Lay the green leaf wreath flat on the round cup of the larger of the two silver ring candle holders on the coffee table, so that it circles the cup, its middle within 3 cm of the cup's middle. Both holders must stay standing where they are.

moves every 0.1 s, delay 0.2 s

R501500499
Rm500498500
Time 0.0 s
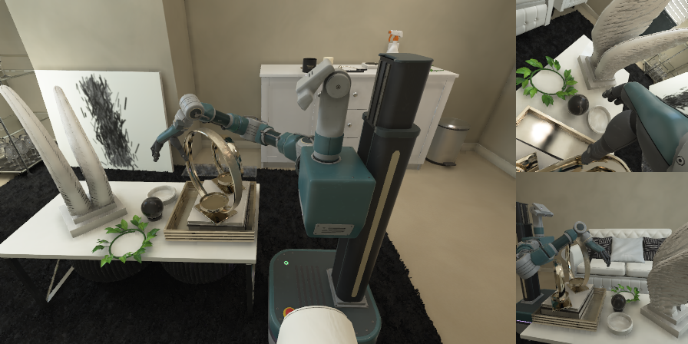C531 R415615467499600500400499502096t515488623i521606624m504606625r487607622l472604602e493609515

Ri498500500m500481499r500489501l500498501
Ri496500500m500456485r500458494l502476507
Ri495500500m502446462r502437467l506446496
Rm502461457r503452448l507440467
Ri498500500m502484471l504464455
Rr501497481l501491466
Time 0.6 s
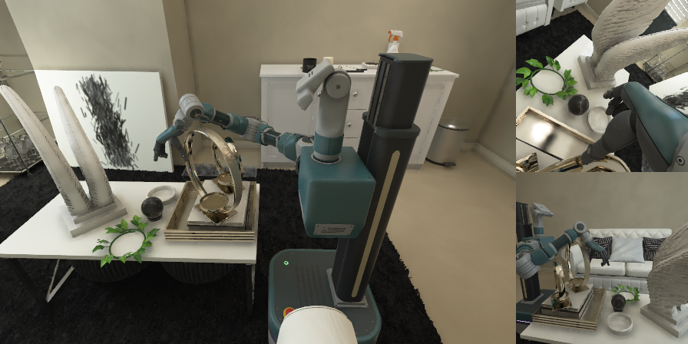C531 R415615466499600500400499502079t515488623i517606624m504559607r488560612l475574609e493609515

Rm500499494l500501486
Ri500499500m500500495r500500495l501501494
R495489495497500504500t500506502i500494502r500501496
R486471487492500510500t500511501i500489501
R485468486492500511500t500511501i500485498
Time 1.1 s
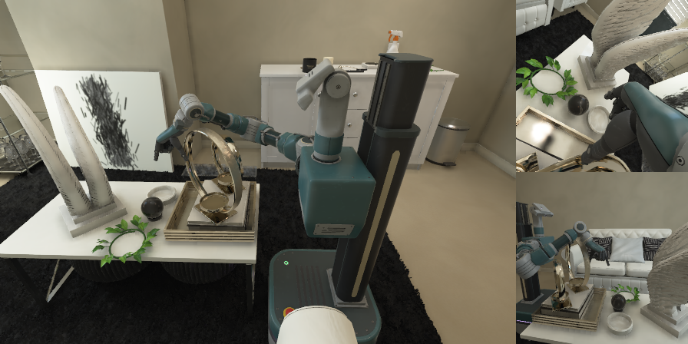C531 R415615466499600500400499502071t515488623i515604624m506543575r490540567l479539560e493609515

R492483492495500506500t500510499i500489495
Rt500509495i500490488
Rt500511489i501489485
Rt501511484i501489489
Rt501510487i501490495
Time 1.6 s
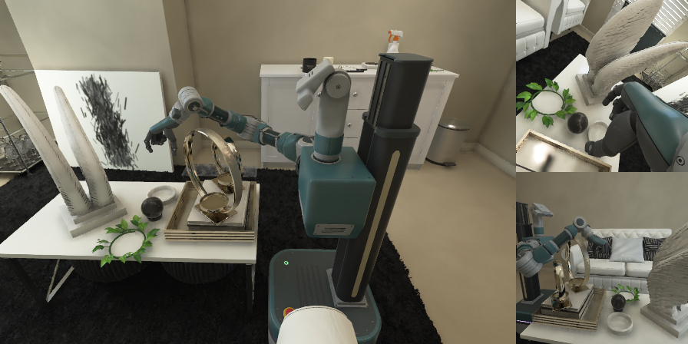C531 R409605462488599490401489503041t515506622i516582616m506543574r490540566l479539559e491608514

Rt501511493i501491499
R501501499t501510497
Rt501511499i501494499
Ri500495500
Rt500501500i500499499
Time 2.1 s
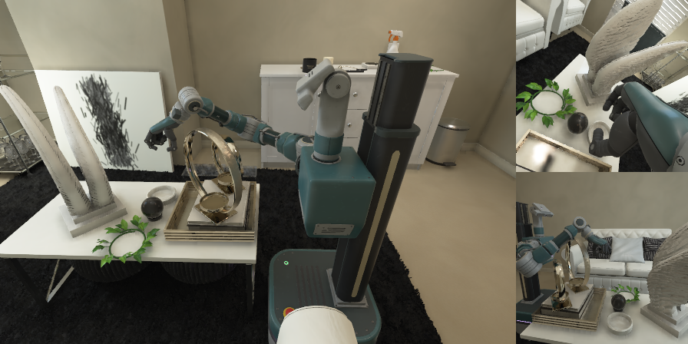C531 R410605462488599490401489503019t517522607i517568608m506543574r490540566l479539559e491608514

Rt499498499i501494498m500500499r500500499l500500499
Rt499498500i500499500m500500501r499500500l500500501
Rt500501500m500500501l500500501
R501500499t501507498i501495498m500500499r500500498l500500499
R501497499t501502500i500499500m500501500r501500500l500500499
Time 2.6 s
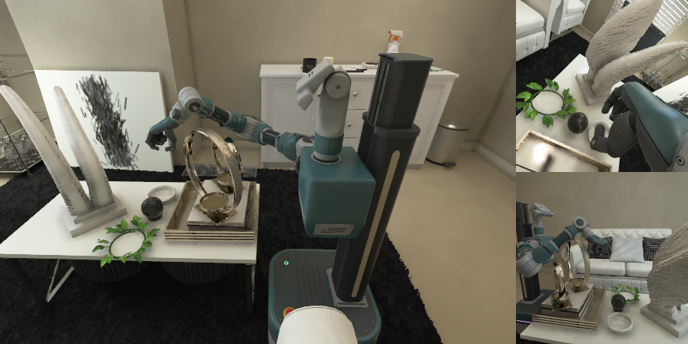C531 R410605462488599490401489503011t517527606i518563607m506543574r490540566l479539559e491608514

R501492499t501504499i501496499m500500499r500500499e498489498
R501487499t500499501i499503501m500500501r500500501l500500501
R501482499e497479498
R501482499i499503501e497477498
R501480500e498476498
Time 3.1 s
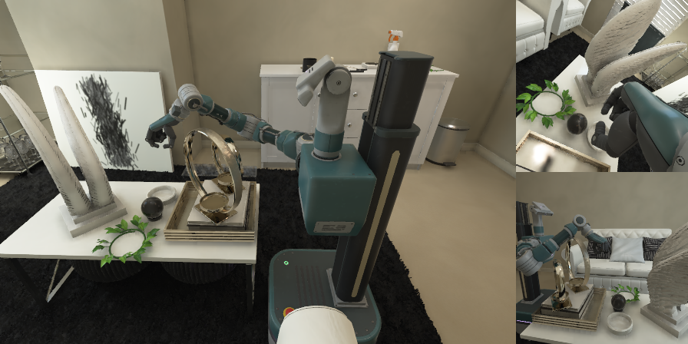C531 R410601462488599490401488503006t518531606i518562607m506543574r490540566l478539559e490604513

R501480499e498476498
R500478499e498473498
R501476499e498471498
R501478499e498472498
R501477499e498471498
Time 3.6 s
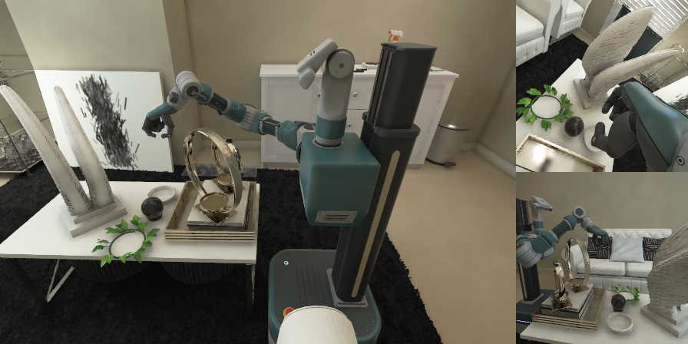C531 R410590462488599490401489503008t518530606i518563608m506543574r490540566l478539560e490592513

R501477500e498471498
R501476500e498472498
R501477499e498473498
R501476499e497471497
R501476499e498472498
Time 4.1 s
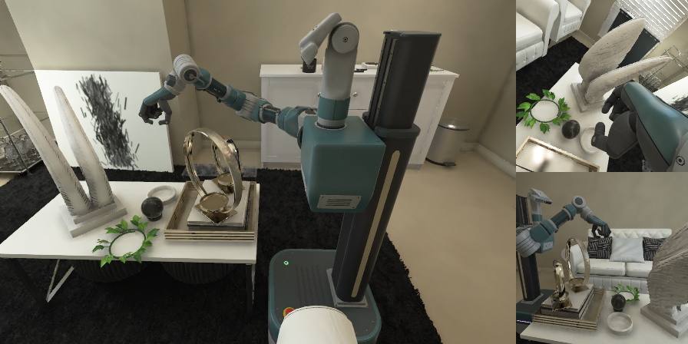C531 R410577462488599490401489503008t518530606i518563608m506543574r490540566l478539560e490580513

R501477499e498472498
R501477499e498472498
R501477499e498471498
R501476499e498471498
R501476499e498472498
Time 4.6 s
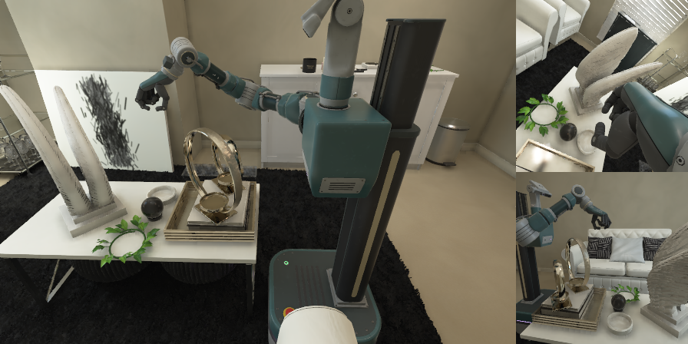C531 R410565462488599490401489503008t518530606i518563608m506543574r490540566l478539560e490567513

R501476499e498472498
R501478499e498472498
R501481499e499474499
R501486500e500479500
R501492500e500486500
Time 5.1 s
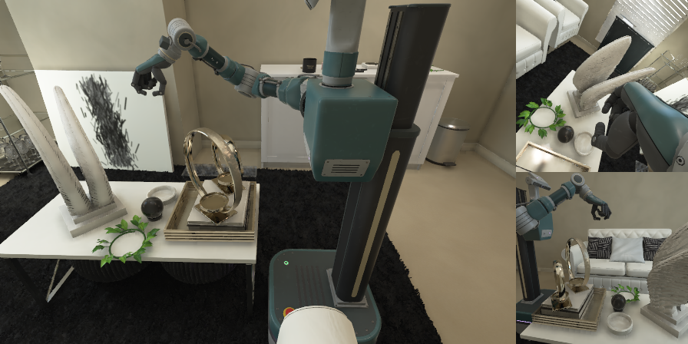C531 R410553462488599490401489503008t518530606i518563608m506543574r490540566l478539560e490555513

hold
Re497496498
hold
hold
hold
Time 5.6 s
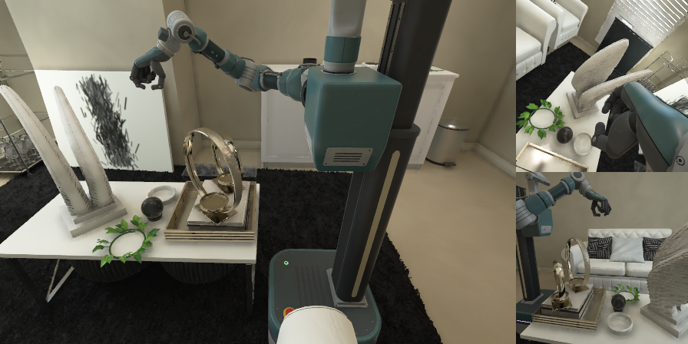C531 R410550462488599490401489503008t518530606i518563608m506543574r490540566l478539560e491553514

hold
R501501497499500500500
R501503493495500500500
R502506487490499499500
R504508482485499497500
R506509476480500496500e502506501
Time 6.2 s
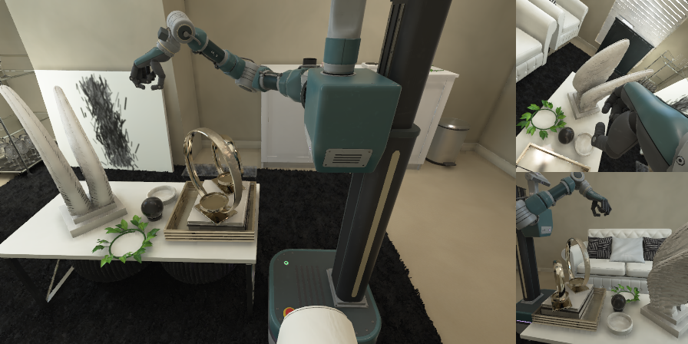C531 R410550461488599488401489503008t518530606i518563608m506543574r490540566l478539560e491553514

R509509472474500495500e504508502
R511507469469501493500e507511504
R513503468465502490500e507514503
R515498467460503486500e509517503
R517492470456504483500e512518504
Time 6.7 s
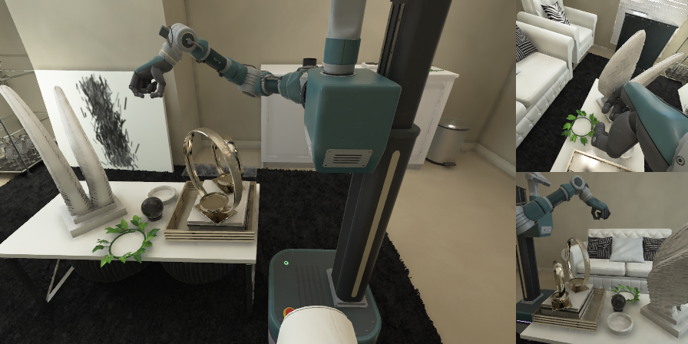C531 R414554446498584446400501505008t518530606i518563608m506543574r490540566l478539560e495561516

R517485475453505479500e514518505
R515479482450506475500e515518505
R512474492447507471500e518519505
R508471503445508467500e520518505
R503470516444507463500e521517505
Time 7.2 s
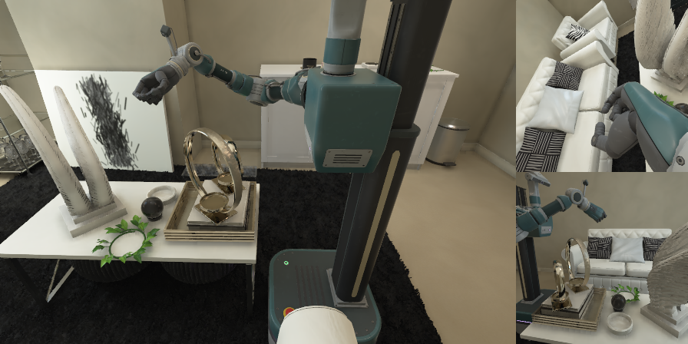C531 R422544432509515402408540497008t518530606i518563608m506543574r490540566l478539560e503572519

R497474528443507460500e523515506
R491482539442507458500e524513506
R486492547441506457500e525511506
R483503554441505456500e525508506
R482516557442505456500
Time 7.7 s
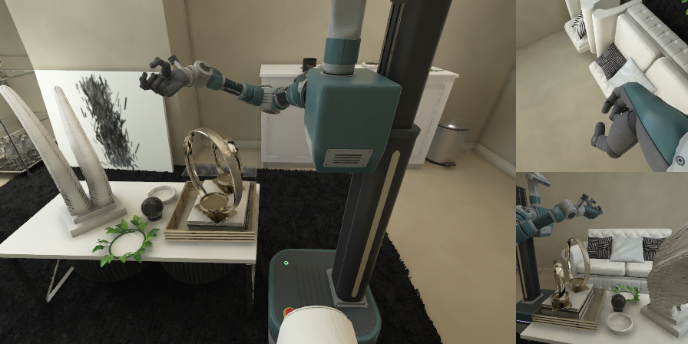C531 R420529443480434428442567455008t518530606i518563608m506543574r490540566l478539560e514579521

R484529557443506457500
R487541554444506458500
R491550549445507460500
R497556542448508462500
R503559535451508464500
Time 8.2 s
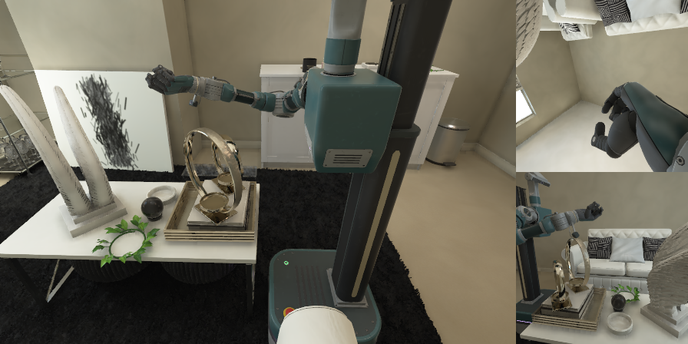C531 R409539475419441508475523406008t518530606i518563608m506543574r490540566l478539560e528584524

R509560527454509466500
R513558520458510468500
R517555514463511471500
R519549509467510474500
R520543505472510477500
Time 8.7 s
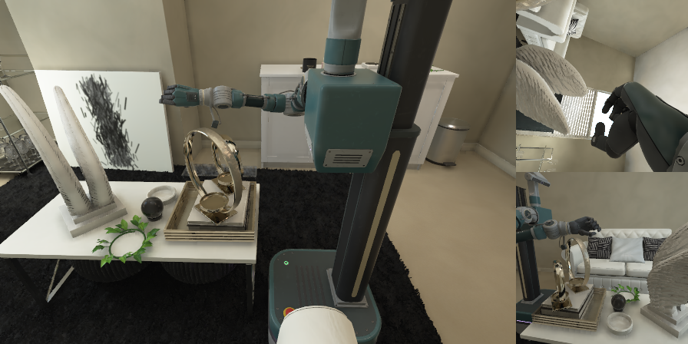C531 R411574495413530538452461421008t518530606i518563608m506543574r490540566l478539560e540583526

R519536502477509481500
R517529500481508484500
R514522499486506487500
R511515498490504491500
R507509499495503495500
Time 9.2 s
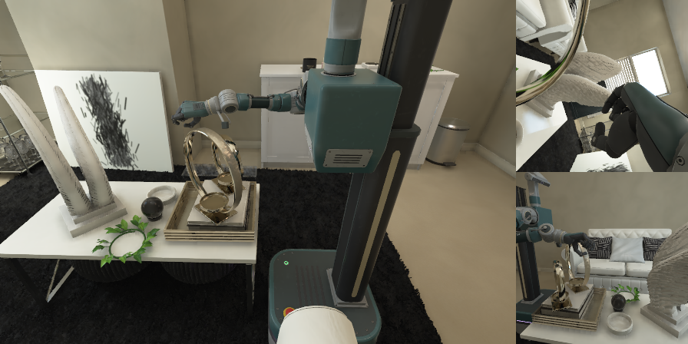C531 R421595497437573527426454451008t518530606i518563608m506543574r490540566l478539560e545581527

hold
hold
R500500499500500500500
hold
R502500498
R511497493497498499500
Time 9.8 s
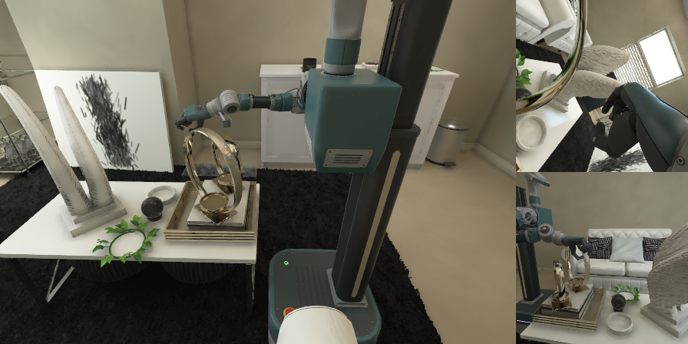C531 R423599497443579524421456457008t518530606i518563608m506543574r490540566l478539560e546581527

R522493488494495499500
R532490483491494498500
R538490479488493498500
R541492477486493497500
R542494477485493497500
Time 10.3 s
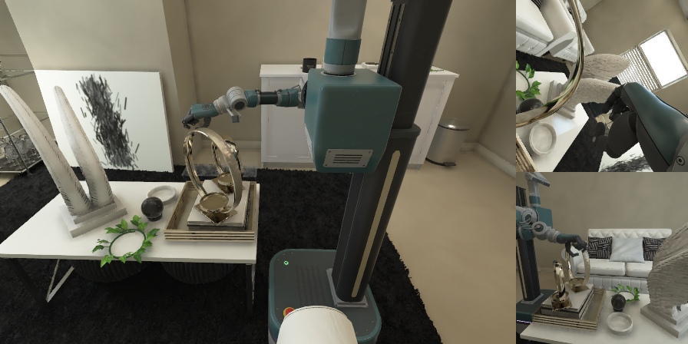C531 R435595490444582510424453456008t518530606i518563608m506543574r490540566l478539560e556576528

R542498475485493498500
R541502473486492498500
R538508470487491498500
R533515468490490499500e527514482
R525522465495489500500e516521482
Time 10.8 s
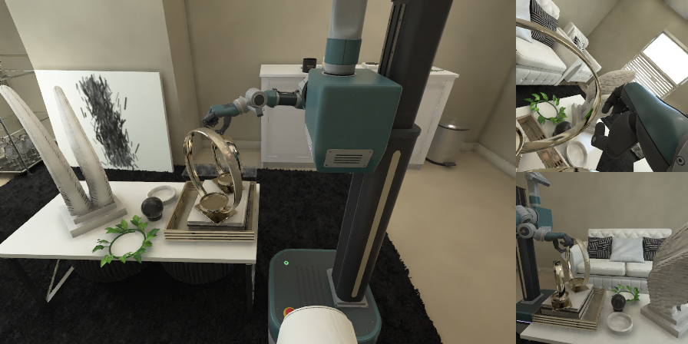C531 R457595476448583481427445459008t518530606i518563608m506543574r490540566l478539560e576579522

R517527463499489500500
R508532462504489501500
R500535465508490502500
R492533471512493503500
R487530478514497503500e478526494
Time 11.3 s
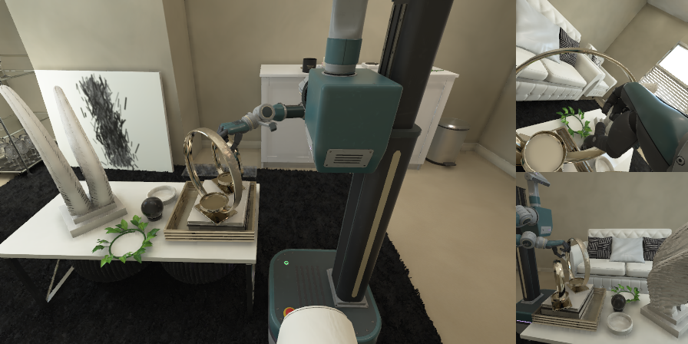C531 R465609458451583473437445445008t518530606i518563608m506543574r490540566l478539560e577586518

R483525485515501504500e482539481
R479522491515504505500e484543474
R475520497516506506500e483542470
R471519501517508506500
R468518503517510505500
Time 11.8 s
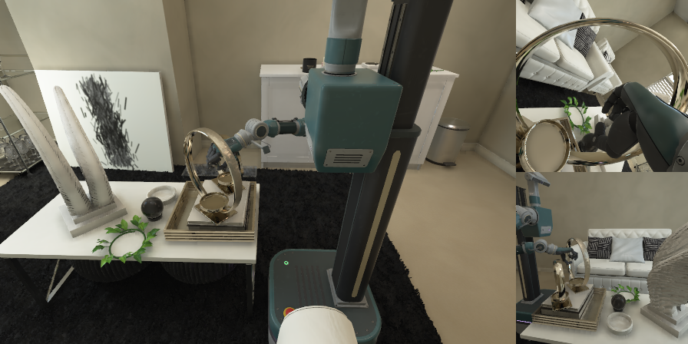C531 R455621452445583496439456433008t518530606i518563608m506543574r490540566l478539560e568605507

R464518504516511504500
R460520504515512502500
R457523503514512500500
R456525500512511499500
R456526497509510498500
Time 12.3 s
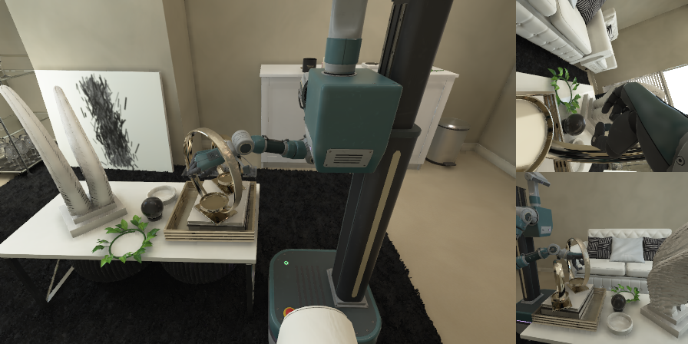C531 R436631455443577529428471436008t518530606i518563608m506543574r490540566l478539560e553624486

R457528495507510497500
R458529494505509496500
R459530492503508495500
R461530490501508495500e456497482
R466527490500507496500e458491497
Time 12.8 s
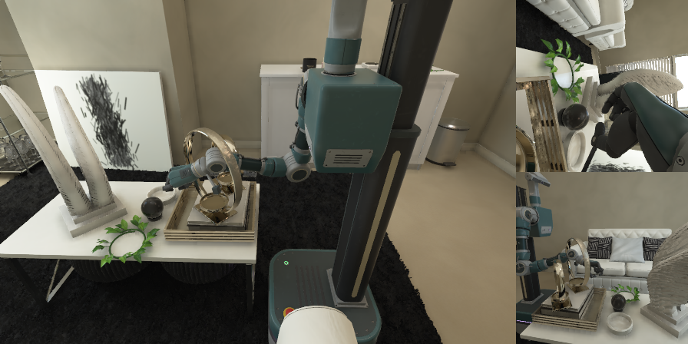C531 R414645453455576546417483446008t518530606i518563608m506543574r490540566l478539560e532630467

R473522493499505496500e465490500
R484514496e479494499
Re491498499
hold
hold
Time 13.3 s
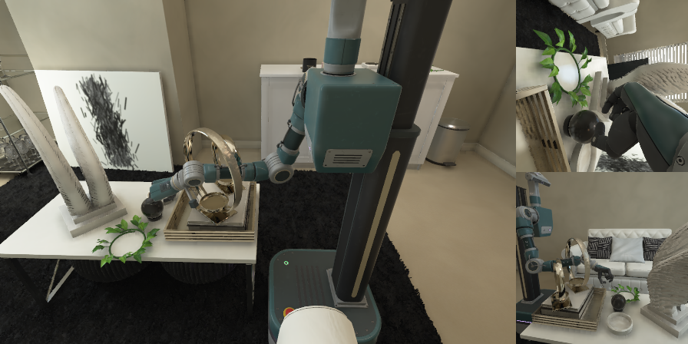C531 R403655450463579549413488453008t518530606i518563608m506543574r490540566l478539560e519627465

hold
hold
R500500500
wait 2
R499501499500501500500
R497505496498501499500
R493510489495501498500e487495499
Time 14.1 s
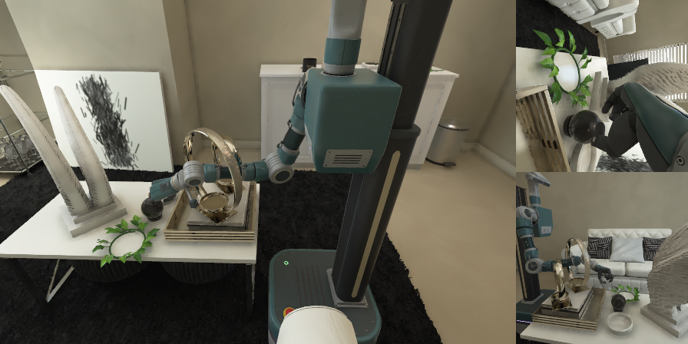C531 R403654450463579549413488453008t518530606i518563608m506543574r490540566l478539560e519627465

R488517482492502496500e480493497
R484521476489503494500e473490493
R481524471487504493500e468488490
R480524469486506492500e466485489
R481523470486507491500e465483488
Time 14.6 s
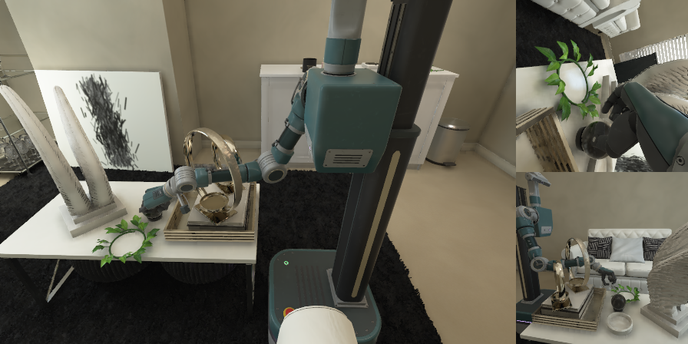C531 R396663440471588538410488459008t518530606i518563608m506543574r490540566l478539560e509624461

R483520473487508491500e466480488
R485516478488509492500e469480489
R487512483490509493500e473481490
R489509488492508495500e478483492
R492506493495506496500e483486495
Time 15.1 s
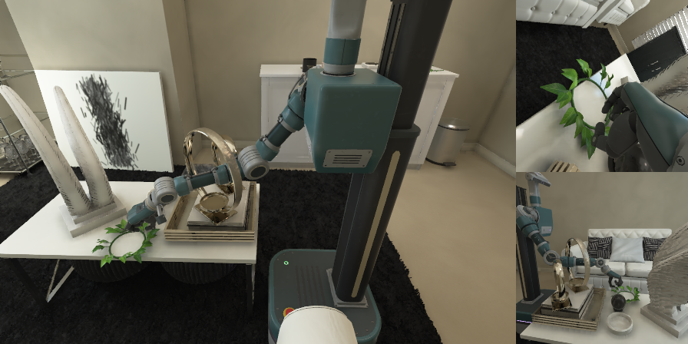C531 R389673427490598520403495474008t518530606i518563608m506543574r490540566l478539560e493614454

R495503496497504498500e490491498
hold
hold
hold
R501504508497503500500
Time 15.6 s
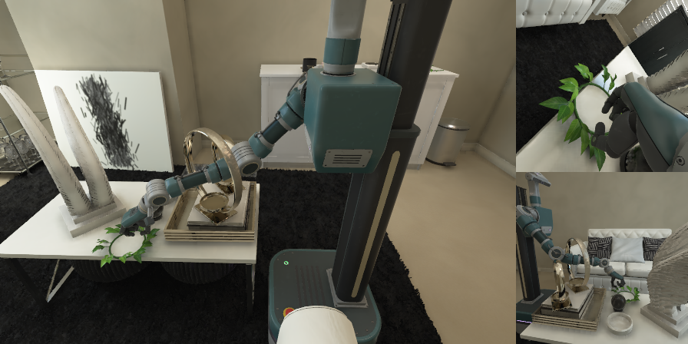C531 R387674424495599515402498481008t518530606i518563608m506543574r490540566l478539560e488611452

R503507516494506500500
R503512517493507500500
R501515511494506500500
R501521505
R500522501
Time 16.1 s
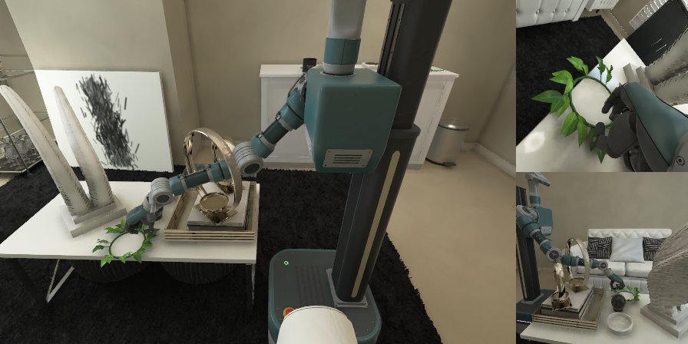C531 R388678429496600508401496488008t518530606i518563608m506543574r490540566l478539560e490612454

R500520499
R499515499
R499509500
hold
hold
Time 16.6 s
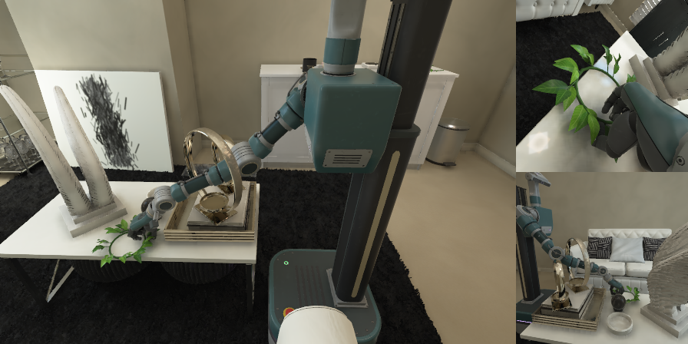C531 R388687430496600506401497490008t518530606i518563608m506543574r490540566l478539560e488610450

hold
hold
R499501499
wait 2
R499502499
hold
R499503499
R499503500e501504503
R499504500e501505504
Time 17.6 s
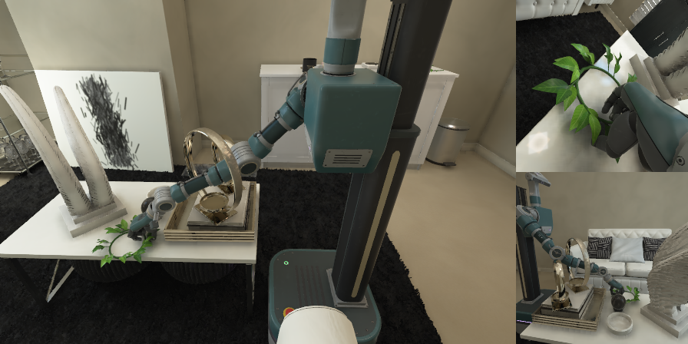C531 R388687430496600506401497490008t518530606i518563608m506543574r490540566l478539560e487610450

R499505500e501506504
R499506499e500505503
R499506499e501506503
R499506499e501505503
R499506500e501505503
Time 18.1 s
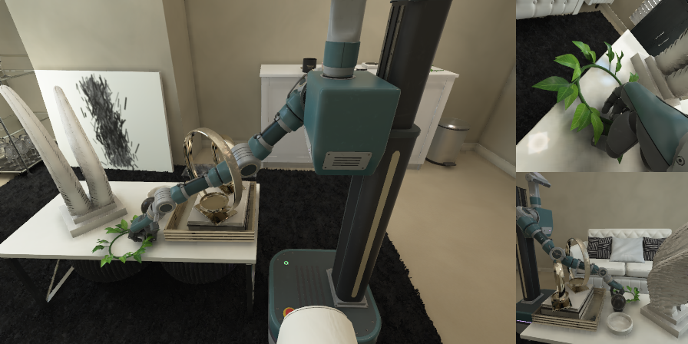C531 R388689430496600506401497490008t518530606i518563608m506543574r490540566l478539560e487612450

R500506500e501505503
R500508500t500500501e501505503
R500509500e501505502
R499501500500500500500e501500503
R500501500t500499502i500502502
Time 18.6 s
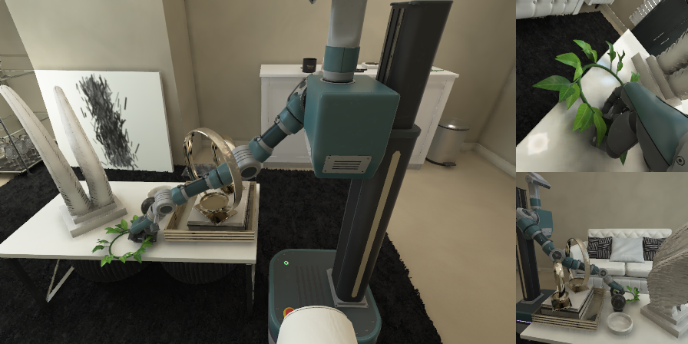C531 R387690430495600506401496490007t517531605i518563607m506543574r490540566l478539560e487614450

hold
hold
R500503499
Rt500504500i500496500
R500504499t500505500i500495500
R500505500i500495500
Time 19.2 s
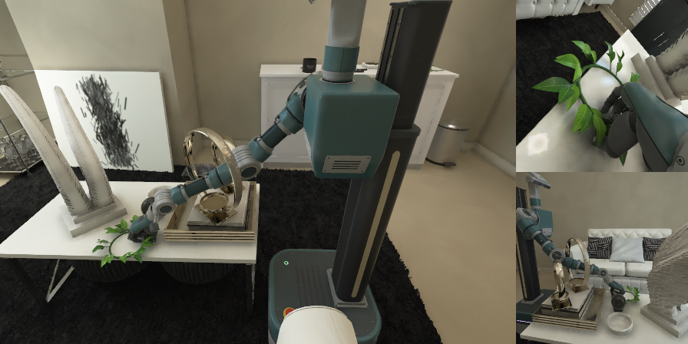C531 R387690430495600506401496490008t517531606i518564608m506543574r490540566l478539560e487614450

R500506500i500495500
Ri500495500
R501506500t500501501
R501507500t500502501i500496501
Rt500498500i500500501
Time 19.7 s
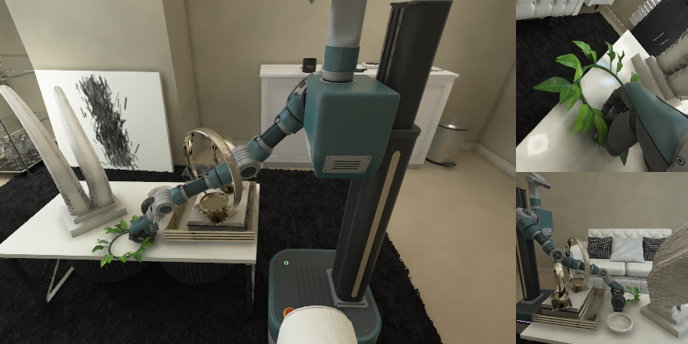C531 R387690430495600506401496490000t517536606i519556607m506543574r490540566l478539560e487613450

Rt501503498i501496498m500500499r500500499l500500499
Rt502509495i502492495m500500497r500500497l501500497
Rt502512494i502489494
Rm500500497r500500497l501501497
R502507499t501511494i501489494m500500497r500500497
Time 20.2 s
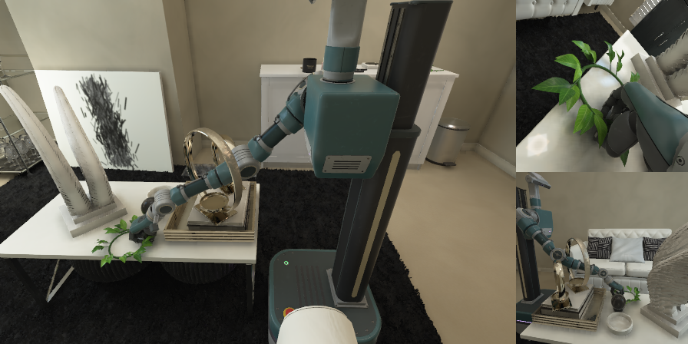C531 R387690430495600506401495490000t518537605i520554606m506543572r490540564l479539558e487613450

Rm500500497r500500497l500500498
Rm500500497r500500497l500500498
R502508500m500500497r500500497l500500498
hold
Rm500500497r500501498l500501498
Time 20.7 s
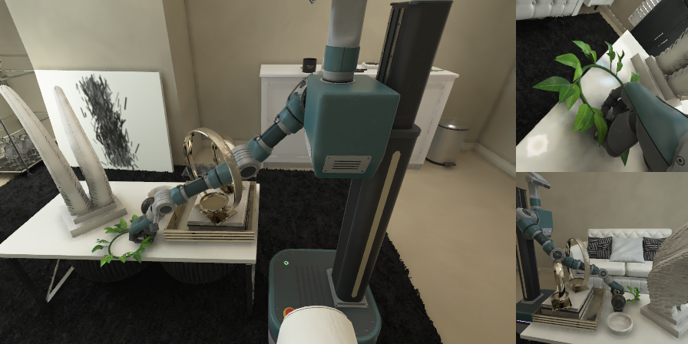C531 R386690430495600505401495490000t518538605i520554606m506543566r490540559l479540553e487613450

hold
hold
R501498499m500501499r499501499l500501499
R502494498501500499500
R500486497502500500500
R498481497503499501500i501489493m500501499r500502499
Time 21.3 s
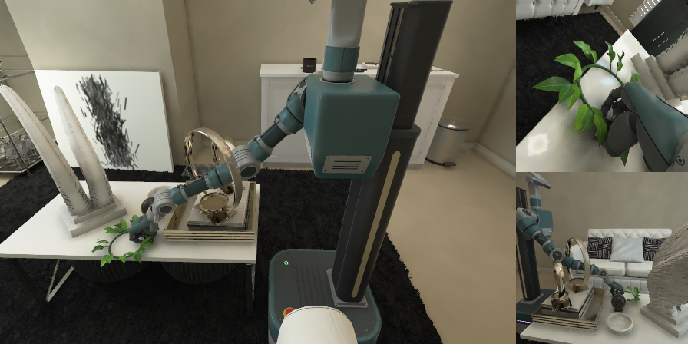C531 R387689430495600506401496490000t518538605i520554607m506544564r490541557l478541551e487613450

R496477495504499502500
R494478492504499503500
R492480489505498504500
R491484489506498505500
R494491492505499504500
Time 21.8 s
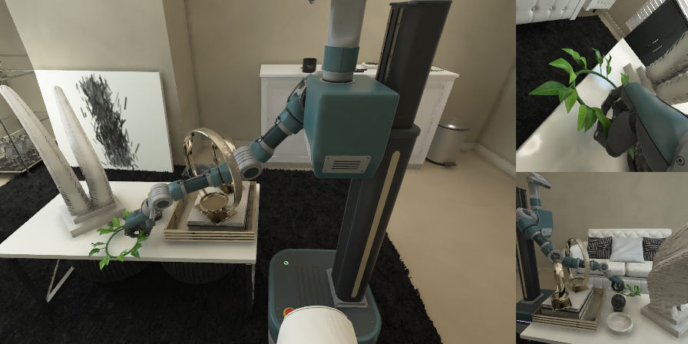C531 R385679428492599511401493488000t517538605i520554607m506545563r490543556l478542551e489615452

hold
hold
hold
R501501499
R503500498500499500500
R507498497501497501500t502511495i501488492
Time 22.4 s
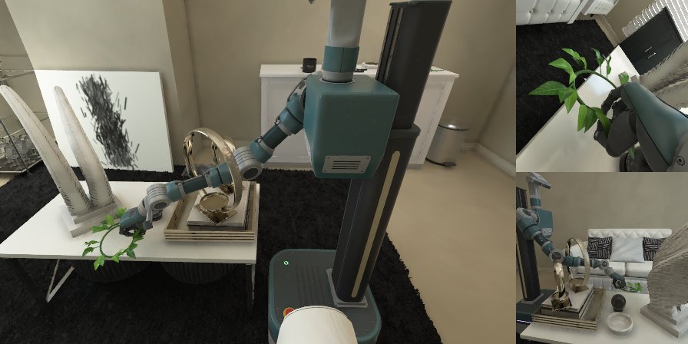C531 R383676426488598516401490486000t517538605i520554607m506545563r490543556l478542551e489615451

R510497496502496502500e513511505
R515496497502496502500e518515503
R518492498502496503500e522516504
R521489502503495503500e526517507
R524487505503494504500e529518507
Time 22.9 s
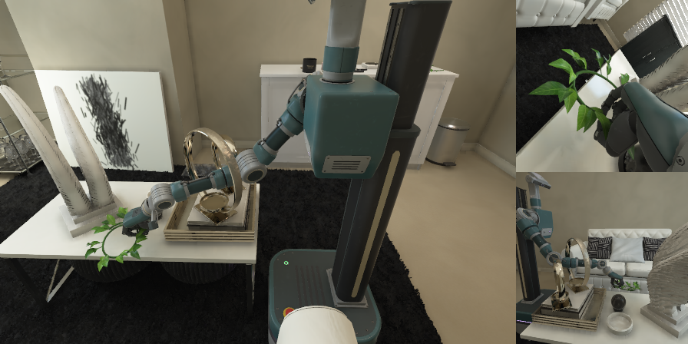C531 R388674424485597517403488481000t517538605i520554608m506545563r490543556l478542551e497621453

R526484509504495504500e532518508
R528481514504495504500e533516508
R530479518504495504500e534515509
R531478521503496504500e534513509
R531477522503497503500e532510509
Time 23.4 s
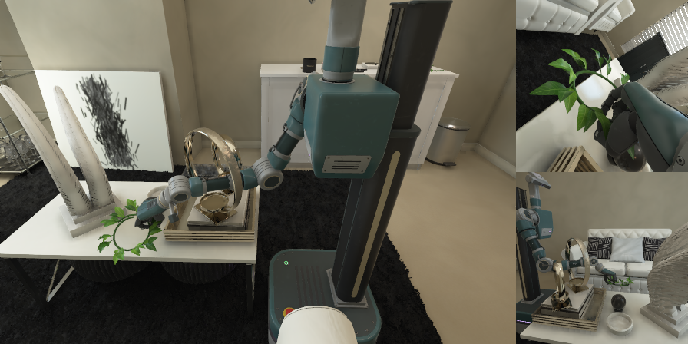C531 R401665430476595522406483471000t517538605i520554608m506545563r490543556l478542551e514630456

R529477522503497503500e529507509
R527479521503497503500e526505508
R524482519502498503500e522504507
R520485515502499502500e517502506
R515489510e510501505
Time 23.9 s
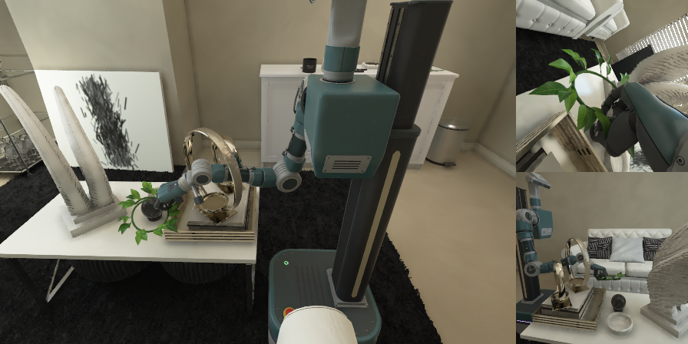C531 R415653442469592525409479465000t517538605i520554608m506545563r490543556l478542551e530634461

R508494505e504500503
R503498502500500500500t503510495i502488491e500500501
hold
hold
hold
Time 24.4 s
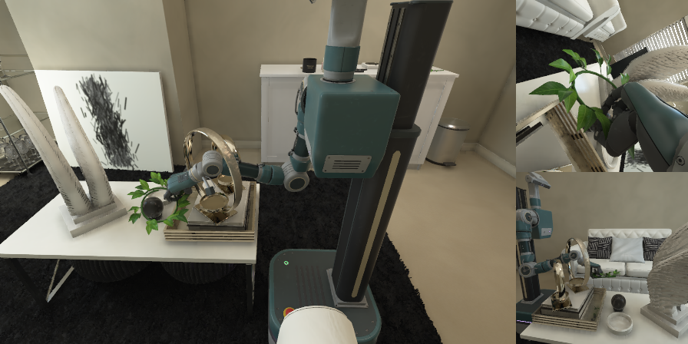C531 R421649446468591526409478464000t517538605i519554608m506545563r490543556l478542551e534635462

hold
hold
R501500499
hold
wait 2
R509495503500497500500e502497520
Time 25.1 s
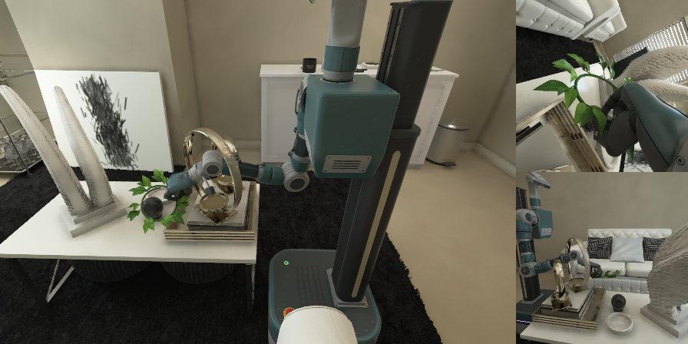C531 R421649445468591525409478464000t518538605i519554607m506545563r490543556l478542551e534635462

R519489508499494500500e508493538
R527484512498492500500e513490544
R530483512497491499500e516489540
R531481512497490498500e516487538
R531480511497490498500
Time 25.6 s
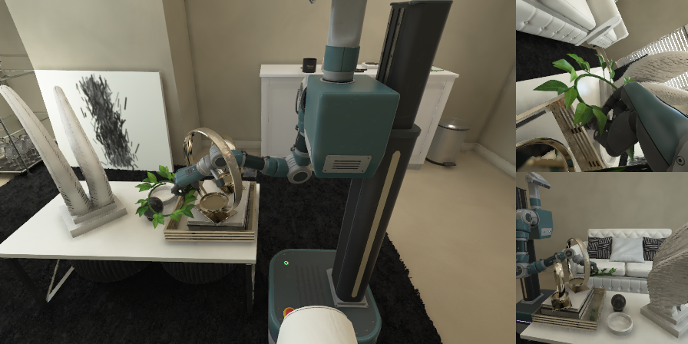C531 R430643450466592520413477455000t518538605i519554607m506545563r490543556l478542551e540632477

R531480510497490498500
R532481508497491498500
R532482504495493496500
R531485499494496495500
R526493494492502494500
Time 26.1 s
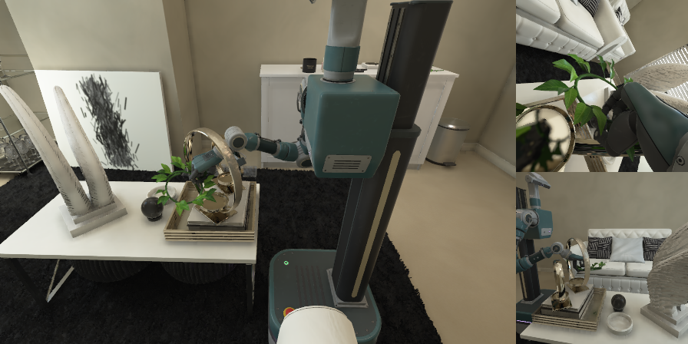C531 R446633454467594509421478443000t518538605i519554607m506545563r490543556l478542551e551624493

R520501492491507494500
R516507494490511495500
R515508497490512496500
R517509501490512497500e523505483
R519508503490511497500t502509496i503487490e525502484
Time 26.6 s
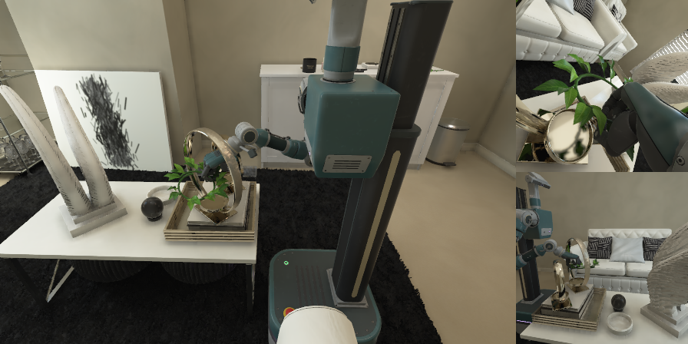C531 R457632451476597497413477457000t518538605i519554607m506545563r490543556l478542551e560625489

R518507504491509498500
R515505504493507499500
R509503502496504499500
hold
R500501500500500500500
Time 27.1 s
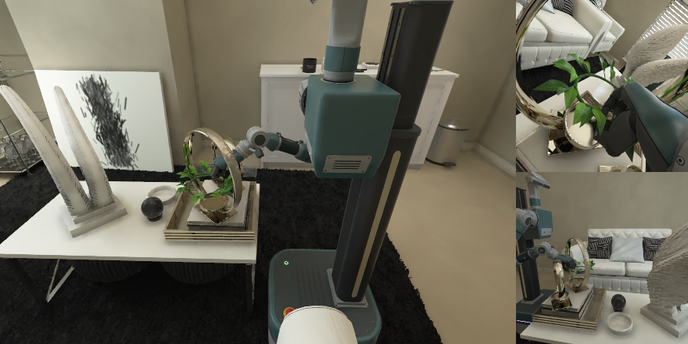C531 R465635453478597486407475473000t518538605i519554607m506545563r490543556l478542551e573625482

hold
hold
R503504498499505500500
R506508496499511501500
R510513495499514501500
R510517496499514500500
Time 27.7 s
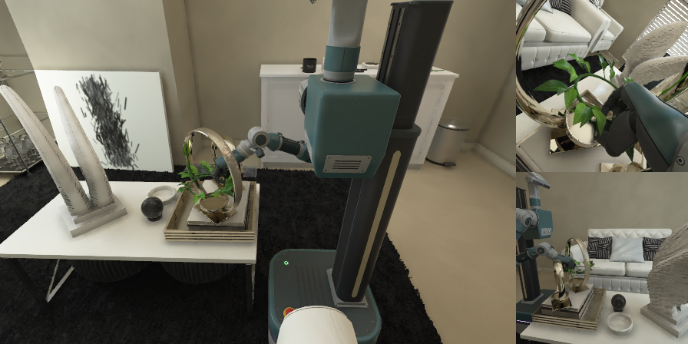C531 R466636452478597486406475478000t518538605i519554607m506545563r490543556l478542551e576625478

R508521498500512499500e515500475
R506524498502509498500e511498488
R504522499502505498500e506498497
R502519499502503498500e502498503
R501516499e499498508
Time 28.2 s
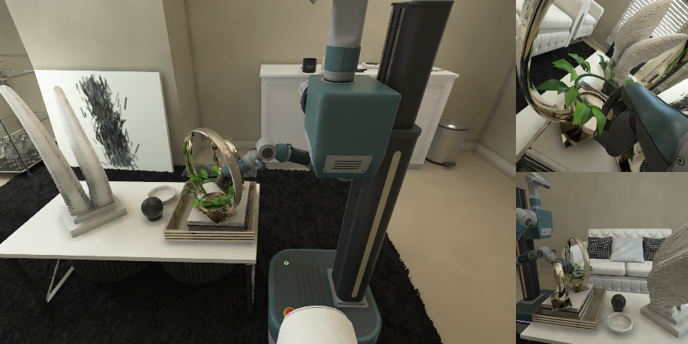C531 R470645451476597492403476497000t518538605i519554607m506545563r490543556l478542551e585625466

R500514499502501499500e499499510
R500512499
R500509500501500499500
R500506500
hold
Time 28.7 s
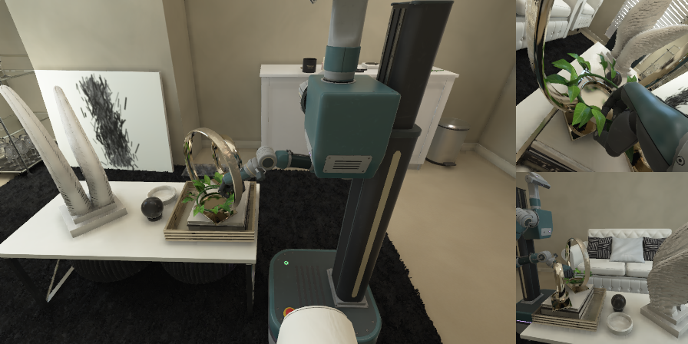C531 R470652451478597494402478499000t518538605i519554607m506545563r490543556l478542551e585624468

R500501499
hold
Rt501507497i502490492
Rt500502499i500496497
Rt500499500i500501500
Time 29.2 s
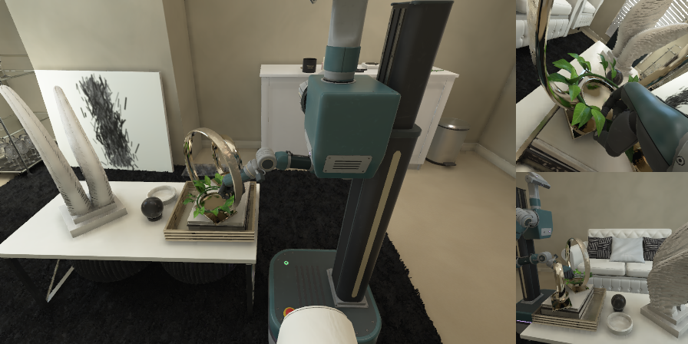C531 R470653451479598495402479498000t518538605i519554607m506545563r490543556l478542551e585625468

Rt500499500
Rt500498500i500502500
Rt500497500i500503500
Rt500494501i499507500m500499502r500499501l500499501
Rt500494502i499507500m500499505r500499502
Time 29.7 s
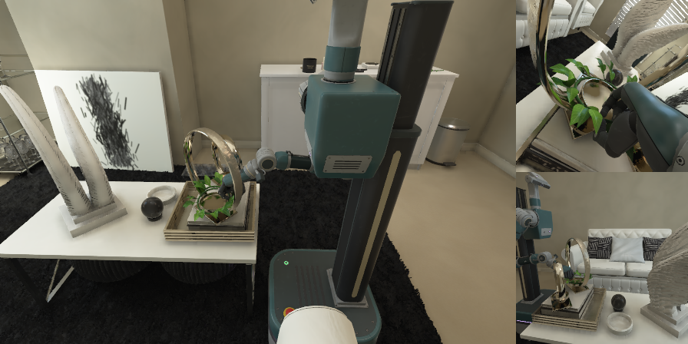C531 R471653451479598495402479498000t518536605i519555607m506545563r490543556l478542551e585625468

Rt499496500m500500506r500498506l501498505
Rt499498500m500500506r500499504l501499504
R500500500m500500506l501498503
R499491499500497497500m500499505r500500502l501499503
R497481499500494495500
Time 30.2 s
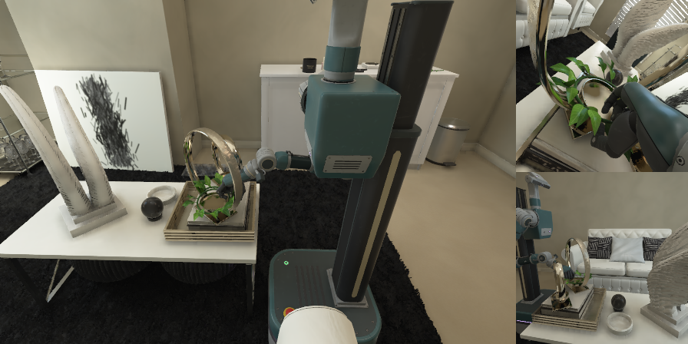C531 R471653451479598495402479498009t518530606i518563607m506544569r490541561l479540555e585625468

R496477499500489492500r500500502l500500502
R497479498501486490500r500500502
R497482498501484489500r500500502l500500501
R498485498501484489500r500500502l500500501
R499488499502484489500t500502500
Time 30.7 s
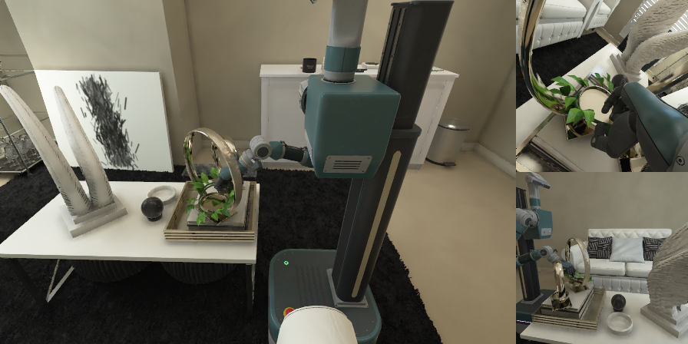C531 R470643451492599493402491482009t517529606i518563607m506543574r490541564l479539558e570625484

R501488499503485490500
R503488501503485490500
R508488502503485489500
R515486505503486488500
R522484507504486488500
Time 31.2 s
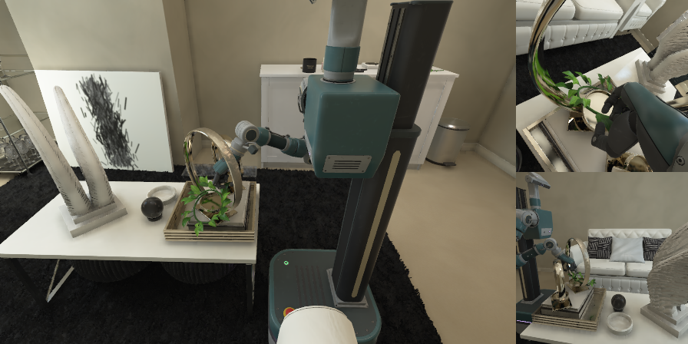C531 R470637451510599497409508459007t517531606i518563607m506543574r490541566l478539559e555622495

R523484507504488490500e481481524
R519487505503490492500e484478525
R512492502502495495500e488483519
hold
R501501499500500499500
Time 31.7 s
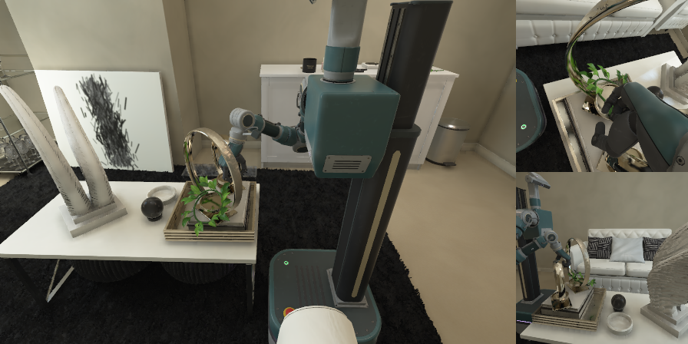C531 R481629455528596509425527440007t517531606i518563607m506543574r490541566l478539559e545613508

hold
R498502500t500499500
R489503502500499504500
R479506504501498507500
R470512504502498510500
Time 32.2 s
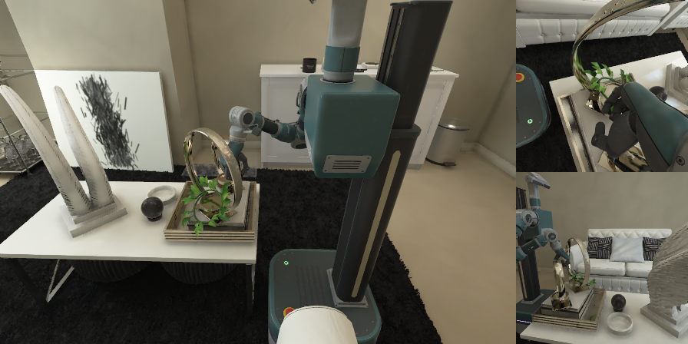C531 R481629455529595509425528440007t517531606i518563607m506543574r490541566l478539559e544613508

R467518502503499512500
R468524500504500513500
R472528498504501512500
R479527496504501508500
R487522496503501505500
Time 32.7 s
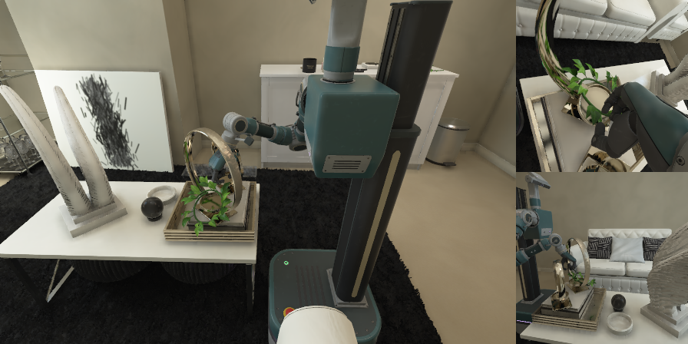C531 R465637456511598514423517439008t517530606i518563607m506543574r490541566l478539559e543616505

R494513497
hold
hold
hold
R498504502501498500500
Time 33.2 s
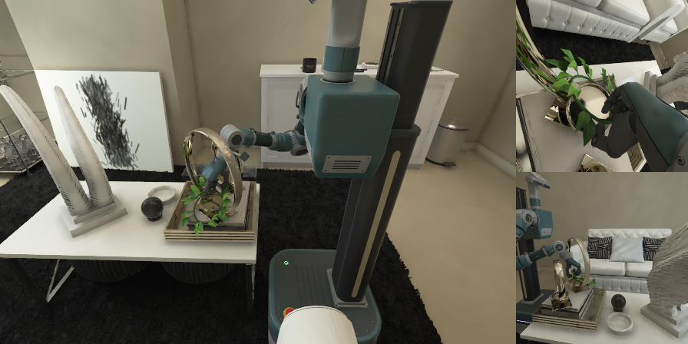C531 R460644455505598517421515441008t517530606i518563607m506543574r490541566l478539559e543618502

R496508504502496500500
R495511505503495500500
R497512503503496499500
R498512501502497499500
R499511501502498499500
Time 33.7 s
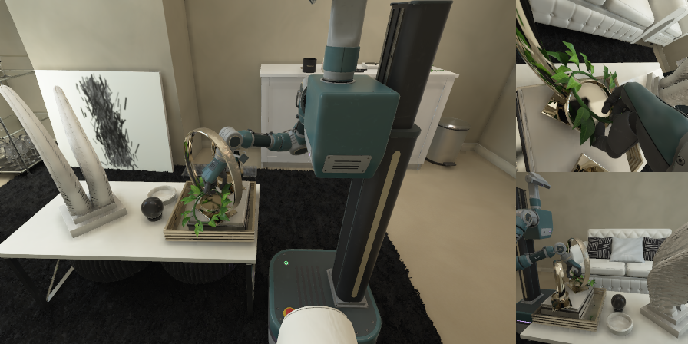C531 R458648457505598521425517437008t517530606i518563607m506543574r490541566l478539559e541617503

R500507500
Rr500499501
R501501499
hold
hold
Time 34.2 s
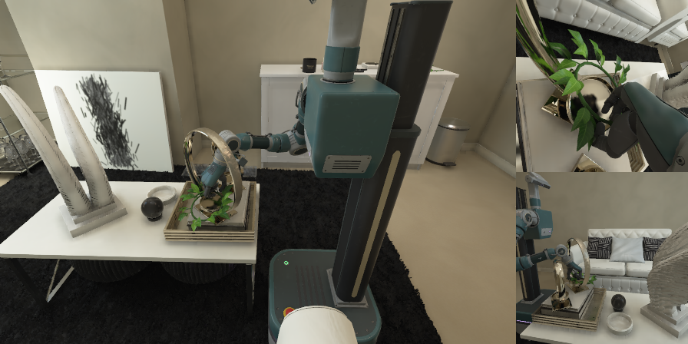C531 R458650458505597522426519435008t517530606i518563607m506543574r490540566l478539559e541617503

hold
R500501499503499502500t500501500
R500501499506498505500t500504499i500496499m500500499r500501499l500501499
R501501499507497506500t501509496i501492496m500500497r500500497l501501498
R501501499507497506500t501513494i502488494m500500497r500500497l501501497
Rt501511495m500500497r500500497
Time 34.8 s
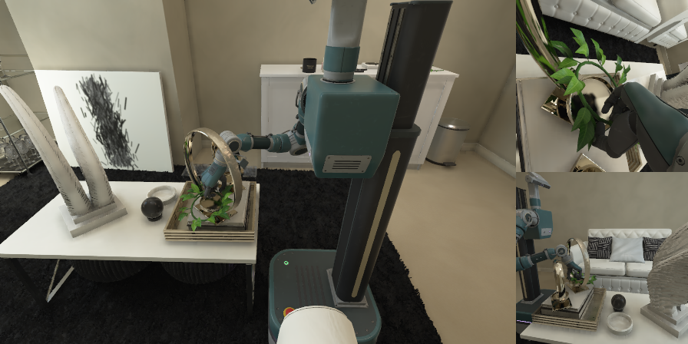C531 R457650458501596527426519435004t517533606i518561607m506543573r490540566l478539559e542617503

Rt501506498i501495499m500500497r500500497l501500498
Rt500501500i500498500m500500497r500500497l500500498
Rt500499500i500499500m500500497r500500497l500500498
Rt500498500i500501500m500500497r500500497l500500498
Rt500500501i500499501m500501498r500501498l500501498
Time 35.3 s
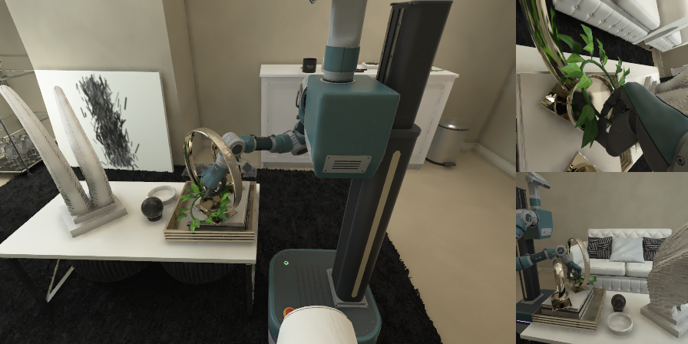C531 R457650458496595532427519434000t518538605i519557606m506543568r490540561l479540555e542617503

Ri500500501m500501500l500501500
Rt500500501m500500502r499501501l500500501
Ri500500501m500500503r500500502l500499502
Rt500501500i500499500m500500503r500500503l500499503
Rt500504499i500497499m500500501r500500501l500500501
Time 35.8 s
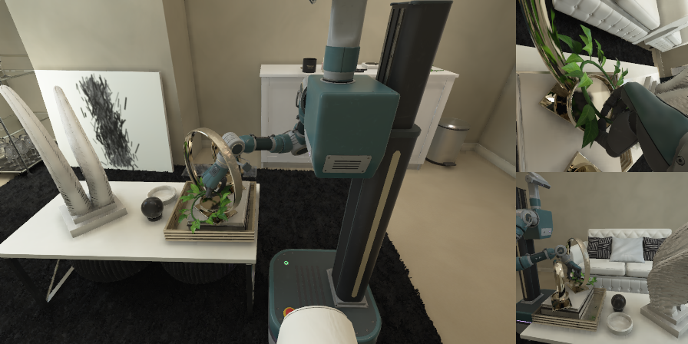C531 R457650458496595532427519434000t518537606i519557607m506544567r490541559l478540554e542617503

Rt501506498i501495498m500500498r500501498l500501499
Ri501495498m500500497l501501498
Rm500500497r500501497l501501498
Rt500505498i501494497m500500497r500501497l500501498
Rl500501498
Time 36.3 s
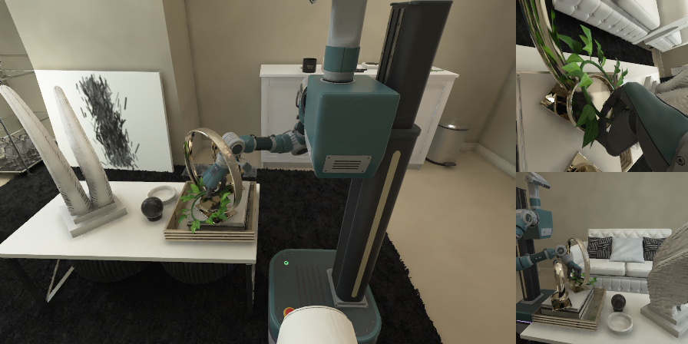C531 R457650458496595532427519434000t518539605i519556607m507544566r490542559l479541554e542617503

Rt501506497m500501498
Ri501493496r499501499l500500499
Rt501507497
R501499499500501501500
R503492498496504505500i501492496e510500500
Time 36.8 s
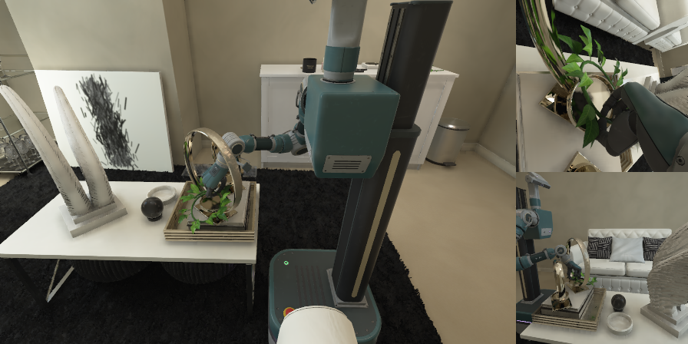C531 R457650458496595532427519434000t518539605i519556607m507545563r490543556l478542551e542617503

R505486496492508509500i502492495
R507486495489511510500t502507497i502491495
R508489494489512510500t502508496i502490494
R509493494490513510500
R510496495491514511500
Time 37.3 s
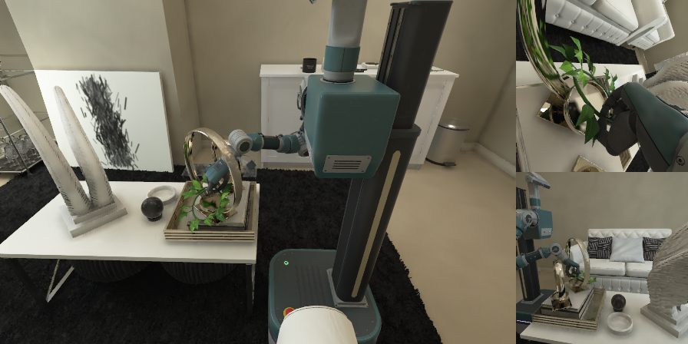C531 R460645456488597520417501444000t518540605i519555608m507545563r490543556l478542551e553619501

R511499495491515511500t501509496
R511501495492515510500i502490493
R512503496493516509500i502489493
R512504497493516509500t502509495
R513506498494516509500t502510495i501488492
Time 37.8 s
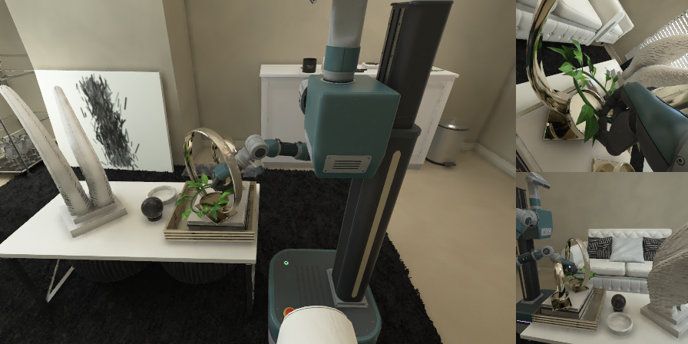C531 R464644453475596510408480466000t517540605i519556608m507545563r490543556l478542551e570622491

R514507499495516509500
R514508501495516507500t503511494i498488491
R512507501496514505500e525495461
R506505500498508503500
hold
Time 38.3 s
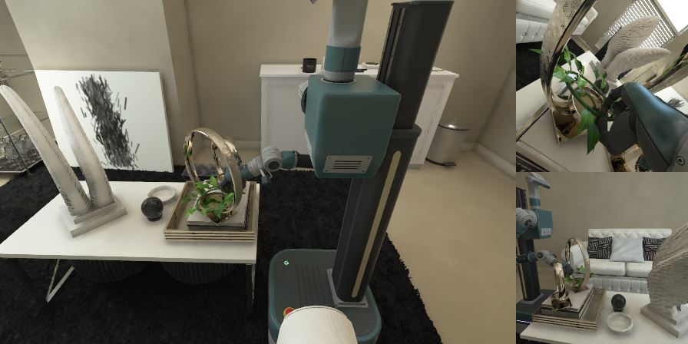C531 R471646453465593509406465495000t516540605i520555608m507545563r490543556l478542551e590622467

hold
hold
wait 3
R499502499
hold
hold
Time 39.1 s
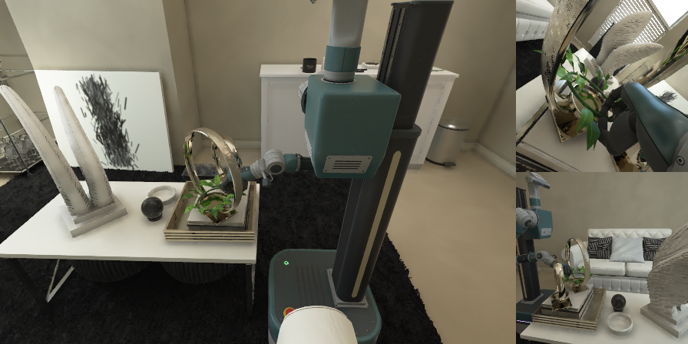C531 R472647453463593509407463500000t516540605i520555608m507545563r490543556l478542551e593621462

R500501500500501500500
R501501500499506501500e502500491
R502502500497511502500t505511494i502487490e504500481
R503506498497512501500e504500476
R503509497497510499500e501501479
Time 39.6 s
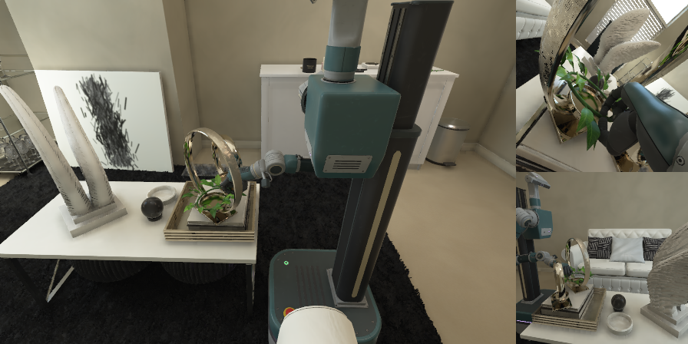C531 R472647453463592510408462507000t516540605i519555608m507545563r490543556l478542551e594621457

R502512497498506497500e498502493
R501514497498502496500e495504507
R500513498498500495500e493504516
R500511499497500495500e492504517
R500507500e495502512
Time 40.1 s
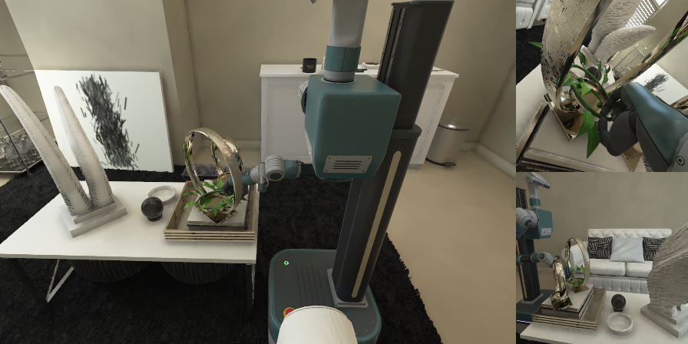C531 R473652453468594510407467517000t516540605i519555609m507545563r489543557l478542551e593622455

hold
hold
R500501499
R500500499
R501498500501501502500e502498501
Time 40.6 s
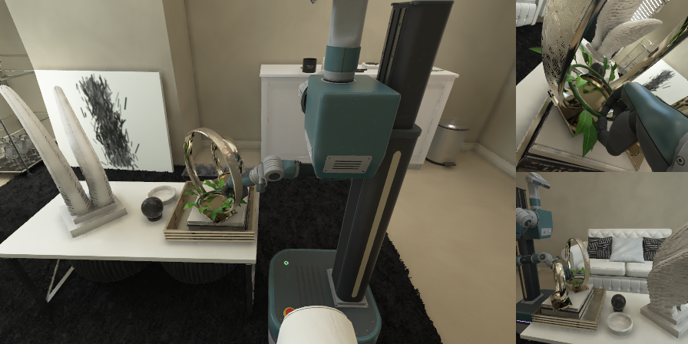C531 R473653453471595509406470517000t517540605i519555608m507545563r489543556l478542551e592623458

R501496500501502504500e506496501
R502498501501503504500e505496502
R502501501500503502500t505511495
R501504501500502498500e497501511
R500505501499500496500e493503518
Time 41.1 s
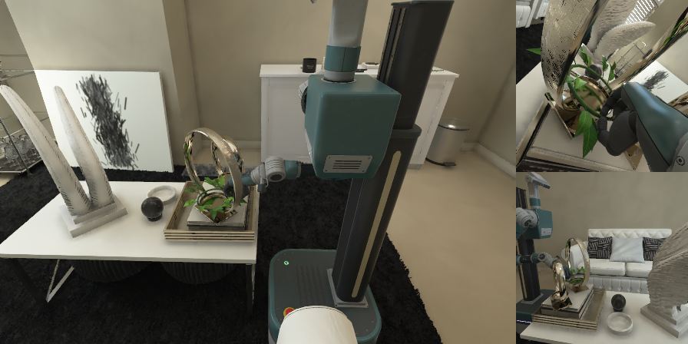C531 R473652453467594510408465520000t517540605i519555608m507545563r489543556l478542551e594621457

R500505501e494502515
Re498501506
hold
R500501499
R500501499500500500500
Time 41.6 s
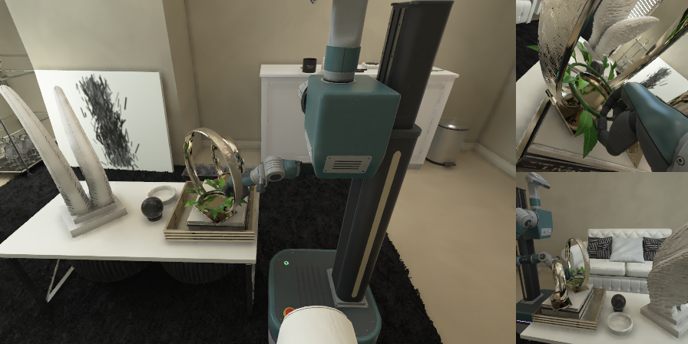C531 R474653453470595510407469520000t517540605i519555608m507545563r489543556l478542551e592622462

R499501499501497499500
R499501499502493498500
R499501499503492494500
R499501499504493492500
R499501499503496494500
hold
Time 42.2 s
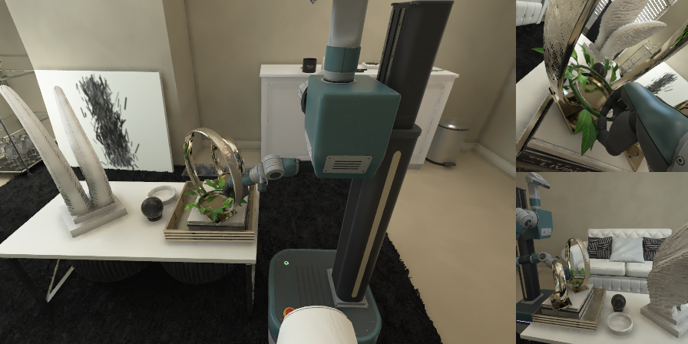C531 R473653453475596510404474511000t518540605i519555608m507545563r489543556l478542551e587623470

hold
hold
R500501500500500500500t502508497i502490492
Rt501503499i501496498
Rt500499500i499500500
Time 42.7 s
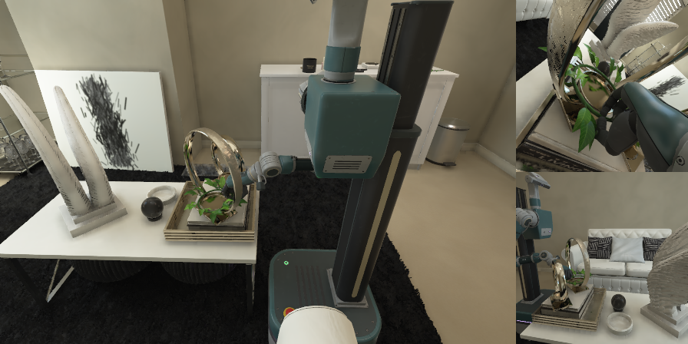C531 R473653453478597512403477508000t519539605i519555608m507545563r489543556l478542551e586623471

Rt500499500i499501500
Rt500498499i499502499
Rt500498499i500502499
Rt500495500i500506500m500500502r500499501l500499501
Rt499495501i499505500m500499505r500500503l500500503
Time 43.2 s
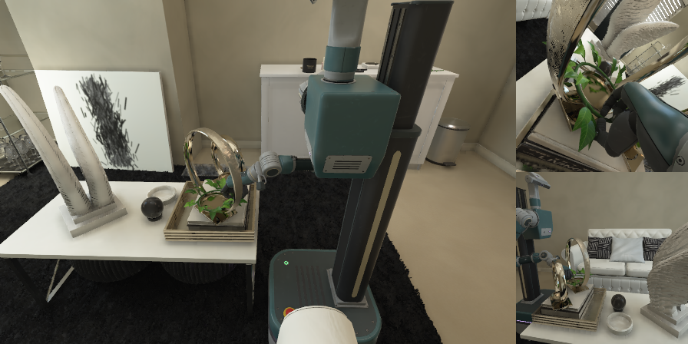C531 R473653453478597512403477508000t519537605i519557608m507545563r489543556l478542551e586623471

Rt499497501m500498507r500499504l501499503
Rm500499507l501498506
Rm500500506r501497504
Rm500500502r501498504l500500503
Rm500500502r500499505l501500502
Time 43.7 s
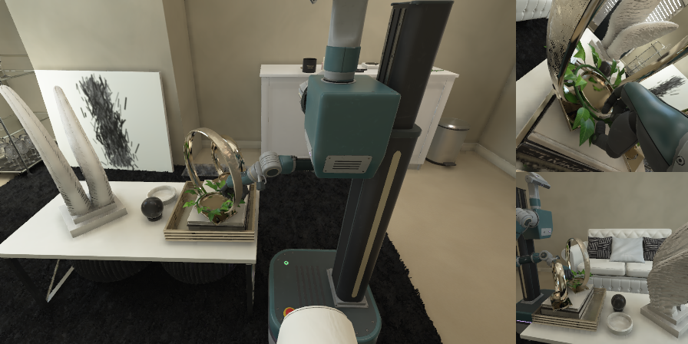C531 R473653453478597512403477508005t518532606i518563608m507543571r490542561l478539556e586623471

Rr500500502
Rr500500502
hold
R500498500
R500494500500499500500
R500489500
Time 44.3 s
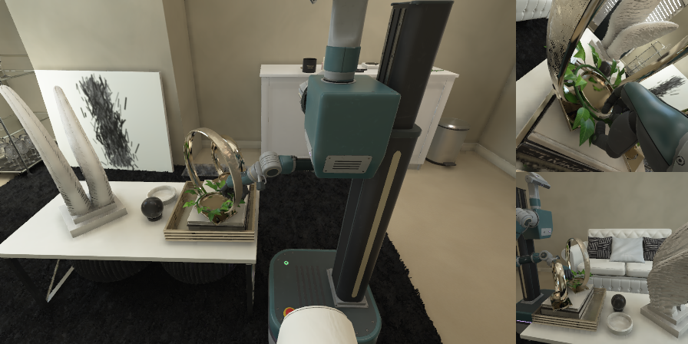C531 R473653453478597512403477508005t518532606i518563608m507543574r490540566l479539559e586623471

R500488501499498500500
R500492500
hold
hold
hold
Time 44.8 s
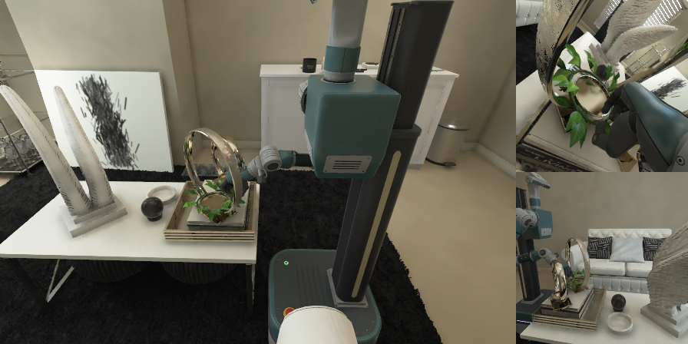C531 R473648453478597510403477506005t518532606i518563608m507543574r490540566l479539559e585623474

hold
hold
R500502500
R500502501
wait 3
R497494498500494497500
R494488497499488494500
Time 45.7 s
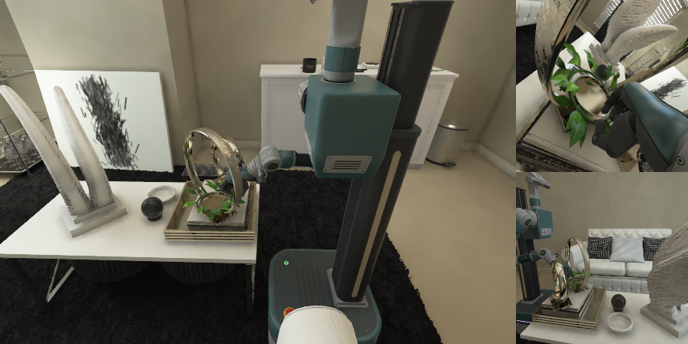C531 R473649454478597510403477506005t518532606i518563608m507543574r490540566l479539559e585622474

R492486497498483492500
R493489496498482492500
R494491496499482492500
R496492496499482492500
R497492497499482491500
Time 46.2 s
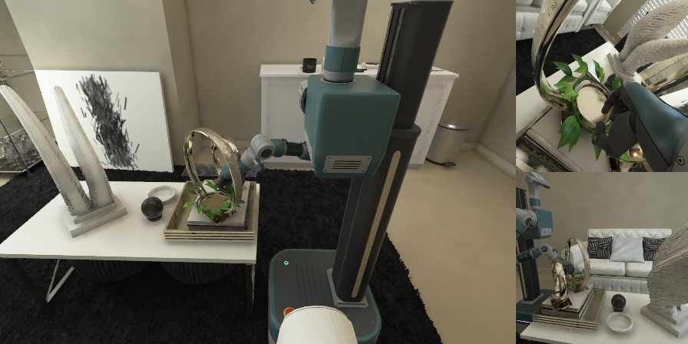C531 R471643452487599504402488483005t518532606i518563608m507543574r490540566l479539559e574621490

R499491498500483490500
R502490499501484488500
R506489500502486487500
R513488503503488485500
R519487506503490484500
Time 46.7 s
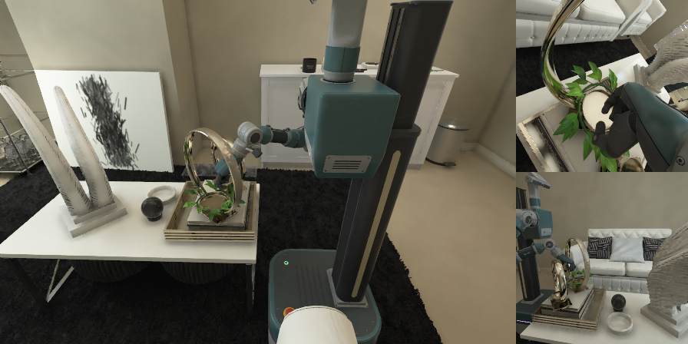C531 R471637451507600504412508453005t518532606i518563608m507543574r490540566l479539559e553613507

R522486507503491485500
R521487506502493488500
R514493503501496493500
R505498501
hold
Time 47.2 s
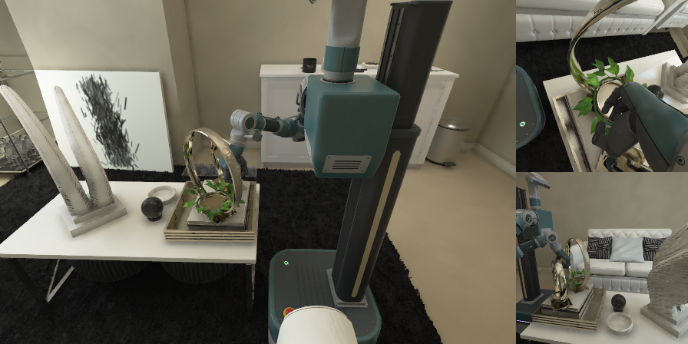C531 R481631455527596510424528442005t518532606i518563608m507543574r490540566l479539559e545606514

R500501499500500500500
hold
hold
hold
R501501498
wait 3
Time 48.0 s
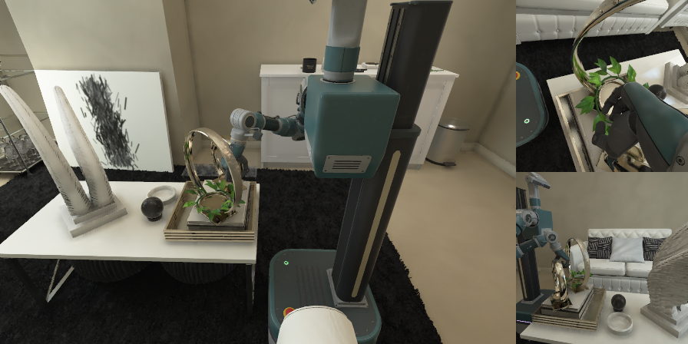C531 R482631454528596510424528442005t518532606i518563608m507543574r490540566l479539559e545606514

hold
hold
hold
hold
hold
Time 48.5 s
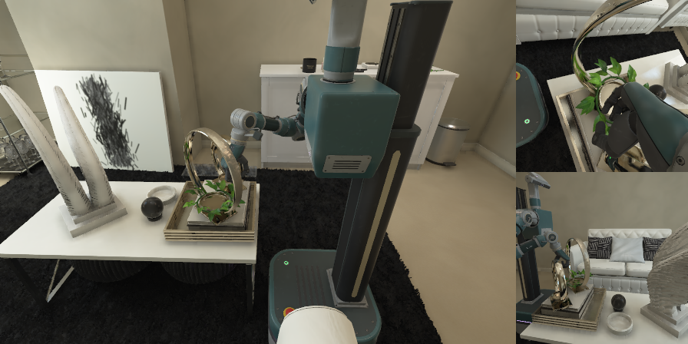C531 R482631454528596510424528442005t518532606i518563608m507543574r490540566l479539559e545606514

hold
hold
hold
hold
hold
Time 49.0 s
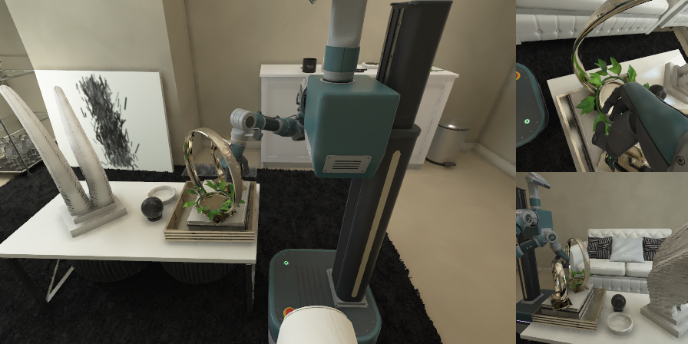C531 R482631454528596510424528442005t518532606i518563608m507543574r490540566l479539559e545606514

done
